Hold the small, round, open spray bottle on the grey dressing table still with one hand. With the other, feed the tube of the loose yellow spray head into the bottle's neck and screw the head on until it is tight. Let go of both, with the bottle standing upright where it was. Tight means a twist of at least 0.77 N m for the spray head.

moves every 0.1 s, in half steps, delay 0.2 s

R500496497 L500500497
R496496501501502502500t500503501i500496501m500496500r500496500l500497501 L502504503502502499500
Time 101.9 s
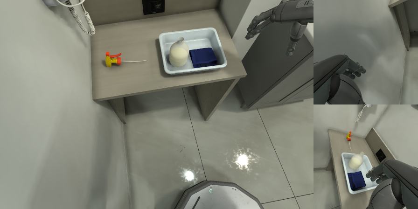C567 R593619355500600500417500556114t518487647i525624648m505625649r485625645l467623622e680512328 L485672173500600500583500444114t518513647i525376648m505376649r485375645l467377622e579633118

R488498504t500507501i500493501m500493500r500493500l500495503 L504510512505504496500
R473502508501504502500t500510501i500491500m500490500r500490500l500493504 L507520525509510493500
R460506511500506500500t500511500i500491500m500490500r500490500 L510532538516514488500
R447510514498508501500t500510500i500491500m500489500r500490500l501494503 L514542550519518485500
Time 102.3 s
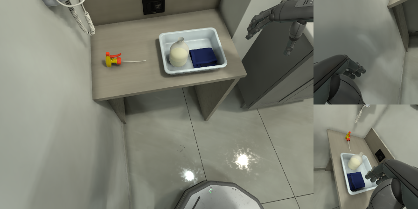C567 R592619356500600500418500557108t518493648i525618650m505619649r485619645l466619624e682514328 L486673174501600501582500443114t518513647i525376648m505376649r485375645l467377622e579633118

R434512519500510503500t500510500i500490500m500489500r500490500l500494502 L516550562525520480500
R422514524500512503500t500510500i500489500m500489500r500490500l500493503 L517556570528522478500
R411516529500516503500t500511500i500489500m500490500r500489500l500492502 L520560576533522474500
R402518534501520504500t500510500i500490500m500490500r500489500l500490501 L519562585540522471500
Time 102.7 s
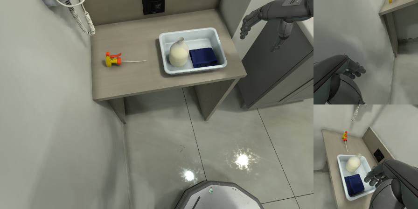C567 R584620359499600500421499561081t518506648i525605649m505605649r485606645l467610628e687540326 L488679183510599511576499435114t518513647i525376648m505376649r485375645l467377622e575634118

R394520540501524504500t500508500i500496500m500495500r500495500l500490500 L521564591547520466500
R387520544501526504500t500502500i500496500m500496500r500496500l500496500 L517562596553516461500
R384520546501530502500t500502500l500497500 L517560599558514457500
R382522547500530500500t500502500i500497500 L518552600556512455500
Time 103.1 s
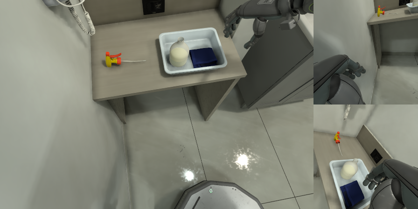C567 R566624366497600500429498571059t518518648i525594649m505594649r485595645l467597630e669579325 L493690200531590531566503425114t518513647i525376648m505375649r485375645l467377622e563637119

R382522547502530499500t500500499i500499500m500499500l500499500 L523544604555514457500
R385520548500530497500t500501500l500499500 L530532609553514458500
R389520547502528496500 L534520614551516462500
R389520547502526496500 L522502625548512464500
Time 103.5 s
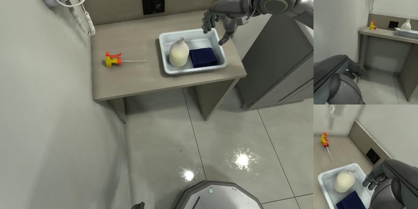C567 R549628373497600499440499580056t518519648i525592649m505593649r485593645l467596630e649595325 L496697215551570549562510422114t518513647i525376648m505375649r485375645l467377622e552638123

R389520547502524496500 L507484635546506468500
R403518541502520496500 L486470631539498475500
R420516535503514498500 L468464614528494480500
R447512524503510498500 L464466587517492486500
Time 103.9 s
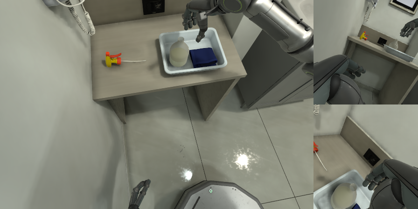C567 R531631381499600499451501587055t518519648i525592649m505592649r485593645l467595630e622604323 L500696236566544561560519422114t518513647i525376648m505375649r485375645l467377622e539639137

R470506516 L470472562511492491500
R485500510 L482482535506494495500
hold
L497494505
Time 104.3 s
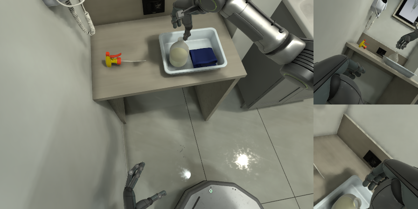C567 R522634385501600499456501590055t518519648i525592649m505592649r485593645l467595630e606605322 L495691251566532568565522427114t518513647i525376648m505375649r485375645l467377622e528636151

hold
hold
hold
hold
hold
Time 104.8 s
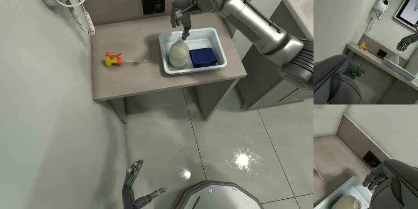C567 R522634385500600500456500590055t518519648i525592649m505592649r485593645l467595630e605605321 L494690252566531569565522427114t518513647i525376648m505375649r485375645l467377622e527636151

R502496496 L502498496
R502494496 L502496496
hold
R502494496
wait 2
R503504498t500501500i500498500m500499500r500499500l500499500 L493492508502498499500
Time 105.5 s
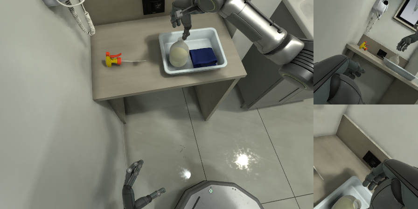C567 R522633385500600500456500590055t518519648i525592649m505592649r485593645l467595630e605605321 L494690252566531569565522428114t518513647i525376648m505375649r485375645l467377622e528636151

R505514496t500505500i500495500m500495500r500495500l500496500 L486486521503496498500
R508532494i500494500m500495500l500495500 L470474546505494493500
R509548493501500502500t500505500i500494500m500495500r500495500l500495500 L458462569508490491500
R508556494t500504500i500494500m500495500r500495500l500495500 L445450595509486488500
R506556495t500504500i500494500m500495500r500495500l500495500 L436438612510484484500
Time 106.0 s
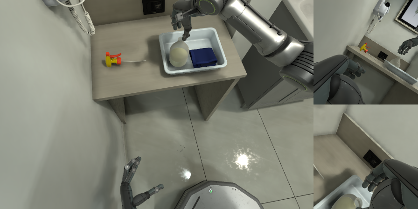C567 R523636385500600500456500590046t518524648i525586649m505588649r485589645l467591630e606606321 L491688256565528571567522429114t518513647i525376648m505375649r485375645l467377622e526636153

R502542496t500505500i500494500m500495500r500495500l500495500 L430430624509482483500
R502528496t500505500i500494500m500495500r500495500l500495500 L430424627508482481500
Rt500505500i500494500m500495500r500495500l500495500 L434420629507482479500
R502504496t500505500i500494500m500495500r500495500l501495500 L436418629504482479500
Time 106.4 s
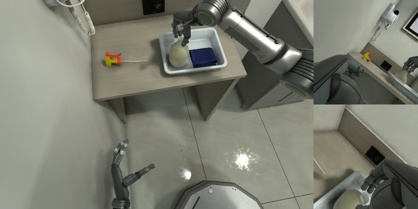C567 R523645385500600500456500590033t518529648i525579650m505581649r485582645l467584630e607609317 L481678274561519577575520436114t518513647i525376648m505375649r485375645l467377622e517631165

Rt499505500i500494500m500495500r500495500l501494500 L441414628503482478500
Rt499506500i500499500m500495500r500495500l500495500 L445412627500482477500
Rt500500499i500500499m500495500r500495500l500495500 L453416618498482478500
Rt501508498i500493498m500498499r500494500l500494500 L459424603497484480500
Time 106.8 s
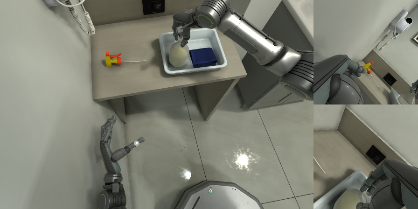C567 R523646385500600500456499590023t518533649i525574650m505575649r485576645l467577630e607610316 L470665296555509583582512444114t518513647i525376648m505375649r485375645l467377622e507622181

Rt502522493i499485495m500495497r500493500l500494500 L474440579496486485500
R500498497t503531490i499482495m500494497 L481456553497490490500
Ri499484495m500493497 L490474529498494494500
Rt503528490
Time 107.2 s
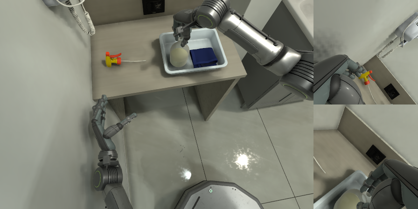C567 R523646385500600500456500590020t518536648i525572650m505574649r485567645l467570630e608610316 L463654313548505587587502451114t518513647i525376648m505375649r485375645l467377622e501609196

R500498497t503529489i499482493m501491496
Rt503526491i499483494m501492497
L503492495
hold
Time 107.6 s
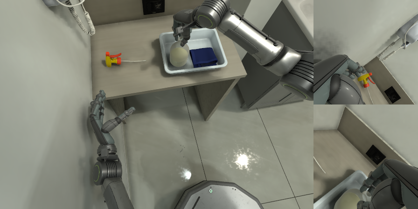C567 R523646385500600500456499590019t518537648i526572650m504574649r485566645l467569630e608610316 L462652315547505588588500452114t518513647i525376648m505375649r485375645l467377622e500607198

hold
hold
R500494497
R502486496
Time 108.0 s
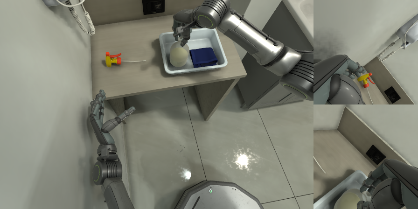C567 R523646385499600500456499590019t518537648i526572650m505574649r485566645l467569630e608610316 L462652316547505588588500453114t518513647i525376648m505375649r485375645l467377622e500607198

R502472496
R504454492
R504424479t503530489i498481493m501490496
R501398463t504533487i498479492m501489496
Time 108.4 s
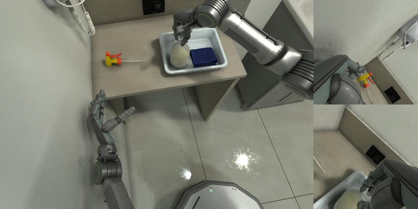C567 R524645384500600500456500590019t518537648i526572650m505575649r485566645l467569630e608610317 L462652316547505588588500453114t518513647i525376648m505375649r485375645l467377622e500608197

R481388446t504537485i498477491m501488495
R455394434
R425412424
R404430420m500487494
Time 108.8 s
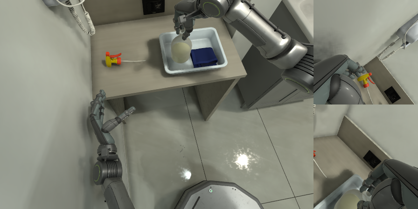C567 R523630379499600501457499590018t517537648i526572650m505575649r485566645l467569630e608607319 L462652316547505588588500453114t518513647i525376648m505375649r485375645l467377622e500608197

R392452415
R388468413
R390488406
R396504401t506536484
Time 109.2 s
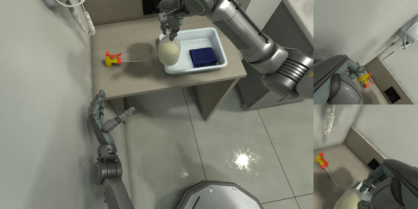C567 R508621367499600501457499590018t517537648i527572650m504575649r485566645l467569630e593608316 L462652316547505588588500453114t518513647i525376648m505375649r485375645l467377622e500608197

R400518396
R406528394
R406534394
R406536394t506534485i497476490m501486494
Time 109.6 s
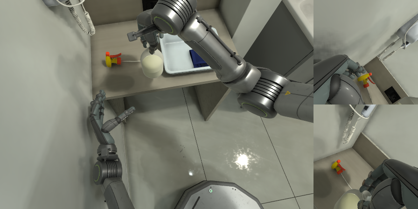C567 R490623350500600500457500590018t517538648i527572650m504575649r485566645l467569630e571612299 L462652316547505588588500453114t518513647i525376648m505375649r485375645l467377622e500608197

R406532394
R406528394
R411522394
R421516397
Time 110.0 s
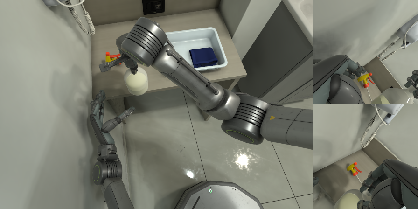C567 R477628336500600500457500590018t518538648i526572650m504575649r485566645l467569630e561613286 L462652316547505588588500453114t518513647i525376648m505375649r485375645l467377622e500608197

R438510412
R455506431
R473502453
R484500470
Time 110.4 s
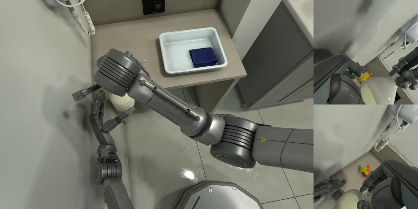C567 R464631320500600500456500590018t518538648i526572650m504575649r485566645l467569630e551612271 L462652315547505588588500453114t518513647i525376648m505375649r485375645l467377622e500608197

hold
hold
hold
R502496496
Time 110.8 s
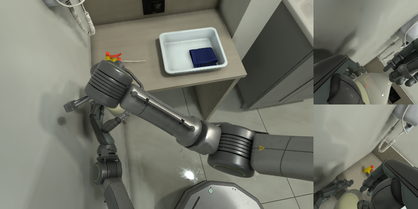C567 R461632316500600500457499590018t518538648i526572650m504575649r485566645l467569630e549612265 L462652315547505588588500453114t518513647i525376648m505375649r485375645l467377622e500608197

L503494495
hold
hold
Lt500499500i500502500m500502500r500502500l500501501
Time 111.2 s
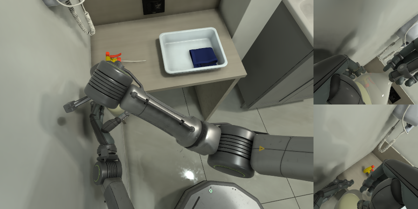C567 R461632316500600500456499590018t518538648i526572650m504575649r485566645l467569630e549612265 L462652315547505588588500453114t518513647i525376648m505375649r485375645l467377622e500608198

Lt500495501i500505501m500505500r500505500l500503502
Li500505501m500505500r500505500
Lt500493500i500506500m500505500r500505500l500503501
Lt500494500m500505500r500505500l500504502
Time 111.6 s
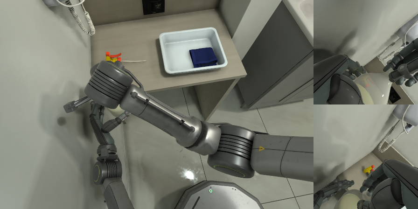C567 R461632315500600500456500590018t518538648i526572650m504575649r485566645l467569630e549612265 L462652316547505588588500453112t518509648i525380649m505379649r485378645l467379624e500607198

Lt500495500i500504500m500505500r500505500l500505502
Lt500494500i500505500m500505500r500505500l500505502
Rt504534486 Lt500494500i500505500m500505500r500505500l500505502
Lt500494500i500504500m500505500r500505500l500505501
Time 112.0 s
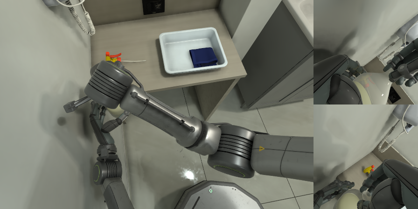C567 R461632315500600500456500590018t518538648i526572650m504575649r485566645l467569630e549612265 L462652316547505588588500453097t518501648i525387649m505386649r485385645l468390628e500607198

Lt500499500i500505500m500505500r500505500l499505501
Lt500501500i500505500m500505500r500505500l499503500
Li500505500m500505500r500505500l499499499
Li500505500m500505500r500505500l499497498
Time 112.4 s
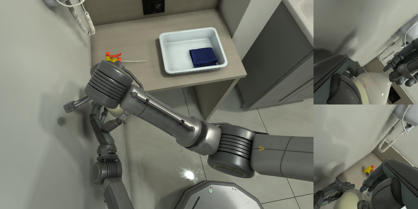C567 R461632316500600500456499590018t518538648i526572650m504575649r485566645l467569630e549612265 L462652316547505588588500453087t518497648i525393649m505392649r485391645l468400632e500607198

Li500505500m500505500r500505500l499496498
Li500499500m500505500r500505500l499496498
Li500499500m500505500r500505500l499491498
Lm500505500r500505500
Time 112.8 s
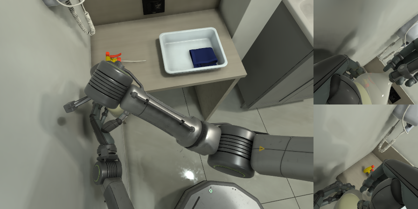C567 R461632315500600500456500590018t518538648i526572650m504575649r485566645l467569630e549612265 L462652316547505588588500453083t518499648i525397649m505398649r485398645l468402632e500607198

Rm501485493 Lt500484501i500508500m500503500r500503500l499493498
Lt501468499i500516499m500506499l500498499
Lt502456495i500521498m500510498r500505500
Lt502459495m500511498
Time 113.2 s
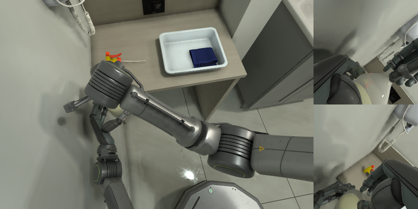C567 R461632315500600500456500590018t518538648i526572650m504575649r485566645l467569630e549612265 L462652316547505588588500453080t518497648i525398649m505400649r485402645l468395630e500607198

Lt502459495i499522498m500513498l499497499
Lr500506499
hold
hold
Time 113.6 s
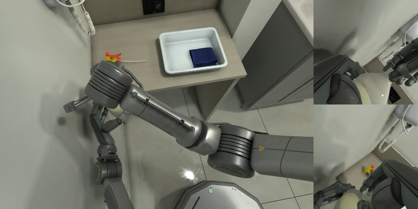C567 R461632316500600500456500590018t518538648i526572650m504575649r485566645l467569630e549612265 L462652316547505588588501453079t518495648i525398649m505400649r485402645l468399631e500607198

hold
hold
R502502499e497502505 L503502495e495502504
R502516499e497516505 L503514495e494514505
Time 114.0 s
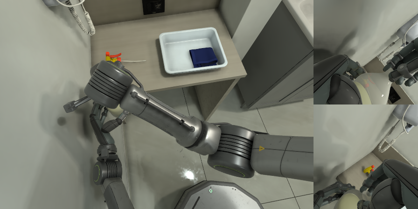C567 R461632316500600500456500590018t518538648i526572650m504575649r485566645l467569630e549612265 L462652315547505588588501453078t518495648i524398649m505400649r485402644l468399631e500607198

R502532499e497532505 L503532495e494530505
R502550499i498475489e498546504 L502548496e486530514
R502564499e500556503 L502562496e471514531
R502566499e500558503 L502564496e474520528
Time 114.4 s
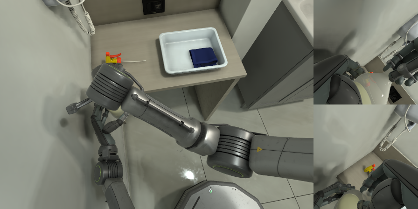C567 R461635316500600500456500590018t518538648i526572650m504575649r485566645l467569630e549614265 L462656315547505588588500453078t519495648i524398649m505400649r485402644l468399631e500610198

R503562498e500558503 L502562496e481532520
R502560496e498558504 L503558495e490546510
R502558496e498558504 L503556495e494552505
R502558496e498558504 L503556495e497556502
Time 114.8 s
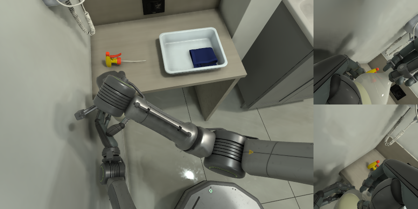C567 R461647316500600500457500590018t518538648i526572650m504575649r485566645l467569630e549624265 L462667316547505588588500453078t519495648i524398649m505400649r485402644l468399631e497614201

R502558499e497558505 L503556495e497558502
R502558499e497558505 L503556495e498558501
R502556499e497558505 L503554495t500459495e500564497
R503548498e495554507 L503546495e517588479
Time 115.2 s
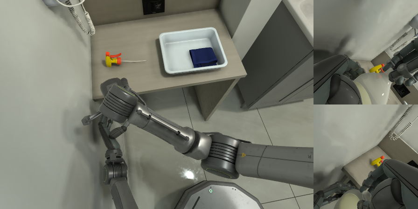C567 R461658316500600500457500590018t518538648i526572650m504575649r485566645l467569630e549636265 L462678315547505588588501453078t519495648i524398649m505400649r485402644l468399631e497626202

R503534498e493544508 L503532495e522588473
hold
hold
hold
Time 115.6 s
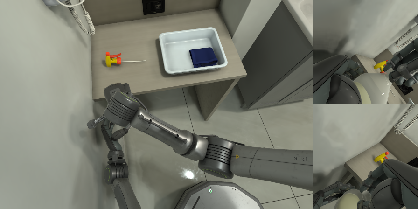C567 R462665316500600500457500590018t518538648i526572650m504575649r485566645l467569630e549643265 L462685316548505588588500452078t518495648i524398649m505400649r485402644l468398631e499637199

hold
hold
R500498497t503524492i498482493m501489495
Rt501507499i499495499m500497499
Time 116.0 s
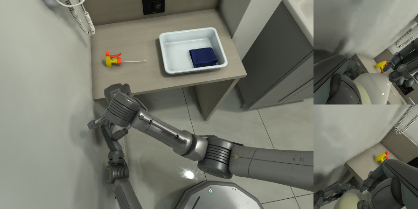C567 R462665316500600500457500590018t518538648i526572650m504575649r485566645l467569630e549645265 L462685315547505588588501453078t518495648i524398649m505400649r485402644l468398631e500641198

Rt500500499i500501500m500501500
Rt500500499r500501500l500501500
Ri500500499m500501500r500502500l500502500
Rt501500500i500500499r500502500l500502500
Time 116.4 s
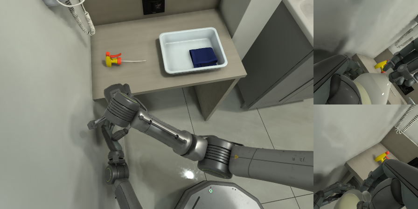C567 R461665315500600500456500590022t518535648i526574650m504576650r485566645l467569630e548645265 L462685315547505588588500453078t518495648i524398649m504400649r485402644l468398631e500641198

Rt500498500i500503500m500503500r500504500l500504500
Rt500494500i500509500m500507499r500509500l500509500
Rt500492500i499511499m500509499r500514500l500510500
R502498499t500491501i499510500m500510500r500514500l500512500
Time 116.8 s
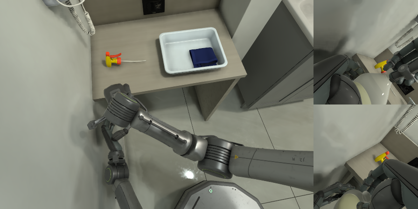C567 R461665315500600500456499590026t518534648i527576650m504578649r485570645l467573630e548645265 L462685315547505588588500453078t517495648i524398649m504400649r485402644l468398631e500641198

Rt500491500i499509500m501510500r500514500l501514500
Rt500490500i499509500m501510500r500513500l501514500
Rt500490500i500510500m500511500r500512500l501510500
Rt500491500i500509500m500509500r500510500l500507500 Lt502459495
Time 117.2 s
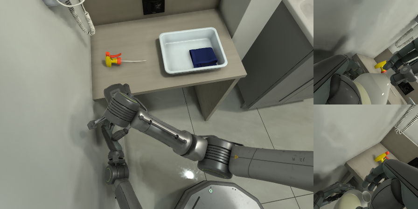C567 R461665315500600500456500590050t518523648i525589649m505591649r485588645l467590630e548645265 L462685315547505588588500453078t517495648i524398649m504400649r485402644l468398631e500641198

Rm500504500l500506500
Rl499505500
Rm500499500
hold
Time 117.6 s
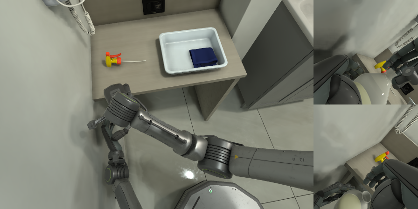C567 R461665316500600500456500590070t518512648i525600649m505601649r485600645l467602630e548645265 L462685315547505588588500453078t517495648i524398649m504400649r485402644l468398631e500641198

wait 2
R502494499
R503482500
R505466509
R508446529
R515430557499500506500
R518428593499504511500
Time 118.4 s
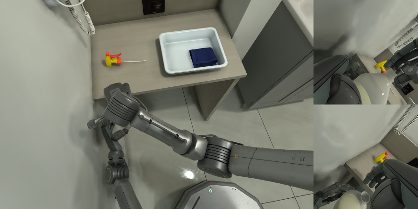C567 R462663316500600500456500590070t518512648i525600649m505600649r485600645l467602630e548644266 L462685315547505588588500453078t517495648i524398649m504400649r485402644l468398631e500641198

R516434620496506521500
R509444641494510528500
R501458650490514533500
R492470651489520537500
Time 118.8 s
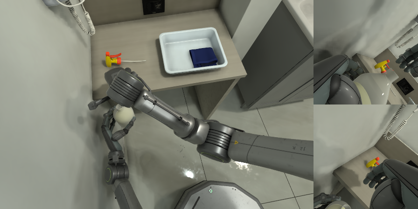C567 R463653328495600500458498591070t518512648i525600649m505600649r485600645l467602630e549641279 L462685315547505588588500453078t517495648i524398649m504400649r485402644l468398631e500641198

R482484652488526540500
R474502648488530540500
R469516642489530537500
R470524626491526530500
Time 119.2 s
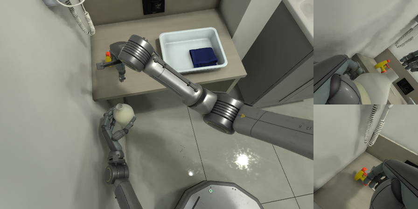C567 R461648352477597495467497594070t518512648i525600649m505600649r485600645l467602630e555634299 L462685316547505588588500453078t517495648i524398649m504400649r485402644l468398631e500641198

R472524604493520521500 Lt503459495r500506500
R479518573497512512500
R485512545
hold
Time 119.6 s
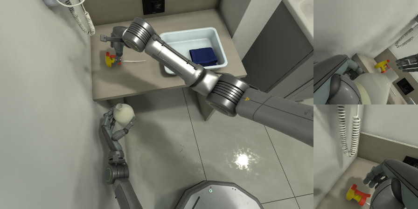C567 R455651373460591493481499598070t518512648i525600649m505600649r485600645l467602630e556625310 L462686316547505588588500453078t518495648i524398649m504400649r485402644l468398631e500641198

hold
hold
R500498497
hold
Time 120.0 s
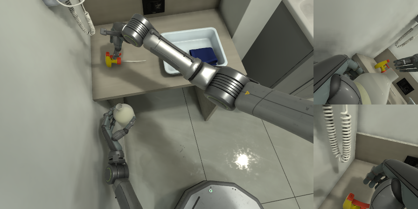C567 R453653379457590494483499599070t518512648i525600649m505600649r485600645l467602630e554621312 L462685316547505588588500453078t518495648i524398649m504400649r485402645l468398631e500641198

hold
hold
hold
hold
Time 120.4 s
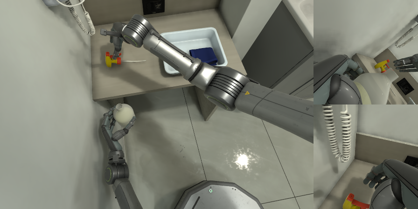C567 R453653379457590494483499599070t518512648i525600649m505600649r485600645l467602630e554621312 L462685316547505588588500453078t518495648i524398649m504400649r485402645l468397631e500641198

R501496494
hold
hold
hold
R498504497t500503500i500498500m500498500r500498500l500499500
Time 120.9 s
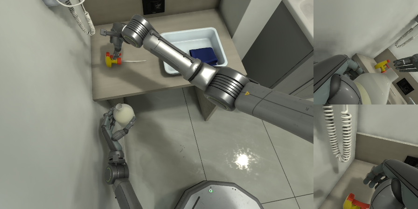C567 R453653379457590494483499599070t518512648i525600649m505600649r485600645l467602630e554621312 L462685316547505588588500453078t518495648i524398649m504400649r485402645l468397631e500641198

R495514497t500506500i500495500m500495500r500495500l500496500
R486530496
R478546495501500502500t500504500i500495500m500495500r500495500l500497500
R472558494t500504500i500495500m500495500r500495500l500497500
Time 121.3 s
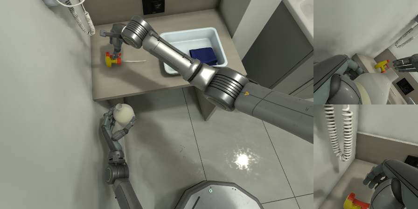C567 R452654379457590494483499599063t518516648i525596649m505597649r485597645l467599630e554621312 L462685316547505588588500453078t518495648i524398649m504400649r485402645l468397631e500641197

R468566492i500495500m500495500r500495500l500497500
R470564491t500503500i500495500m500495500r500495500l500497500
R474558493t500504500i500494500m500495500r500495500l500496500
R479542493i500494500m500495500r500495500
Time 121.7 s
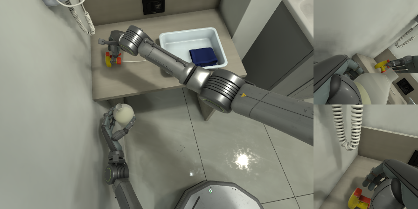C567 R447664379457590494483499599053t518520648i525590649m505591649r485591645l467596630e550619309 L462685316547505588588500453078t518495648i524398649m504400649r485402645l468397631e500641198

R489526493t500504500i500494500m500495500r500495500l501496500
R496510495t500504500i500494500m500495500r500495500l501496500 Lt501459494
R502502496t500504500i500494500m500495500r500495500l500496500
Rt500504500i500494500m500495500r500494500l500497500
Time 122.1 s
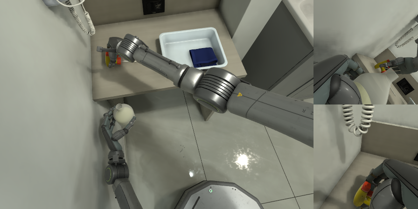C567 R444671378457590494483498599041t518525648i525583649m505584649r485585645l467591630e544614308 L462686316547505588588500453078t518495648i524398649m504400649r485402645l468397631e500641198

Rt500504500i500494500m500495500r500495500l500496500
Rt500504500i500494500m500495500r500494500l500496500
Rt500504500i500494500m500495500r500494500l500496500
Rt500505500i500494500m500495500r500494500l500495500
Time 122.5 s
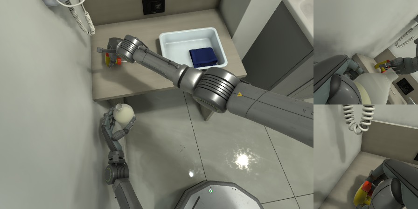C567 R444672379457590494483498599029t518529648i525575650m505578649r485578645l467586630e544614307 L462685316547505588588500453078t518495648i524398649m504400649r485402645l468397631e500641197

Rt499505500i500494500m500495500r500494500l500495500
Rt499500500i500498499m500495500r500497500l500495500
Ri500499499m500495500r500500499l500494500
Rm500495500l500494500
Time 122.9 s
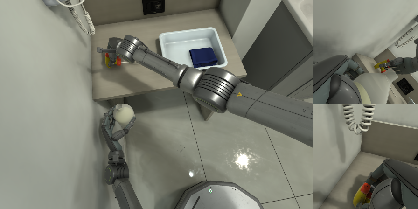C567 R444672379457590494483498599021t518532649i525570650m505571649r485571645l467580630e544614307 L462685316547505588588500453078t518495648i524398649m504400649r485402645l468397631e500641197

Rm500495500l500494500
Rm500495500l500494500
Rt500509498i500497499m500499499l500493500
Rt502524493i499489496m500496497r500498500l500493500
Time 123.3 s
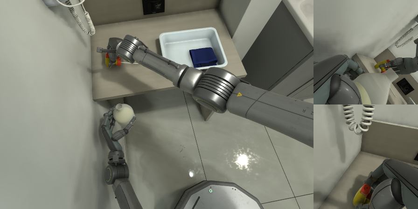C567 R444672378457590494483498599019t518531648i525570649m505566650r485572644l467572630e544614307 L462685316547505588588500453078t518495648i524398649m504400649r485402645l468397631e500641197

Rt503537487i499483493m500492495r500497499
Rt504539485i498479492m501489495r500496499l501496499
Rt503538485i498478491m501489495r501496499
Ri499477490
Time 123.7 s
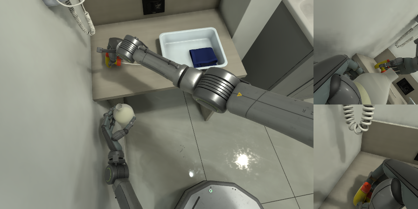C567 R444672379457590494483498599015t519535648i525570649m504566649r485570644l466566631e544614307 L462685316547505588588500453078t518495648i524398649m504400649r485402645l468396631e500641197

Rt501536485i500475489m500488494
hold
R506494495
Ri503475490m502490495r500498499
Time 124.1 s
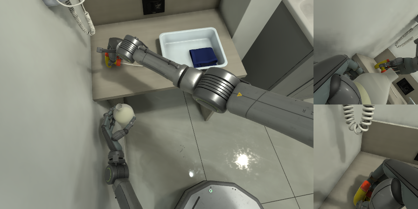C567 R444672379457590494483498599014t520536648i522571649m504565649r486568644l467564630e544614307 L462685316547505588588500453078t518495648i524398649m504400649r485402645l468396631e500641197

R506494495
Rt500536485r500498499
Rt499537485i496477491
hold
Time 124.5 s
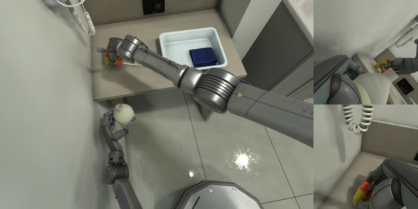C567 R444672378457590494483498599015t520535648i528569650m505565649r486569644l467564630e544614307 L462685316547505588588500453078t518495648i524398649m504400649r485402645l468396631e500641197

hold
R505490493
R508480494t499537485i501476490l502499500
R514462489499500506500
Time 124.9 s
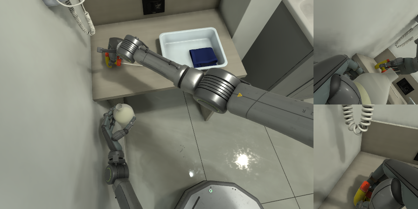C567 R444672378457590494483498599015t519535648i523570650m505565649r486568644l467564630e544614307 L462685316547505588588500453078t518495648i524398649m504400649r485402645l468396631e500641198

R521444481497498510500
R528430470495494519500i497478490
R532424460490490526500
R534418450488486533500
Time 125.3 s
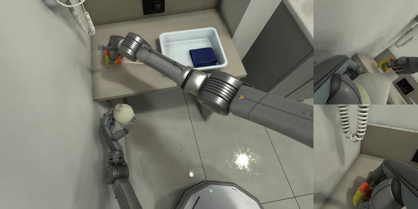C567 R446666377454589494483498599015t519534648i528569650m505565649r486569644l467565630e548619308 L462686316547505588588500453078t518495648i524398649m504400649r485402645l468396631e500641198

R537410440485482542500
R538404429483478549500
R535402422479476557500
R531400420477474561500
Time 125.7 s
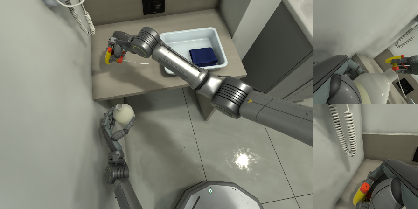C567 R450653370440578485477501597015t519534648i528569649m505565649r486569644l467565630e561630309 L462685316547505588588500453078t518495648i524398649m504400649r485402645l468396631e500641198

R524402417477472564500t498538485i496479491l502497499
R518402420478470566500
R512404419478470566500
R511404417477470564500
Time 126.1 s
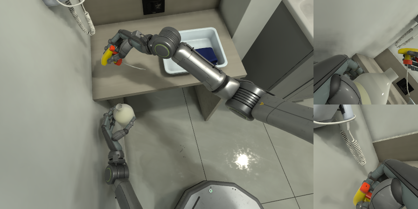C567 R454637357422553468463502593015t519534648i526569649m505565649r486569644l467564630e576639310 L462685315547505588588500453078t518495648i524398649m504400649r485402645l468396631e500641198

R510406413476470563500
R510412403477472561500
R514430389477472559500
R517452377479474555500
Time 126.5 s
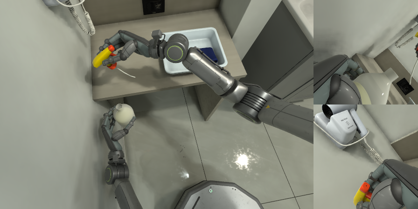C567 R456620341416516448447497585015t519534648i524569649m505565649r486568644l467564630e585645308 L462685315547505588588500453078t518495648i524398649m504400649r485402645l468396631e500641198

R518482384482478545500
R519506401486484534500
R514518433490490523500
R509520460
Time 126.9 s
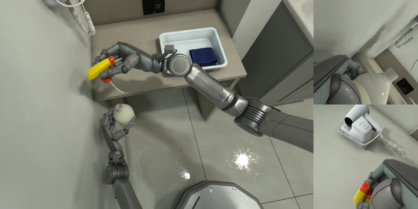C567 R459614322423490438438490578015t519534648i524569649m505565649r486568644l467564630e587653297 L462685315547505588588500453078t518495648i524398649m504400649r485402645l468396631e500641198

R504512479
hold
hold
hold
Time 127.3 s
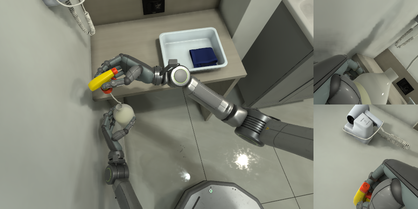C567 R460616318425484436437489577015t519534648i524569649m505565649r486568644l467564630e587656292 L462685315547505588588500453078t518495648i524398649m504400649r485402645l468396631e500641198

hold
hold
Rt498537485i499478490m500491496r500496499l503498499
R499498496
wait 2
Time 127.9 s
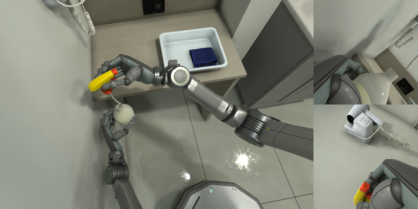C567 R460616318425484436437489577015t519535648i524569649m505565649r486568644l467564630e587656292 L462685315547505588588500453078t518495648i524398649m504400649r485402645l468396631e500641198

hold
R500498497
R498502497500498503500
R495508497501498504500
R492518496501496507500
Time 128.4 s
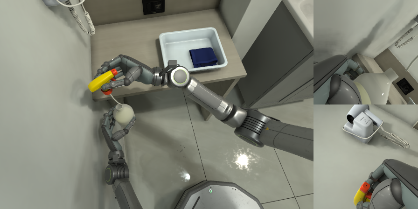C567 R459617317425484436437489577015t518535648i524570649m504565649r485568644l468564630e587656292 L462685315547505588588500453078t518495648i524398649m504400649r485402645l468396631e500641198

R495532497t497537485i500477490r501496498l501499499
R498546497501498504500
R506562498501502502500 Lt500460495r501506499
R513572500501504502500
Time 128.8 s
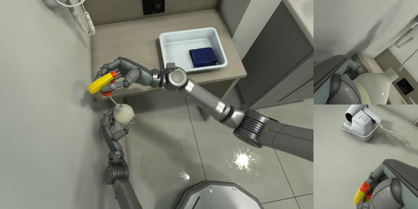C567 R458620317427481435436487576015t518535648i524569649m504565649r486568644l467564630e586656291 L462685315547505588588500453078t518495648i524398649m504400649r485402645l468396631e500641198

R518580501500508500500
R520582502503508500500
R515582493510510497500
R509576485522510495500
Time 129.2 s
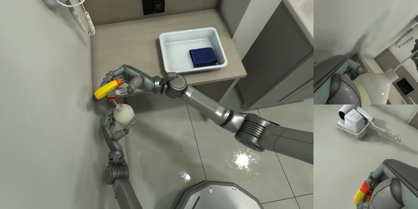C567 R460632318425481436438486577015t518535648i524569649m504565649r486568644l467564629e587658288 L462685315547505588588500453078t517495648i524398649m504400649r485402645l468396631e500641198

R505572478528508493500
R504562479531506494500
R502546483525502496500
R500530487518500496500
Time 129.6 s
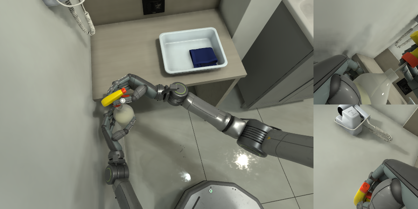C567 R461645316422489439442479578015t518534648i524569649m504565649r486568644l467564629e590660284 L462685315547505588588500453078t517495648i524398649m504400649r485402645l468396631e500641198

Lt503457494i500523498m501513498r500505500
R501504494
hold
hold
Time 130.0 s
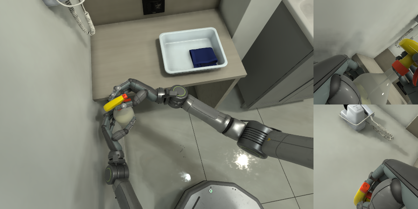C567 R461651315421496438441473576015t518534648i524569649m504565649r486568644l467564629e590661283 L462685315547505588588500453078t517495648i524398649m505400649r485402645l468396631e500641198

hold
hold
R500500497
R502504496499500498500
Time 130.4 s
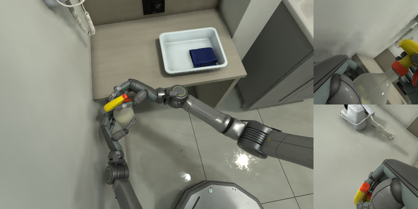C567 R461651315421497438441472576015t518534648i524569649m504565649r486568644l467564629e590661283 L462685315547505588588500453078t517495648i524398649m505400649r485401645l468396631e500641198

R502506496
R502508496t496536486
R501504502
R502502506
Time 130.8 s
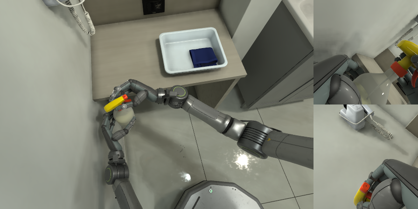C567 R461652315421497438441473576015t518534648i524569649m504565649r486568644l467564629e590661283 L462685315547505588588500453078t517495648i524398649m505400649r485401645l468396631e500641198

R505498509
R506498508498500501500
R508498507494502502500
R509500505490502503500
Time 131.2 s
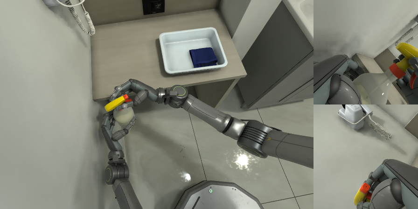C567 R462653316421497438441473576015t517534648i524569649m504565649r486568644l467564629e590661284 L462685315547505588588500453078t517495648i524398649m505400649r485401645l468396631e500641198

R505502506485502504500
R499502508482500504500
R493502508482500504500
R492502506482500504500
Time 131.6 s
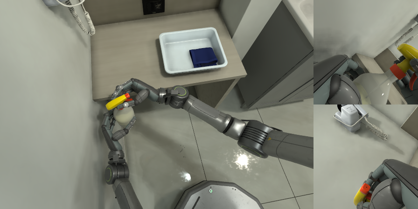C567 R463653317421491439442477578015t517534648i524569649m504565649r486568644l467564630e590661284 L462685316547505588588500453078t517495648i524398649m505400649r485401645l468396631e500640198

R495502504482502504500
R501504502484502502500 L502494493
R505504496488500501500
R505506493494500502500
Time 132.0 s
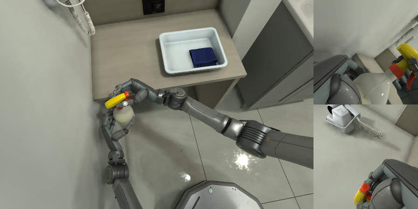C567 R461653319421484441443484580015t517534648i524569649m504564649r486568643l467564629e589660283 L462686316547505588588500453078t518495648i524398649m505400649r485402645l468396631e500640198

hold
hold
R502498496
hold
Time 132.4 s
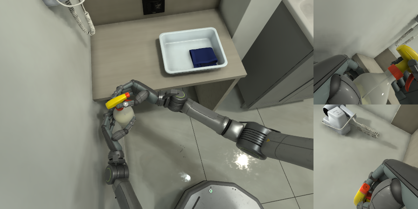C567 R462654318421481442443487581015t517534648i524569649m504564649r486568643l467564629e589661282 L462686315547505588588500453078t518495648i524398649m505400649r485402645l468396631e500640198

hold
R502500496
R502502496
R502506496
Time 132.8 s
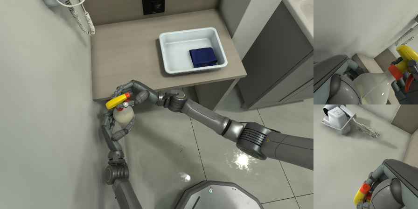C567 R462655318421481442443487581015t517534648i524569649m504564649r486568643l467564629e589661282 L462686315547505588588500453078t518495648i524398649m505400649r485402645l468396631e500640198

R502510496500506500500
R503508495502522499500
R508506491502542499500
R509504488502552499500
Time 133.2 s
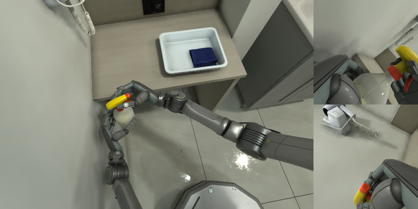C567 R462656318420480443444487582015t518534648i524569649m504564649r486568643l467564629e589661282 L462686315547505588588500453078t517495648i524398649m504399649r485401645l468396631e500640198

R510502487502552499500
R507502489500544497500
R507504492500532497500
R498496501500488500500 L502494496500500500500
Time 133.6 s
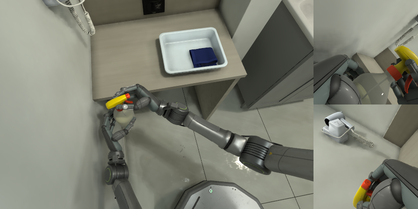C567 R463656318409481463466486593015t519536648i524571650m504566650r486569644l467564630e591665270 L462686315548505587588500452078t517495648i524398649m504399650r484401645l468396631e499640198

Rt495533487i499474488m502488493r500494497l502498499
hold
hold
Rt495533487m500489494
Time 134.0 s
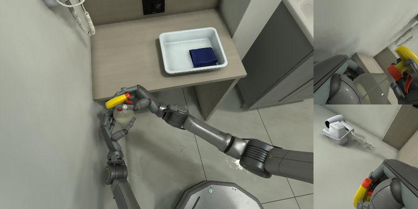C567 R462656318410481462464486592015t519536647i523571650m505566650r485569644l467564629e591665270 L462686315549505587587499451078t517495648i524398649m504399650r484401645l468396631e498639199

R502496496500498500500
R500496497500496500500
R500496500500486500500
R498496501499474498500
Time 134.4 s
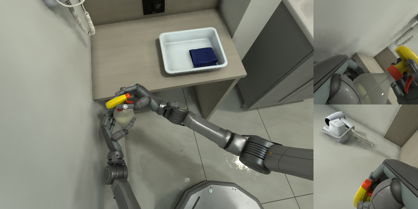C567 R462656318411481460462486591015t518536647i523571650m504566650r485568644l467564629e591665271 L462686315549505587587499451078t517495648i524398649m504399650r484401645l468396631e499639198

R497494502499466498500
R495494504497460500500
R497494502497462500500i501476490m501490495r500496499l501500500
R498494501499468498500
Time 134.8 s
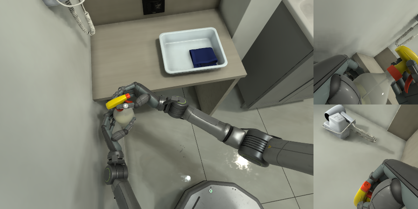C567 R462655318417481448450486585015t517535648i523570649m504565649r485568643l467564629e590663277 L462686315549505587587500451078t517495648i524398649m505399650r485401645l468396631e499639198

R500494500499478498500t497536486i499478491m501491496 L503494495
Rt497538485i496483493m501492496r501495498l500499500
hold
hold
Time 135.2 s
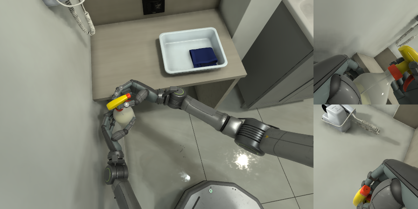C567 R462655318427480435436488576015t516533648i526567649m505564649r485569644l467565630e587659286 L462686315548505587588499452078t518495648i524398649m505399650r485401645l468396631e499640198

Rt499538485i499481492m500492496l501498499
hold
hold
R500496497500504497500
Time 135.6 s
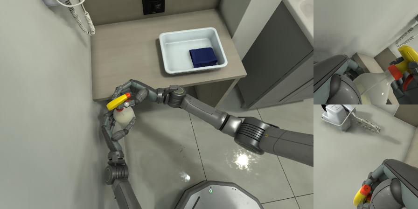C567 R462655318427480434435488575015t516533648i526567649m505564649r486569644l467565629e587659286 L462686315548505587588500452078t518495648i524398649m505399650r485401645l468396631e499640198

R499498496501510494500i497483492
R501500494501522494500
R502502493501534494500
R505502491502542496500
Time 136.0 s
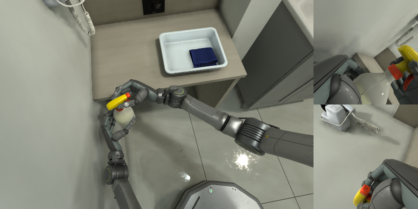C567 R462655318425481436437489577015t516533648i526567649m505564649r486569644l467565629e587659286 L462686315548505587588499452078t518495648i524398649m505399650r485401645l468396631e499640198

R507500489500548497500t500538485i498481492l501499500
R507500489502548499500
R507500489502548499500
R505500491502540499500
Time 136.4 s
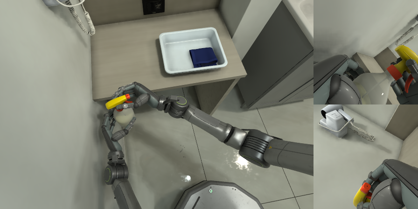C567 R462656318413484454455490589015t517534648i526569649m505565649r486569644l467565629e591664276 L462686315549505587587499451078t518495648i524398649m505399650r485401645l468396631e499639198

R505500491500530500500
hold
R502498496500508500500
hold
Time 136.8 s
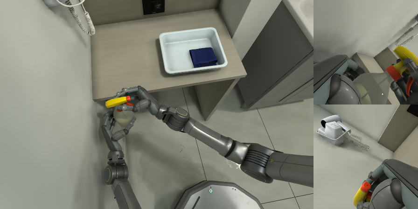C567 R462656318405484473475489596015t518534648i526569649m505565649r486568644l467565629e592667264 L462686315549505587587499451078t517495648i524398649m505399650r485401645l468396631e499639198

Rt499536486i498479491r500494497
hold
hold
R502494496500500497500t499519495i499489496m500496498r501497499
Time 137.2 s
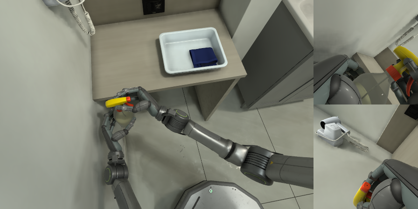C567 R462656318404484475477490597015t518534648i526569649m505565649r485568643l467565629e591667262 L462686315549505587587499451078t517495648i524398649m505399650r484401645l468396631e499639198

R502492496501500494500t500501500i501500500m500499500r501500500
R502490496502500493500t500499500i500501500m500501500r500501500l500501500
R501488494501500492500
R502488496501500492500i500501500m500501500r500501500l500502500
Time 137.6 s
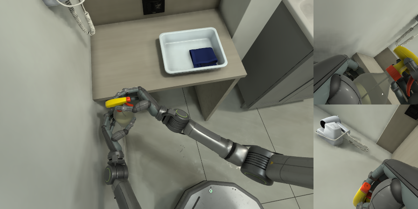C567 R462656318404486475476490597018t518532648i526570649m505565650r486569644l467565629e592667262 L462686315549505587587499451078t517495648i524398649m505399650r485401645l468396631e499639198

R502486499501500492500t500500499i500501500m500501500r500501500l500502500
R503486498502500493500t500496499i500505499m500505499r500505500l500505500
R502486496502500493500t500494500i500510500m500513499r500509500l500510500
R502488496501500492500t500493500i500512500m500517499r500512501l500517500
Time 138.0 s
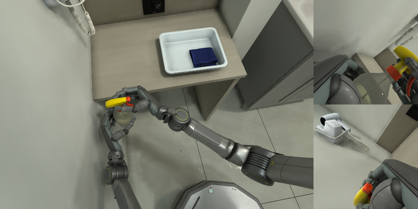C567 R462655318404490475476490597021t518531648i526572649m505568650r485571644l467567629e592667262 L462686315548505587587500452078t517495648i524398649m505399650r485401645l468396631e499639198

R502490499501500492500t500493500i499511500m500515500r500512501l500515501
R500488497503500490500t500492500i499509500m500511500r500511501l500515500
R500486497501500489500t500492500i500509500m500508500r500510500l500512500
R500484497502500486500t500495500m500505500
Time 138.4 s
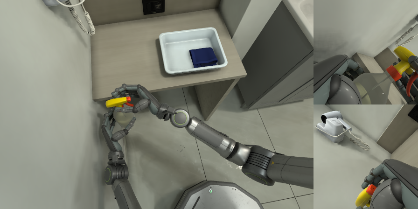C567 R462654317403495475475491596045t518523647i525585649m505586649r485585645l467585630e593668262 L462686315548505587588500452078t517495648i524398649m505399650r485401645l468396631e499639198

R502486499502500486500t500499500i500503500
R502486499502500486500t500501500
R502486499502500486500
R499484498502500486500
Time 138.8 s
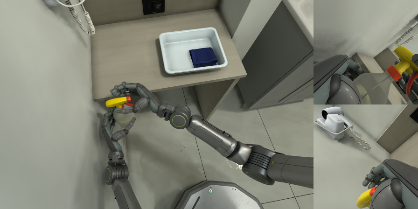C567 R462652317403503474474492596057t517518648i525593649m505592649r485593645l467595630e593668263 L462686315548505587588500452078t517495648i524398649m505399650r485401645l468396631e499639198

R499486498502500486500
R499486498502502486500
R500486497502502486500
R500484497502500486500
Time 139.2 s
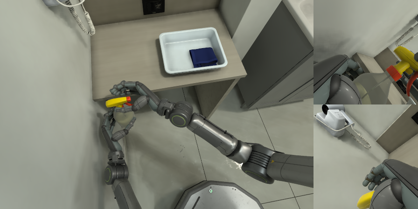C567 R462651317404509474473493596057t517518647i525593649m505592649r485593645l467595630e593667263 L462686315548505587588500452078t517495648i524398649m505399650r485401645l468396631e499639198

R500484497502500483500
R498472497503498472500
R498462497505500458500
R496452498508500445500
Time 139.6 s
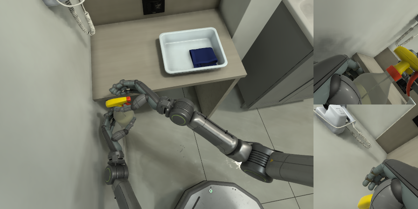C567 R462650317405518475473494596057t517518647i525593649m505592649r485593645l467595630e592667264 L462686315548505587588500452078t517495648i524398649m505399650r485401645l468396631e499639198

R496448498509498437500
R495446497511496433500
R495450497514490433500
R492460496525474435500
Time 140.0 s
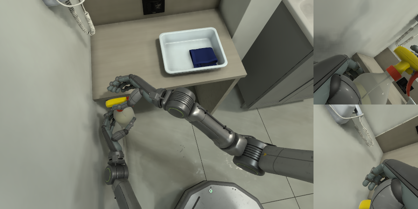C567 R462644317414545475472499596057t517518647i525593649m505592649r485593645l467595630e584664269 L462686315548505587588500452078t517495648i524398649m505399650r485401645l468396631e499639198

R490474497534454437500
R490486497543438441500
R490492497545430444500
R491496495546426446500
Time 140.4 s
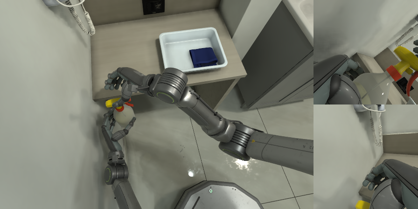C567 R461640317439575473457498590057t517518648i525593649m505592649r485593645l467595630e571654280 L462686315548505587588500452078t517495648i524398649m505399650r485401645l468396631e499640198

R489498493546424448500
R488500491546424448500
R490502490544422452500
R493502491538416465500
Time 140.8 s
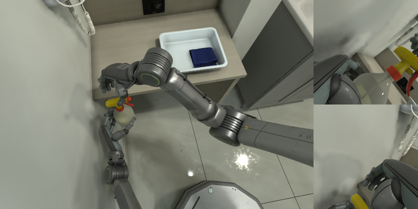C567 R461641317475594478424496565057t517518648i525593649m505592649r485593645l467595630e561644290 L462686315548505587588500452078t517495648i524398649m505399650r485401645l468396631e499640198

R494502492530410476500
R496500495520404490500
R498500494512400499500
R501498494507400505500
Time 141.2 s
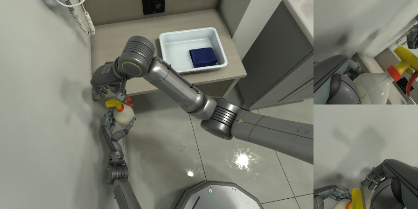C567 R461643316502600493403503524057t517518648i525593649m505592649r485593645l467595630e552635293 L462686315548505587588500452078t517495648i524398649m505399650r485401645l468396631e499640198

R501498494503400508500
R502496493502400509500
R503496495500398510500
R505496493501398512500
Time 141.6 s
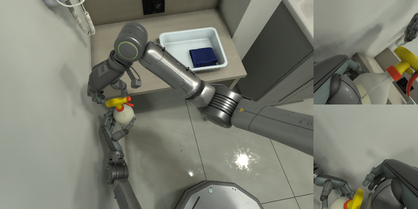C567 R461643316503600499405503469057t517518648i525593649m505592649r485593645l467595630e551629301 L462686315548505587588500452078t517495648i524398649m505399650r485401645l468396631e499640198

R505496493501400512500
R505496493501400512500
R505498493502400509500
R505510493502402509500
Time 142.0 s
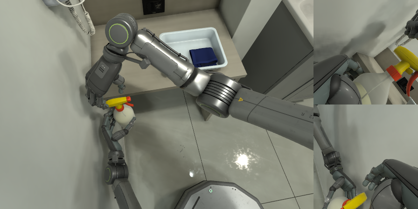C567 R461643316498600501436499424057t517518648i525593649m505592649r485593645l467595630e547620306 L462686315548505587588500452078t517495648i524398649m505399650r485401645l468396631e499640198

R505524493502408509500
R505540493501432507500
R507546492499456506500
R506542495
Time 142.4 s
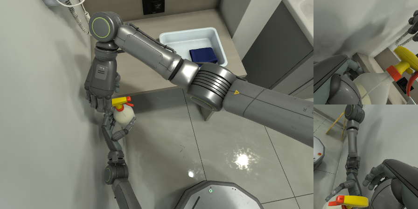C567 R461646316493600499483498402057t517518648i525593649m505592649r485593645l467595630e539607306 L462686315548505587588500452078t517495648i524398649m505399650r485401645l468396631e499640198

R505528496
hold
R503506495
R503500495
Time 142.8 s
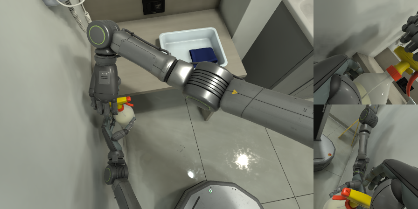C567 R461652315491600497497497400057t517518648i525593649m505592649r485593645l467595630e535604304 L462686315548505587588500452078t517495648i524398649m505399650r485401645l468396631e499640198

hold
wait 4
R505496496
hold
hold
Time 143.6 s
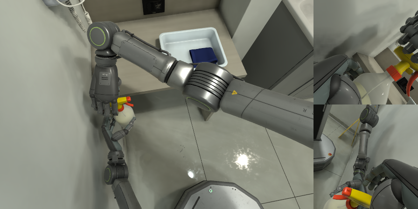C567 R461653315491600497496497400057t517518648i525593649m505592649r485593645l467595630e535604304 L462686315548505587588500452078t517495648i524398649m505399650r485401645l468396631e499640198

hold
Rt500502500i500498500m500498500r500498500l500498500
Rt500505500i500495500m500496500r500495500l500495500
Rm500496500l500495500
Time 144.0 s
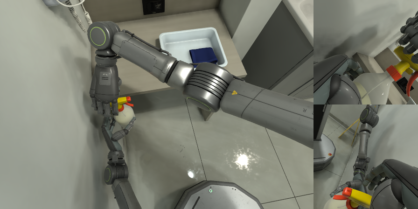C567 R462653315491600497496497400056t517518648i525593649m505592649r485593645l467595630e535604304 L462686315548505587588500452078t517495648i524398649m505399650r485401645l468396631e499640198

Rt500504500i500495500m500496500r500495500l500495500
Rt500504500i500495500m500496500r500495500l500495500
Ri500495500m500496500r500495500l501495500
Rt500503500i500495500m500496500r500495500l501495500
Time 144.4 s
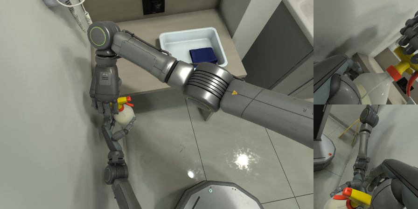C567 R462653315491600497496497400046t518523648i525587649m505587649r485587645l467589630e535604304 L462686315548505587588500452078t517495648i524398649m505399650r485401645l468396631e499640198

Rt500503500i500495500m500496500r500495500l500495500
Rt500503500i500495500m500496500r500495500l500495500
Rt500503500i500495500m500496500r500495500l500495500
Rt500504500i500495500m500496500r500495500l500495500
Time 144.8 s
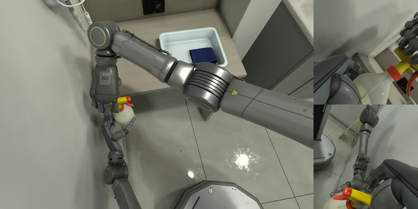C567 R462653315491600497496497400036t518527648i525580649m505582649r485581645l467582630e535604304 L462686315548505587588500452078t517495648i524398649m505399650r485401645l468396631e499640198

Rt500504500i500495500m500496500r500495500l500495500
Rt500504500i500495500m500496500r500495500l500495500
Rt500499500i500495500m500496500r500499500l500495500
Ri500495500m500496500l500495500
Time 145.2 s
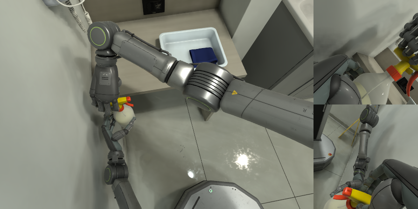C567 R462653315491600497496497400026t518531648i525573649m505576649r485575645l467575630e535604304 L462686315548505587588500452078t517495648i524398649m505399650r485401645l468396631e499640198

Ri500495500m500496500r500501499l500495500
Ri500495500m500496500l500495500
Ri500495500m500501500l500495500
Ri500494500l500495500
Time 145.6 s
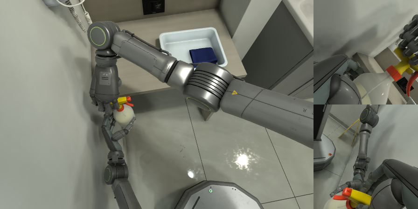C567 R462653315491600497497497400023t518529648i525567649m505572649r485575644l467569630e535604304 L462686315548505587587500452078t517495648i524398649m505399650r485401645l468396631e499640198

Rt501512498i500496498m500498499l501499500
Rt502526493i499489494m500493497r500498500
Rt504538487i498482491m500489496r500497499
Rt504537486i498479490r500496499
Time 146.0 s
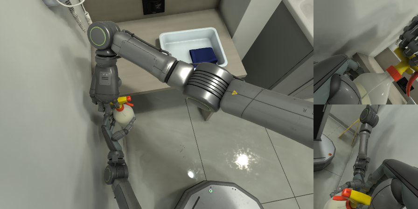C567 R462653315491600497496497400020t518531648i525565650m505572649r485575644l467565630e535604304 L462686315548505587588499452078t517495648i524398649m505399650r485401645l468396631e499640198

R503496498502502499500t505537486i499477490m501488496l500499500
R503496498502506499500
R503496500502518499500i502475489
R501498502500532497500r500498500
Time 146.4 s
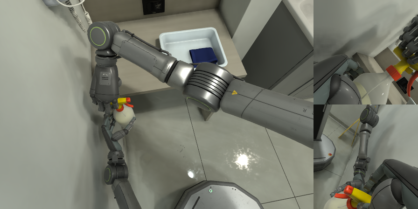C567 R462653315492600498496497400017t517534647i520567649m505571649r485572643l468565630e535604304 L462686315549505587587499451078t518495648i524398649m505399650r485401645l468396631e499640198

R501498502501556494500
R500498500501576492500
R502498499500592490500
R500498497500600490500
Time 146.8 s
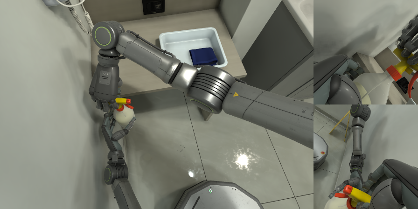C567 R461653316494600500477498403017t519533648i525566650m505570649r485571644l468565630e538609305 L462686315549505587587499451078t518495648i524398649m505399650r485401645l468396631e499640198

R500498497498604491500
R500498497498604491500
R500498497497604492500t502537486i498477490r500498500
R502498499497606492500
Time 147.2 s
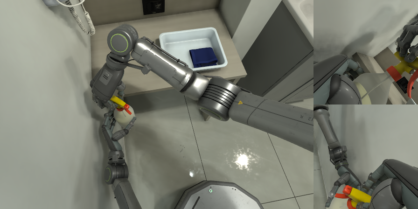C567 R461653316499600501430500428017t519533648i525566650m505570649r485571643l468564630e548622304 L462686315549505587587500451078t517495648i524398649m505399650r485401645l468396631e499640198

R502498499495606494500
R503500498493606495500t504538485i491483492r501497499
R503498498493606495500
R503498498493606498500t506539485i493482491
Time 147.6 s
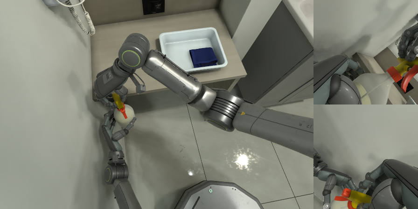C567 R461653317503600498401503484016t516532648i531563649m505570649r485572644l468564630e555635297 L462686315549505587587500451078t517495648i524398649m505400649r485401645l468396631e499640198

R503498498496606498500t508538485i497479490
R503498498494606499500 Lt505457494
R503498498496606501500
R503498495496606501500
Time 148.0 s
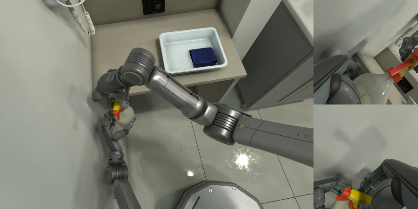C567 R462653317501600494409504540016t517532648i532563649m505570649r486572643l468564630e554641287 L462686315549505587587500451078t515495648i525399649m505400649r485401645l468396631e499640198

R503498495497604502500
R504498492498604504500t507538485i491479490r500498500 Lt507456494
R504498492499604506500
R504496492501604504500
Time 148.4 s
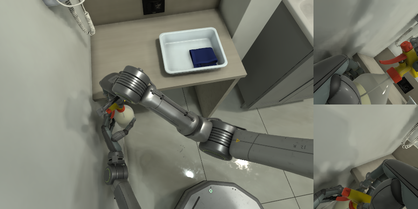C567 R462653317497600492439504579016t517532648i532563649m505570648r486571643l468564630e550642278 L462686315549505587587500451078t515495648i525399649m505400649r485401645l468396631e499640198

R504498492501598504500
R502498493504586505500t508537485i494476488r500497499
R502498493504566505500 Lt508457494
R502498493502548503500
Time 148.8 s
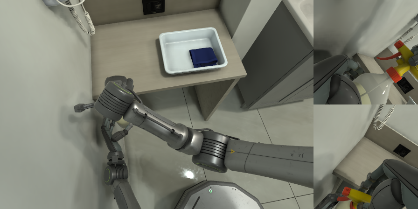C567 R462653317491600496490503599016t517533648i529565650m505570648r486571644l468564630e544639269 L462686315548505587587500451078t516495648i525398649m505399650r485401645l468396631e499640198

hold
R502498496
hold
hold
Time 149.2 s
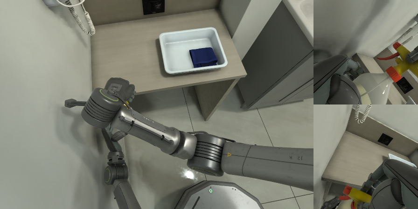C567 R462653317489599500515502599016t517534647i525566650m505569648r486570643l468564630e539636266 L462686315549505587587501451078t517495648i525398649m505400650r485401645l468396631e499640198

hold
R502496496t506527492i499481492m500493497r500499500
R502492496t502510498i500493498m500498499
R500486497t500499500i499500500m501500500r500501500
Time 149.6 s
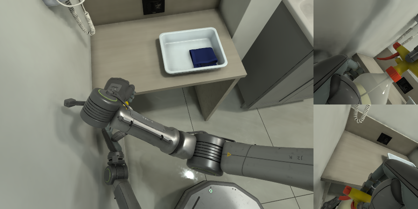C567 R462653317489599500516502599016t517534647i525566650m505569648r486570643l468564630e539635266 L462686315549505587587501451078t517495648i525398649m505400650r485401645l468396631e499640198

R502480499i499501500m500501500l500501500
R502464499498498501500t500500499r500501500l500502500
R500452500500488500500t500500499i500500499m500501499r500501500l500502500
R498446501500458500500t500498500i500502499m500502500r500503500l500504500
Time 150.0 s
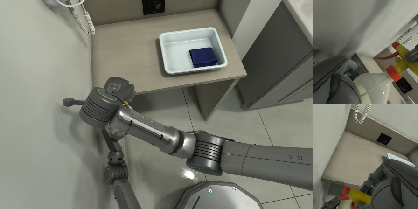C567 R462651317489599500516502599021t518532648i525569651m505571649r486571643l468565630e538635266 L462685315548504587587501451078t519495648i525398649m505400650r485402645l468396631e499640198

R498454501500424497500t500495500i500508499m500507500r500508501l500508500
R500468500501396494500t500494501i500513500m500510501r500512501l501510500
R500482500502382496500t500493501i500514500m500511501r500513501l498518500
R499490498502374496500t500494501i500511500m500509501r500510501l500515500 Lt502456493r501505499
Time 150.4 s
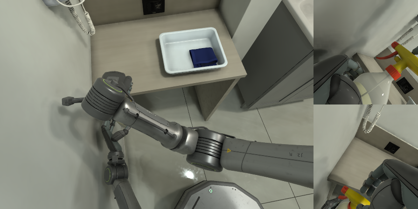C567 R461644317491600496483503599032t518528647i525576649m505578648r486580644l468574630e540636271 L462686315548505587588500452078t521495648i524398649m505400650r485403645l468396631e499640198

R499494498503370498500t500497500i500506500m500505500r500505500l500511500
R499496498503370498500t501500500r500501500
R499496498503370498500t500502500r500499500 Lt501457494
R500496497503370498500t500502500
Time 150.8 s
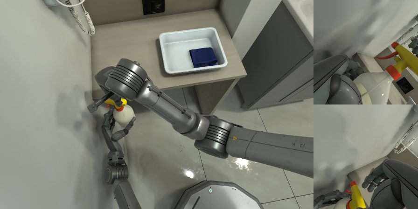C567 R461643317498600494430503571046t517523648i525587650m505586649r486589645l467589630e546638279 L462686315548505587588500452078t521495648i524398649m505400650r485403645l468396631e499640198

R502496496503370500500
R502496496502372506500 Lt500457493
R505496496502374509500
R505496496501376512500
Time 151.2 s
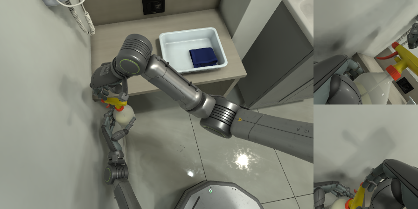C567 R461643316504600497400504508045t518524648i525587650m505587649r486588645l467590630e551634294 L462686315548505587588500452078t520495648i524398649m505400650r485402645l468396631e499640198

R503494498501380512500
R502494496501382512500
R503496498501384512500
R503502495502388509500
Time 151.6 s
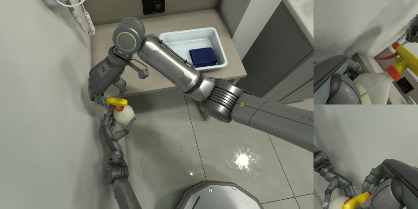C567 R461643316500600501417500444045t518524648i525587650m505587649r486588645l467590630e551626304 L462686315548505587588500452078t519495648i524398649m505400650r485402645l468396631e499640198

R506512495502396509500 Lt500457494r500505500
R505524493502406509500
R505538493501430507500
R505544493501454504500
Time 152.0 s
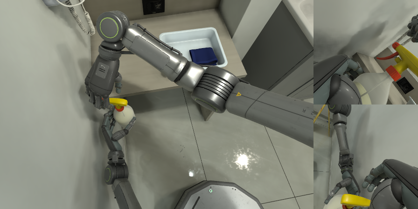C567 R461645316494600500470498405045t518524648i525587650m505587649r486588645l467590630e540610307 L462686315548505587588500452078t518495648i524398649m505400650r485402645l468396631e499640198

R505540493
R505528496
R503514498500498500500
R503506498
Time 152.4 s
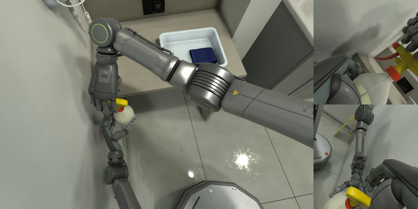C567 R462651316492600498490498401045t518524648i525587650m505587649r486588645l467590630e537606305 L462686315548505587588500452078t517495648i524398649m505400650r485401645l468396631e499640198

hold
hold
hold
hold
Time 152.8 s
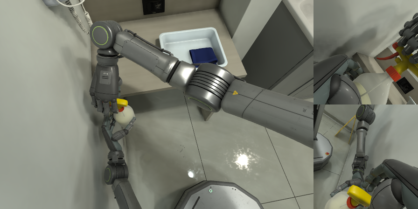C567 R462653316492600498490497401045t518524648i525587650m505587649r486588645l467590630e537606305 L462686315548505587588500452078t517495648i524398649m505400650r485401645l468396631e499640198

Rt500504500i500495500m500497500r500497500l500498500
Rt500505500i500494500m500495500r500495500l500496500
Rt500505500i500494500m500495500r500495500
Rt500504500i500494500m500495500r500495500l500496500
Rt500504500i500494500m500495500r500495500l500495500
Rt500504500i500493500m500495500r500495500
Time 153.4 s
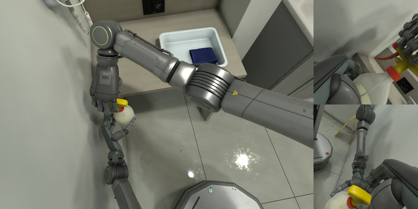C567 R462653316492600498490497401034t518530648i525581650m505582649r486583645l467586630e537606305 L462686315548505587588500452078t517495648i524398649m505400650r485401645l468396631e499640198

Rt500505500i500493500m500495500r500495500l500495500
Rt500505500i500493500m500495500r500495500l500495500
Rt500501500i500498499m500495500r500495500l500495500
Rt500499500m500495500r500495500l500494500
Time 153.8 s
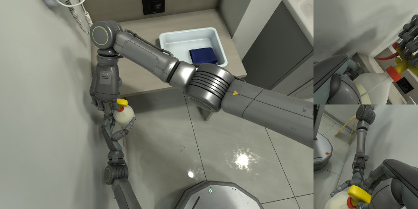C567 R462653316492600498490497401023t518534648i525573650m505576649r486577645l467581630e537606305 L462686315548505587588500452078t517495648i524398649m505400650r485401645l468396631e499640198

Rm500495500r500495500l500494500
Rt500504499i500498500m499500500r500494500l500494500
Rt501518495i500492498m500498498l500495500
Rt503532489i499485495m500494497r500496499
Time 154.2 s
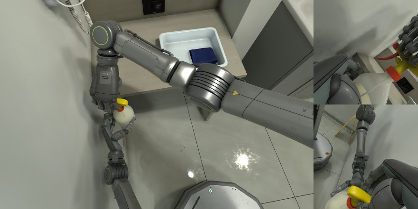C567 R462653316492600498490497401021t518533649i525572649m505570649r486570645l467573630e537606305 L462686315548505587588500452078t517495648i524398649m505400650r485401645l468396631e499640198

Rt504540484i499480492m501490496r500494497
Rt504538485m501490496r500493497
R502496496500504500500t504537484i499478491m501490495l500499500
R502496496502512499500
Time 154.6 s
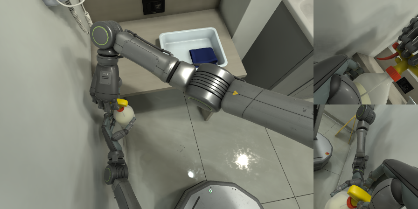C567 R462653316492600498490497401017t518537648i525571649m505571649r485569645l467568630e537606305 L462686315549505587587500451078t517495648i524398649m505400650r485401645l468396631e499640198

R502496496500528497500
R502496496501548494500
R500496497499568493500
R500498497501586492500
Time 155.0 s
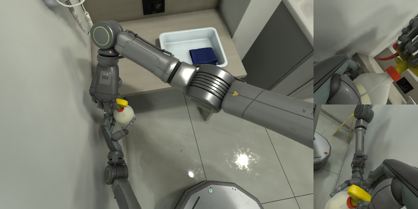C567 R462653316493600499485498401016t519537648i526571649m505570649r485568645l467568630e538608305 L462686315549505587587500451078t517495648i524398649m505400650r485401645l468396631e499640198

R500498497498598491500
R500498497498604491500
R499498496497606492500
R499498496497606492500
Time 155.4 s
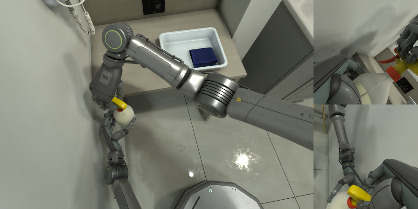C567 R462653316498600502446500416016t519537648i526571649m505570649r485568645l467568630e546619305 L462686315549505587587500451078t517495648i524398649m505400650r485401645l468396631e499640198

R500498497495606494500 Lt503457494
R500496497493606495500
R500496497495606497500
R500496497495608497500
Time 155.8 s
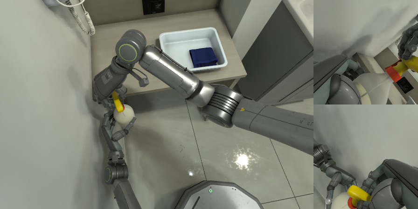C567 R462653317503600500409503459016t519537648i526571649m505570648r485567644l467568630e553631301 L462686315549505587587500451078t517495648i524398649m505400650r485401645l468396631e499640198

R502498496494608499500t502537484m500491496r501496499
R502498496494608499500
R502498496496606501500
R502498496497606502500
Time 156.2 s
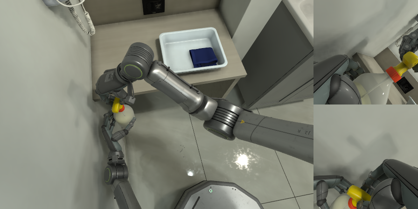C567 R462653317504600495401504517016t519537648i526571649m505570648r485567644l467568630e555639292 L462686315549505587587500451078t517495648i525398649m505400650r485401645l468396631e499640198

R503496495497608502500
R503496495498608504500
R502496493499608506500i498477490m500491497
R502496493501606507500 Lt505457494
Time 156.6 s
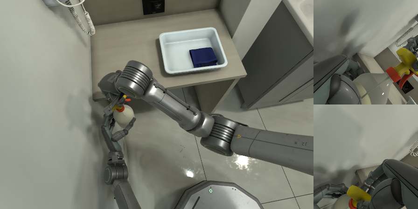C567 R462653317499600492427505568016t519537648i526571650m505570648r485568644l467568630e551642280 L462686315549505587587500451078t517495648i524398649m505400650r485401645l468396631e499640198

R502496493502602506500
R502498493502594506500
R501498494504578505500
R501498494504558505500
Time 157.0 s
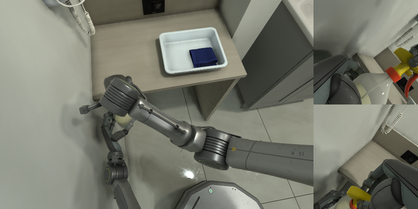C567 R462653317493600494476504597016t519537648i526572650m504570648r485567644l467568630e545640270 L462686315549505587587500451078t517495648i525398649m505399650r485401645l468396631e499640198

R501496494502538503500
hold
hold
hold
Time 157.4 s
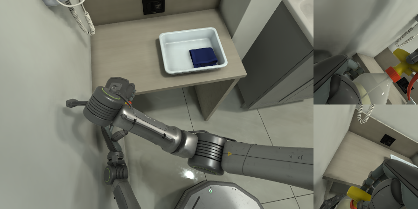C567 R462653317490599499512503599016t518537648i526571649m504570648r485567644l467568630e539636267 L462686315549505587587500451078t517495648i524398649m505399650r485401645l468396631e499639198

hold
Rt501537484i498476490m501492497
hold
Rt500520494i499488496m501496499r500498499
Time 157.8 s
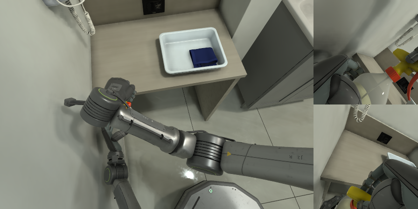C567 R462653317490599499516503599016t518537648i526571649m504570648r485567644l467568630e539635267 L462686315549505587587500451078t517495648i524398649m505399650r485401645l468396631e499640198

R500494497t501500500i501500500m499500500r500499500
R500490497t500499500i501500500r500501500l500501500 Lt506457494
R502486499i501501500m500501500
R502474499501500502500t500501500r500501500l500502500
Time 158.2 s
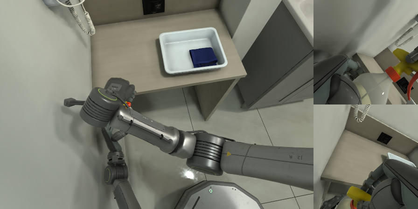C567 R462653316490599499516503599018t518535648i525572650m504570648r485568644l467568630e538635267 L462686315549505587587500451078t517495648i524398649m505400650r485401645l468396631e499640198

R500460500501496502500t500500499i500501500m500501500r500501500l500502500
R500450500500478500500t500496499i500505499m500505499r500506500l500505500
R498450501500446497500t500494500i499508500m500509500r500511500l500508500 Lt502456493
R498458501499416496500t500492501i499510500m500511501r500511500l499515500
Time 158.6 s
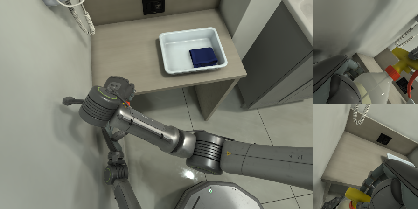C567 R462650317489599499515502599021t518534648i526574650m504572649r485569644l467569630e538634267 L462686315548505587587500452078t520495648i524398649m505400650r485402645l468396631e499640198

R500474500501394494500t500493500i499509500m500510501r500512500l500515500
R500486500502382496500l501511500 Lt501457493
R499492498503374498500m501503500
R499496498503372498500
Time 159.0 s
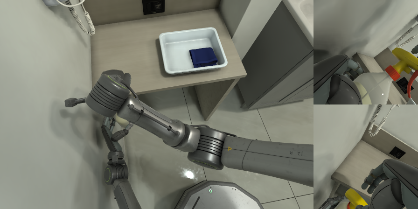C567 R461643317493600495471503596042t518525648i525585649m504585649r485584644l466587630e543637274 L462686315548505587588500452078t520495648i524398649m505400650r485402645l468396631e499640198

R499496498502372496500
R500496497503372498500
R502496496503372500500
R502496496502374503500 Lt501457494
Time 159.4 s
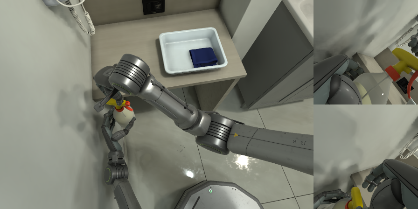C567 R461643317499600494422503562045t518524648i525587649m505586649r485587644l467589630e548638284 L462686315548505587588500452078t519495648i524398649m505400650r485402645l468396631e499640198

R502496496502374506500
R503496495502374509500
R503496495503376510500
R505494496501378512500
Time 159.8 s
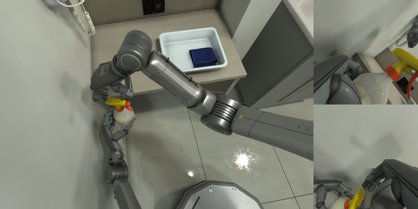C567 R461643316504600498401503488045t518524648i525587649m505586649r485587644l467589630e552630300 L462686315548505587588500452078t519495648i524398649m505400650r485402645l468396631e499640198

R505494496503382510500
R505500496502384509500
R503514495502390509500
R503528495502400509500 Lt500457494
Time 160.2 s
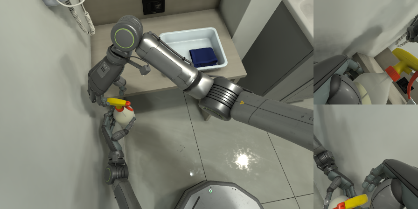C567 R462643316499600501429500429045t518524648i525587649m505586649r485587644l467589630e547619306 L462686315548505587588500452078t518495648i524398649m505400650r485402645l468396631e499640198

R505542493501428507500
R505546493501456504500
R505538493
R503524495500492500500
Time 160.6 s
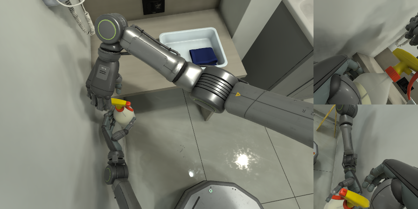C567 R462647316494600500470498405045t518524648i525587649m505586649r485587644l467589630e541611306 L462686315548505587588500452078t517495648i524398649m505400650r485402645l468396631e499640198

R503512498
hold
hold
hold
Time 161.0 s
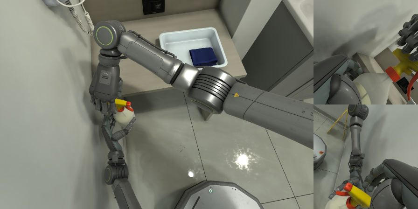C567 R462652316494600499479498402045t518524648i525587649m505586649r485587644l467589630e539610305 L462686315548505587588500452078t517495648i524398649m505400650r485401645l468396631e499640198

R502498496i500499500l500501500
Rt500503501i500495500m500496500r500497500l500498500
Rt500504501i500494500m500495500r500495500l500497500 Lt503457494
Rt500505500i500494500m500495500
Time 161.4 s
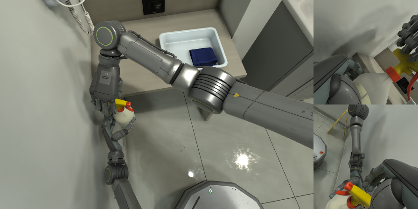C567 R462653316494600499479498402045t518524648i525587649m505586649r485587644l467590630e539610305 L462686315548505587588500452078t517495648i524398649m505400650r485401645l468396631e499640198

Rt500506500i500494500m500495500r500496500l500496500
Rt499505500i500494500m500495500r500496500
Rt499505500i500494500m500495500r500496500l500496499
Rt500505500i500494500m500495500r500496500l500495500
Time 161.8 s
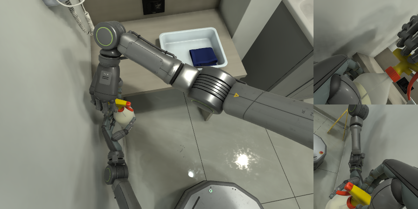C567 R462653316494600499478498402033t518529648i525579649m505580649r485582644l467586630e539610305 L462686315548505587588500452078t517495648i524398649m505400650r485401645l468396631e499640198

Rt500505500i500494500m500495500r500496500l500495500
Rt500505500i500494500m500495500r500496500l500495500
Rt500500499i500499500m500498500r500496500l500494500
Rt501516495i500491497m500497498r500493500l500492500
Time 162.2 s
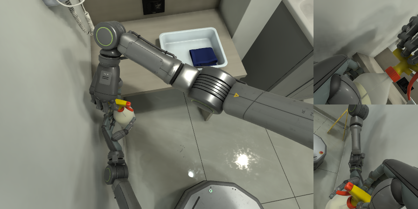C567 R462653316494600499478498402021t518535648i525572650m505574649r485577644l467580630e539610305 L462686315548505587588500452078t517495648i524398649m505400650r485401645l468396631e499640198

Rt503531489i499484494m500494497r500492500l500492500
Rt504539483i499479491m500491495
Rt504538484m500490496r501495498
R503496498500506500500i499478490m500489495r501493497l500499500
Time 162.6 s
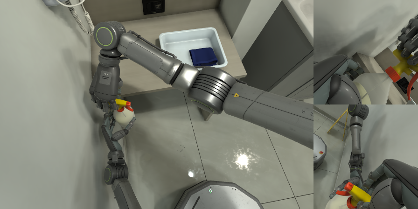C567 R462653316494600499478498402017t518537648i525571650m505573649r485570645l467570630e539610305 L462686315548505587588500452078t517495648i524398649m505400650r485401645l468396631e499640198

R503496498500514500500i498478491r501494498
R502496496500530497500r501495498
R500496497501548494500
R499496496499568493500
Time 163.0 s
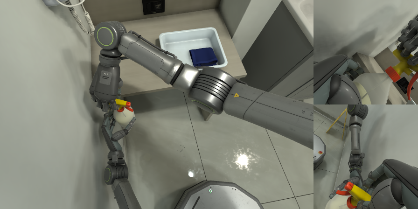C567 R462653316494600500475498403016t518538648i525571650m504572649r485569645l467568630e541612305 L462686315549505587587500451078t517495648i524398649m505400650r485402645l468396631e499640198

R499498496499584493500
R500498497498596491500
R500498497498602491500
R499496498497598492500
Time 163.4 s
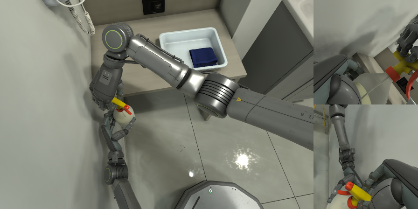C567 R462653316497600501447500415016t518538648i524571650m504572649r485569644l467568630e546619305 L462686315549505587587500451078t517495648i524398649m505400650r485402645l468396631e499640198

R499498498496590495500
R500498497496578495500
R500498497498566497500
R500498497498558497500t511539484i500483493m501489496r501492497
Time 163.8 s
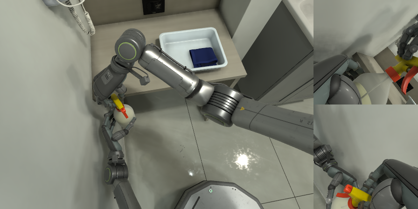C567 R462653316502600500412502453017t515537648i524569649m504573649r485572645l467568630e553630301 L462686315549505587587499451078t518495648i524398649m505400650r485402645l468396631e499639198

R502498499498552497500
R502500499496546495500t515540484i500486494m501489496r500491497
R503500498496536495500
R503500498498528497500t518541483r500490496
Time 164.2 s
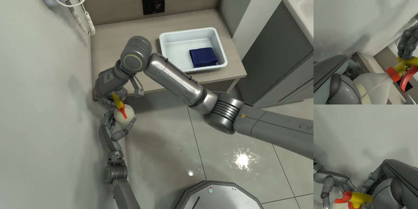C567 R461653316502600498401502484017t510535648i525566648m505573649r486577645l467568630e555635297 L462686315550505586587499450078t518495648i524398649m505400650r485402645l468396631e498639199

R503500498498524497500
R503500498498522497500t520541483i499489495r499490496
R502498499499522496500t521541483m500488495r499491497
R503498498499518496500
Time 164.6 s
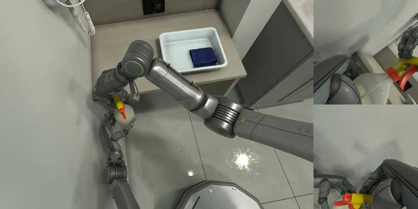C567 R461653316502600497400502499016t509535648i525565648m505574649r487579645l467568630e556637295 L462686315551505586586499449078t518495648i524398649m505400650r485402645l468396631e498638199

R500498497500496500500t523542482r499491497 L503494495500500500500
hold
Rt524542482
R500496497500502500500t523542482i498488495m500487495r499493498
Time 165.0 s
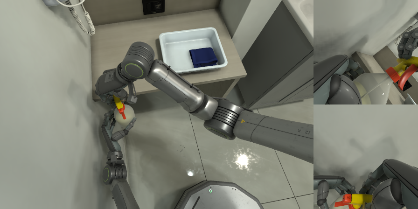C567 R462653316502600496400502504016t509535648i525565648m505574649r487580644l467568630e556638294 L463686315552505585586499448078t518495648i524398649m505400650r485402645l468396631e497638199

hold
R502496499500510500500t524541482
R502498499500518500500
R502498499502528499500
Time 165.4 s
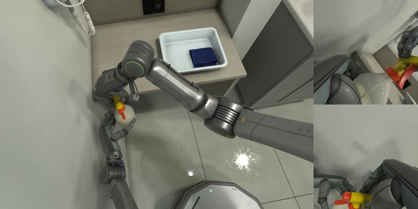C567 R461653316502600496400502499017t511536648i525566648m506575649r485579644l467568630e556637295 L463686315553505585585498447078t518495648i524398649m505400650r485402645l468396631e496637200

R500498497502534499500
R500498497500534497500 L501494494
R500498497500526497500
hold
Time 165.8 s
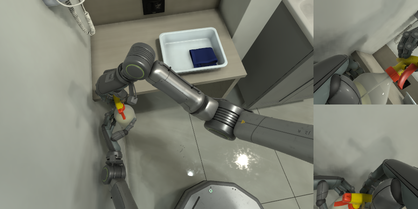C567 R461653316501600497401502511017t510536648i524566648m506575650r485581644l467568630e556639292 L463686315554505584584498447078t518495648i524398650m505399650r485401645l468396631e496636200

hold
R500498497500498500500t525542482i499489496m499485494 L503494495500500500500
hold
hold
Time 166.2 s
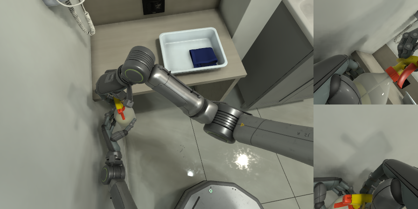C567 R461652316502600497401502516017t509536647i524565648m506575650r485581644l467568630e555639291 L463686315554505584584498446078t518495648i524398650m505399650r485401645l468396631e496636200

hold
R502496499
R502496499500510500500
R502498499500520500500
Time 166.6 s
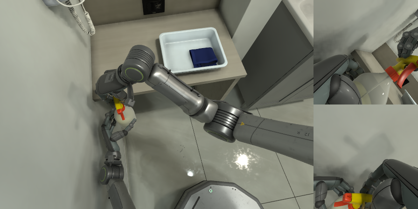C567 R461652316502600497401502513017t510536648i524566649m505575650r484580644l467568630e555639292 L463686314556505583583497444078t518494648i524398650m504399650r485401645l468396631e494634201

R502498499502528499500
R500498497502532499500 Le511516491
R500498497502530499500 Le513518490
Le513516490
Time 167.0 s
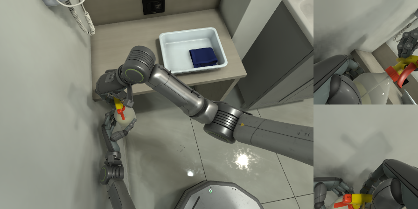C567 R461652316501600496402502518017t509536647i524565648m505575650r485581645l467568630e555640291 L463686314556505583583497444078t518494648i524398650m504399650r485401645l468396631e494634201

Rt527542481i500491496 Lt500457494
L500494497
R502498499
R500498497500500500500 L503492495500500500500
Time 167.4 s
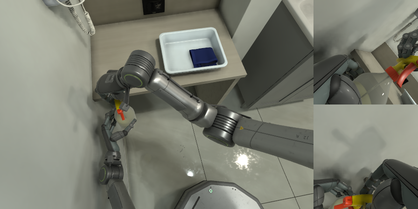C567 R461652316501600497404502527017t507535647i524564648m506575650r485582645l467568630e555641289 L463686314557505582582497443078t518494648i524398650m504399650r485401645l468396631e494635200

hold
L503494495
R502498499
hold
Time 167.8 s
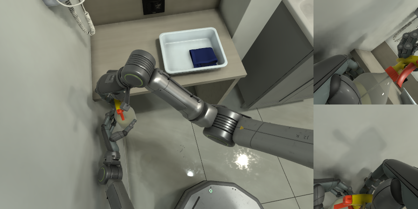C567 R461652316501600497403502525017t508536647i525565648m506576650r485582645l467568630e555640289 L464685314559506581581496441078t518494648i524397650m504399650r484401645l468396631e493634201

R502498499500510500500
R502498499500518500500m499484492
R499498498502524499500
R499498498502530499500
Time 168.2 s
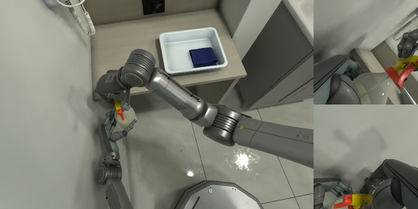C567 R461652316501600497403502525017t509536647i525565648m506576650r484582645l467568630e555640289 L464686314559505580581496441078t518494648i524397650m504399650r484401645l468396631e493633201

R499498498502528499500i499492497m500484493r500490497
hold
hold
Ri499489496m499480492r501494498
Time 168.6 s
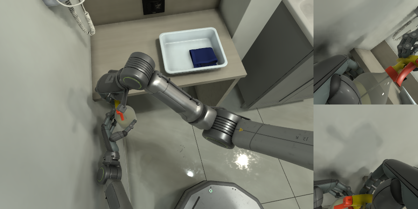C567 R461652316501600497407502536019t510535648i525565648m505578650r484582645l467568630e554641286 L464686313560505580580496440078t518494648i524397650m504399650r484401645l468396631e492632201

Rt521543481i499486495m500477491r501497500
Rt520542481i499484494m500476490r501500501
hold
Ri498483493r501499500
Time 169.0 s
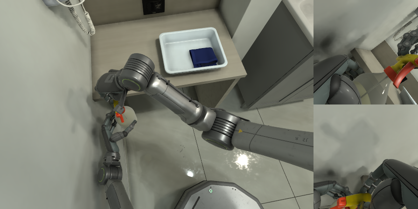C567 R461651316501600497407502538022t516535648i525569650m505581651r485573643l467568630e554641286 L464686313559505581581496441078t516494648i524397650m504399650r484401645l468396631e493633201

hold
hold
R503504498500520497500
R503504498500532497500
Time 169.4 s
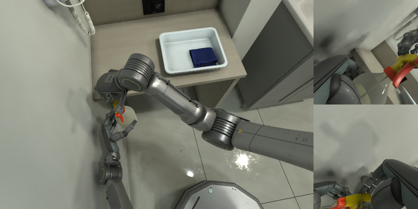C567 R461651316501600497407502538022t515535648i525569650m504581651r486573643l467568630e554641286 L464686313559505580581496441078t516494648i523397650m504399650r484400645l468396631e493633201

R503506498502532499500i499484494r500499500
hold
hold
R503506498
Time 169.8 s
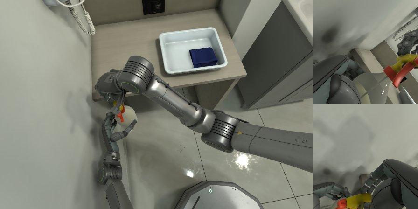C567 R461651316500600497411502546022t513535648i524569649m505582651r486572643l467568630e553641284 L464686313560505580580496441078t516494648i523397650m504399650r484400645l468396631e492633201

hold
Lt504458494m501515496r501506499
hold
hold
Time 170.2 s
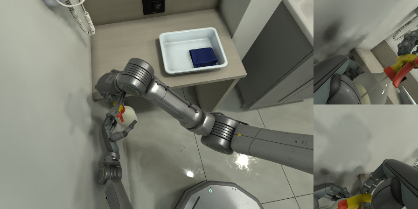C567 R461651316500600498412501548022t512536648i524569649m505582651r486572643l467568630e553642283 L464686313560505580580495440078t516494648i523397650m504399650r484400645l468396631e492632202

R503506498500502497500t513522494i500492498m499487496
R503506498499494498500t500499500i500499500m500499500
R503506498498480497500i500501500m500501500r500501500l500501500
R503506498498468497500
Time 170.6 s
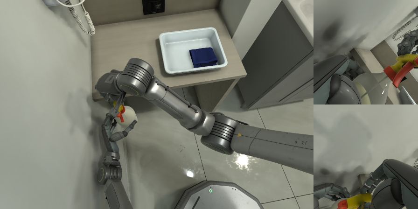C567 R461651316500600498412501548023t512535648i524569650m505583652r486572643l467568630e553642283 L464686313560505580580496440078t516494648i523397650m504399650r484401645l468396631e492632202

R503504498495456497500t502500500i500502500m500502500r500502500l500502500
R503504498495450497500m500502500r500502500l500502500
R503504498495446497500t501495500i499505500m500505500r500507501l500505500
R505506496498444497500t503494500i500512499m500505499r500514502l500511500
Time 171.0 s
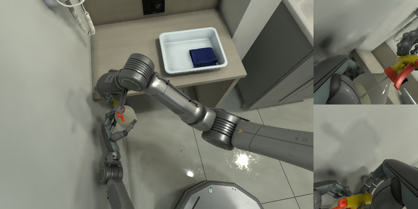C567 R461652316502600497406502534026t512533648i525571650m505584651r486572642l467569630e554641287 L464686314557505582582497443078t516495648i524398649m504399649r485401645l468396631e493634201

R503506495499442498500t504493500i500516498m500506498r500516503l499515500
R503506495500442500500t504494500i501516498m500505498r499523503l500515500
R501508494498444501500i500506500m500502499r499515501
R502508496500448503500i500500501r500502500
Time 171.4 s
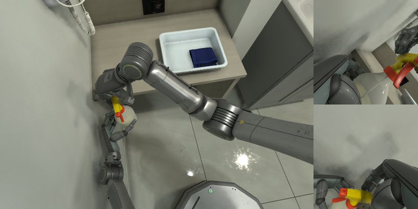C567 R462652317505600497400505505041t515528648i524583649m505590650r486582643l467581630e554637294 L463686314557505582582496443078t517495648i524398649m504399649r485401645l468396631e494634201

R502508496500458503500t501499500i500497501m500498500r500494500
R502506496500470503500m500497500r500493500
Rm500497500
Rm500497500
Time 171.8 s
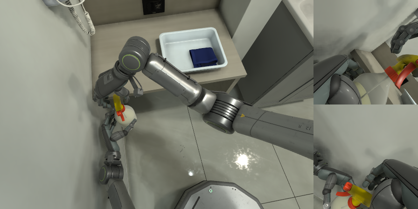C567 R462655316505600498403504474048t517524648i525588649m505591649r485591645l467590630e554634298 L464686314557505582582497443078t517495648i524398649m504399649r485401645l468396631e494634201

hold
R500498497500498500500
hold
hold
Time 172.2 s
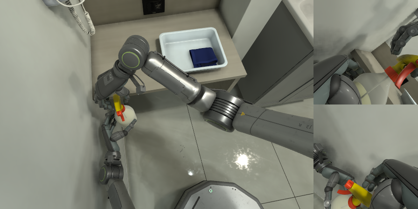C567 R462655316504600498405503470046t518524648i525588649m505588649r485589645l467590630e554633299 L464686314557505582582497443078t517495648i524398649m504399649r485401645l468396631e494634201

hold
hold
hold
R502498499
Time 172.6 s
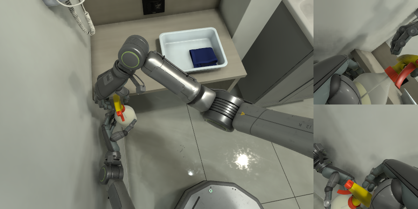C567 R462655316504600498405503469046t518524648i525588649m505587649r485589645l467590630e554633299 L463686314557505582582497443078t517495648i524398649m504399649r485401645l468396631e494634201

hold
hold
R500498497500502500500t500503500i500497500m500496500r500497500l500497500
R502498496500504500500t500504500i500496500m500495500r500495500l500496500 Lt504457494i501524497
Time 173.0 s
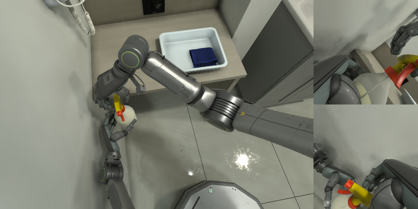C567 R462655316504600498405504469046t518524648i525588649m505587649r485589645l467590630e554633299 L463686314557505582582497443078t517495648i524398649m504399649r485401645l468396631e494634201

R503498495499508498500t500504500i500496500m500495500r500495500l500496500
R506498495498510497500t500504500i500496500m500495500r500495500l500495500
R505498496498510497500t500504500i500496500m500495500r500495500l501495500
R505498496498508497500t500504500i500496500m500495500r500495500l501495500
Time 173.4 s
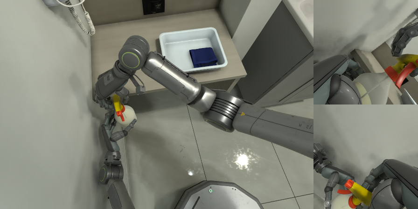C567 R462655316505600498404504471038t518527648i525584649m505582649r485584645l467586630e554633299 L463686314557505582582497443078t518495648i525398649m505400649r485401645l468396631e494634201

Rt500504500i500496500m500495500r500495500l500495500
Rt500504500i500496500m500495500r500495500l500495500
Rt500504500i500496500m500495500r500495500l500495500
Rt500504500i500495500m499500500r500495500l500494500
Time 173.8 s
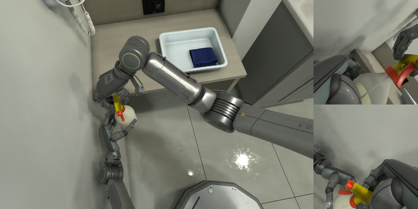C567 R462656316506600496403505475027t518532648i525578649m505576649r485577645l467579630e555634299 L464686314557505582582497443078t518495648i525398649m505400649r485401645l468396631e494634201

Rt500504500i500495500r500495500l500494500
Rt500499500i500495500r500500499l500494500
Rt500499500i500495500r500500499l500494500
Ri500495500l500494500
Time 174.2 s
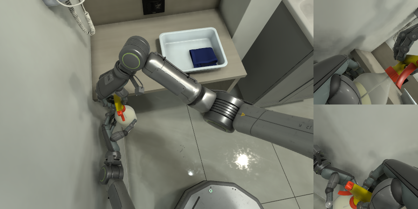C567 R462656316506600496403505475021t518535648i525572649m504575649r485573645l467572630e554634299 L464686314557506582582497443078t518495648i525398649m505400649r485401645l468396631e494634201

Rt501515496i500494497m501496498r500499500l500501500
Rt502526492i500489495m501492497r500498499
Rt503528490i499487494r500497499
Rt503527490i499485494m500492497r501496499
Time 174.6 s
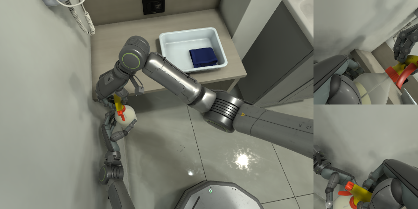C567 R462656316506600496403505475017t518537648i525570649m505574649r485574645l467568630e554634299 L464686314557506582582497443078t518495648i525398649m505400649r485401645l468396631e494634201

Rt503530488i499483493r501495499
Rt504533486i499481492m500490496r501495498
Rt504534486i499480492r500494498 Lt502467497i500517498m500510498r500504500
Rm501490496 Lt500489500i500506500m500503500r500501500l500499500
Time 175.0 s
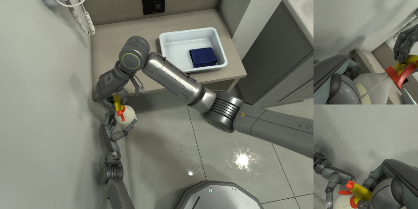C567 R463656316506600496403505475015t518539647i525570649m505574649r485574645l467570630e555634298 L464686314557506582582497443078t518495648i525398649m505400649r485401645l468396631e493634201

Lt500501500i500499500m500499500r500499500
hold
R500496497 Li500499500m500499500r500499500l500499500
Lt501500500r500499500l500499500
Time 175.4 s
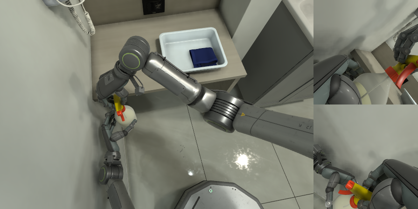C567 R463656316506600496403505475015t518539647i526570649m505573649r485573644l467570630e554634299 L463686314557506582582497443082t517497648i525397649m505398649r485400645l468396631e493633201

Lt501502500i500497500m500497500r500497500l500497499
Lt500505500i500493500m500492500r500491500l500493498
Lt500506500i500491500m500490500r500488500l499490496
Lt500507500i500490500m500489500r500487500l500490496
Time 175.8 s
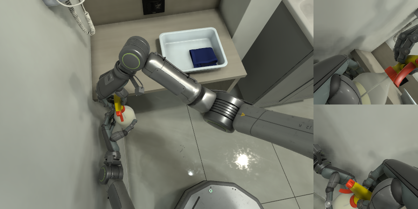C567 R463656316506600496403505475015t520539647i526571649m505573648r485572644l467570630e554634298 L463686314557505582582497443086t518499648i525394649m505396649r485398645l468393630e493634201

Lt500507500i500491500m500490500r500489500l499489495
Lt500504501
Rt501534485 Ll499496498
Ll501500500
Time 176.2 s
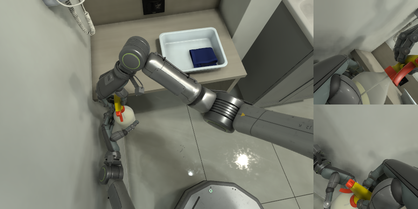C567 R462656316506600496403505475015t520539647i526571649m505573648r485571644l467570630e554634298 L463686314557505582582497443109t518508648i525381649m505382650r485382645l467381625e494634201

Ll500501501
hold
hold
hold
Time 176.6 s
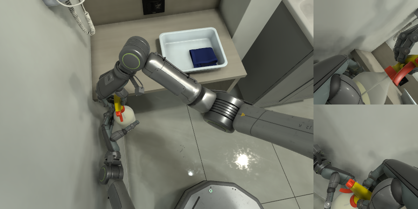C567 R462656316506600496403505475015t520539647i526571649m505573648r485571644l467570630e555634298 L463686314557505582582497443111t518509648i525380649m505380649r485380645l467380624e494634201

R504490502
R508484507
R512470516t500533485r501496499
R519458524
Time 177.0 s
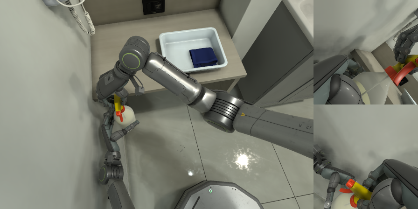C567 R463655316506600496403505475015t520539647i526571649m505573648r485571644l467570630e555634299 L463686314557505582582497443111t518509648i525380649m505380649r485380645l467380624e494634201

R527434537
R533414545
R538392551
R538376551 Le502504496
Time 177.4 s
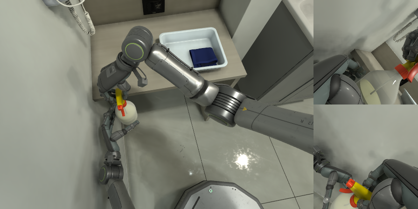C567 R466649321506600496403505475015t520539647i526571649m505573648r485571644l467570630e556632303 L463686314557505582582497443111t518509648i525380649m505380649r485380645l467380624e494634201

R539366546502500499500
R537362540t499533486
R534358534503500500500 L504492492
R535358531
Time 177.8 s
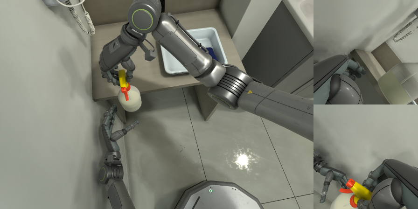C567 R471630329506600497403505476015t520539647i526571649m505573648r485571644l467570630e557622314 L464686314557505582582497443111t518509648i525380649m505380649r485380645l467380624e494634201

R539358530
R546362530503500500500
R563374537
R577394546
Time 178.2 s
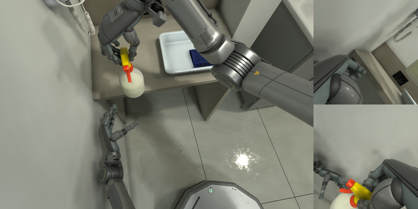C567 R478606336505600498403505476015t519539647i526571649m505573648r485572644l467570630e558606326 L463686314557505582582497443111t518509648i525380649m505380649r485380645l467380624e494635200

R596430560501500502500
R607468571
R613500579501500502500
R611520583
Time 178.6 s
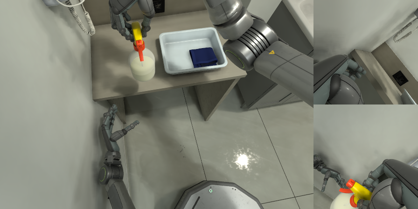C567 R491593345504600499403504476015t519539647i526571649m505573648r485572644l467570630e569597336 L464686314557505582582497443111t518509648i525380649m505380649r485380645l467380624e494635200

R608524588503500500500
R604524593
R598518601t498533486r501495498
R589520606
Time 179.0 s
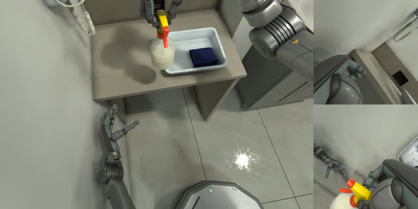C567 R506596357504600500403504476015t519539647i526571649m505573648r485572644l467570630e584596342 L464686314557506582582497443111t518509648i525380649m505380649r485380645l467380624e495636200

R576534606503500500500
R562558598
R544588578
R528612555503502500500
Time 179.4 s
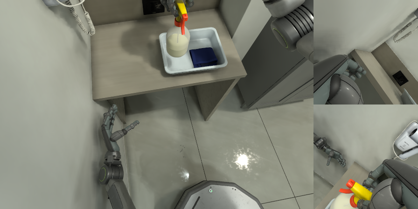C567 R520601374504600500403503475015t519539647i526571649m505573648r486572644l467570630e599593347 L464686314557506582582497443111t518509648i525380649m505380649r485380645l467380624e495636200

R513624533
R507622515
R502600506503500500500
R503576500
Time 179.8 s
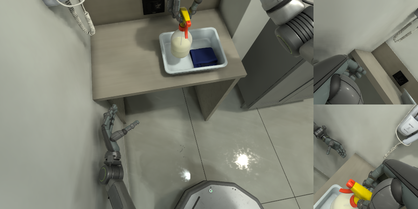C567 R524619384503600501403504476015t519539647i526571649m505573648r486572644l467570630e604598346 L464686314557506582582497443111t518509648i525380649m505380649r485380645l467380624e495636200

R500554497
R502542496
R500528497
R500518497
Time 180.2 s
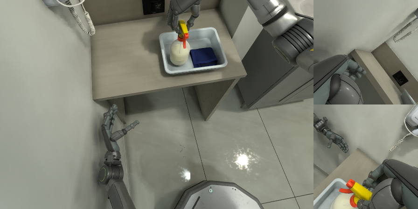C567 R524632385503600502403504476015t519539647i526571649m505573648r486572644l467570630e606606343 L464686314557505582582497443111t518509648i525380649m505380649r485380645l467380624e494636200

R500508497
hold
hold
hold
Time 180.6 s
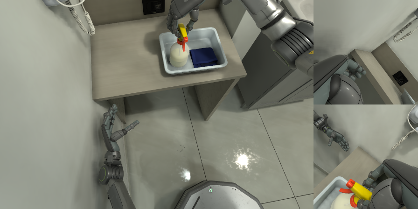C567 R524636385503600502403504476015t519539647i526571649m505573648r486572644l467570630e606608342 L463686314557505582582497443111t518509648i525380649m505380649r485380645l467380624e495636200

Rt498517494i499490496m500495498r500497499
Rt500499500i500499500m500499500r500499500
Ri500501500m500501500r500501500l500501500
hold
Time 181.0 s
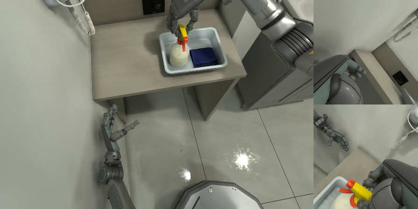C567 R524636385503600502403504476016t519538647i526571649m505573648r486572644l467570630e606608342 L463686314557505582582497443111t518509648i525380649m505380649r485380645l467380624e495636200

Rt500501500i500501500m500501500r500502500l500502500
Rt499500500i500501500m500501500r500502500l500502500
Rt499496500i500505500m500505500r500505500l500505500
Rt499491500i500510500m500510500r500508500l501509500
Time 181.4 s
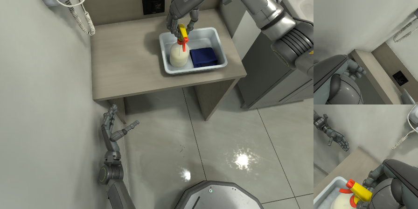C567 R524636385503600502403504476019t520536648i526573649m505574649r486573644l467571630e606608342 L463686314557505582582497443111t518509648i525380649m505380649r485380645l467380624e494636200

Rt499489500i499513499m500512500r500511500l500511500
Rt499490500i499512500m500511500r500512500l501512500
Rt500490500i499510500m500510500r500512500l500514500
Rt500491500i500508500m500508500r499509500l500513499
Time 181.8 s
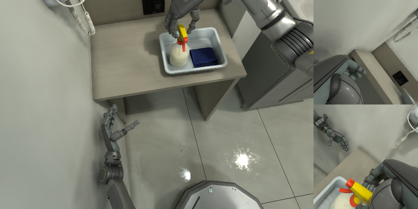C567 R524636385503600502403504476041t518527648i525585649m505586649r486584644l467582630e606608342 L464686314557505582582497443111t518509648i525380649m505380649r485380645l467380624e495636200

Ri500505500l500509499
Rm500501500
hold
hold
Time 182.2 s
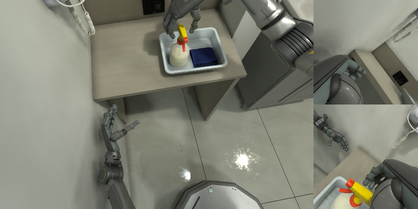C567 R524636385503600502403504476060t518517648i525595649m505595649r485595644l468598630e606608342 L464686314557505582582497443111t518509648i525380649m505380649r485380645l467380624e495636200

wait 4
R502494496
R502490496
R500484497
R500476497
R501466494
R504452492
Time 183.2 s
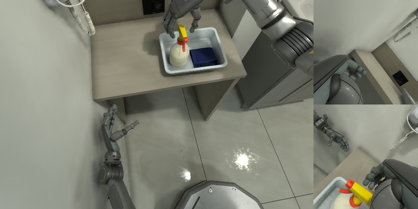C567 R524635385503600502403504476060t518517648i525595649m505595649r485595644l468598630e606608342 L464686314557505582582497443111t518509648i525380649m505380649r485380645l467380624e495636200

R507438479
R515426460
R522422437
R528426419
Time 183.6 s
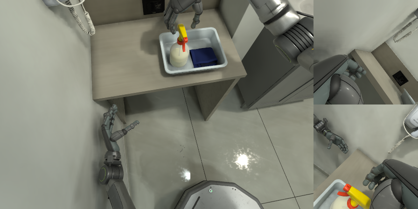C567 R525627384503600502403504476060t518517648i525595649m505595649r485595644l468598630e607605343 L464686314557505582582497443111t518509648i525380649m505380649r485380645l467380624e495636200

R530434412
R528444416
R523454429
R518466445
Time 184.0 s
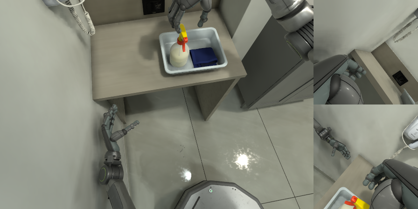C567 R529615370503600503403504476060t518517648i525595649m505595649r485595644l468598630e616602345 L464686314557505582582497443111t518509648i525380649m505380649r485380645l467380624e494636200

R511478463
hold
hold
hold
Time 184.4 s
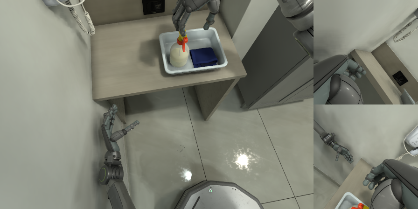C567 R531611364503600503403504476060t518517648i525595649m505595649r485595644l468598630e619600345 L464686314557505582582497443111t518509648i525380649m505380649r485380645l467380624e494636200

hold
hold
hold
hold
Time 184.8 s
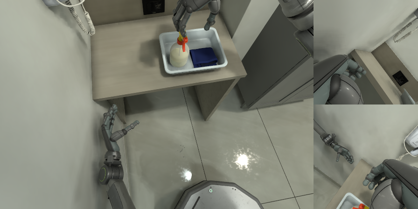C567 R531611363503600502403504476060t518517648i525595649m505595649r485595644l468598630e620600345 L464686314557505582582497443111t518509648i525380649m505380649r485380645l467380624e494636200

hold
hold
hold
hold
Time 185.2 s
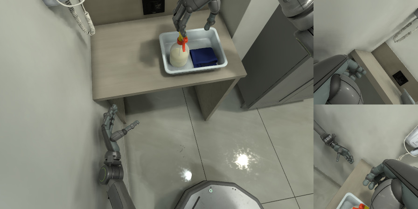C567 R531611363503600502403504476060t518517648i525595649m505595649r485595644l468598630e620600345 L464686314557505582582497443111t518509648i525380649m505380649r485380645l467380624e494636200

done
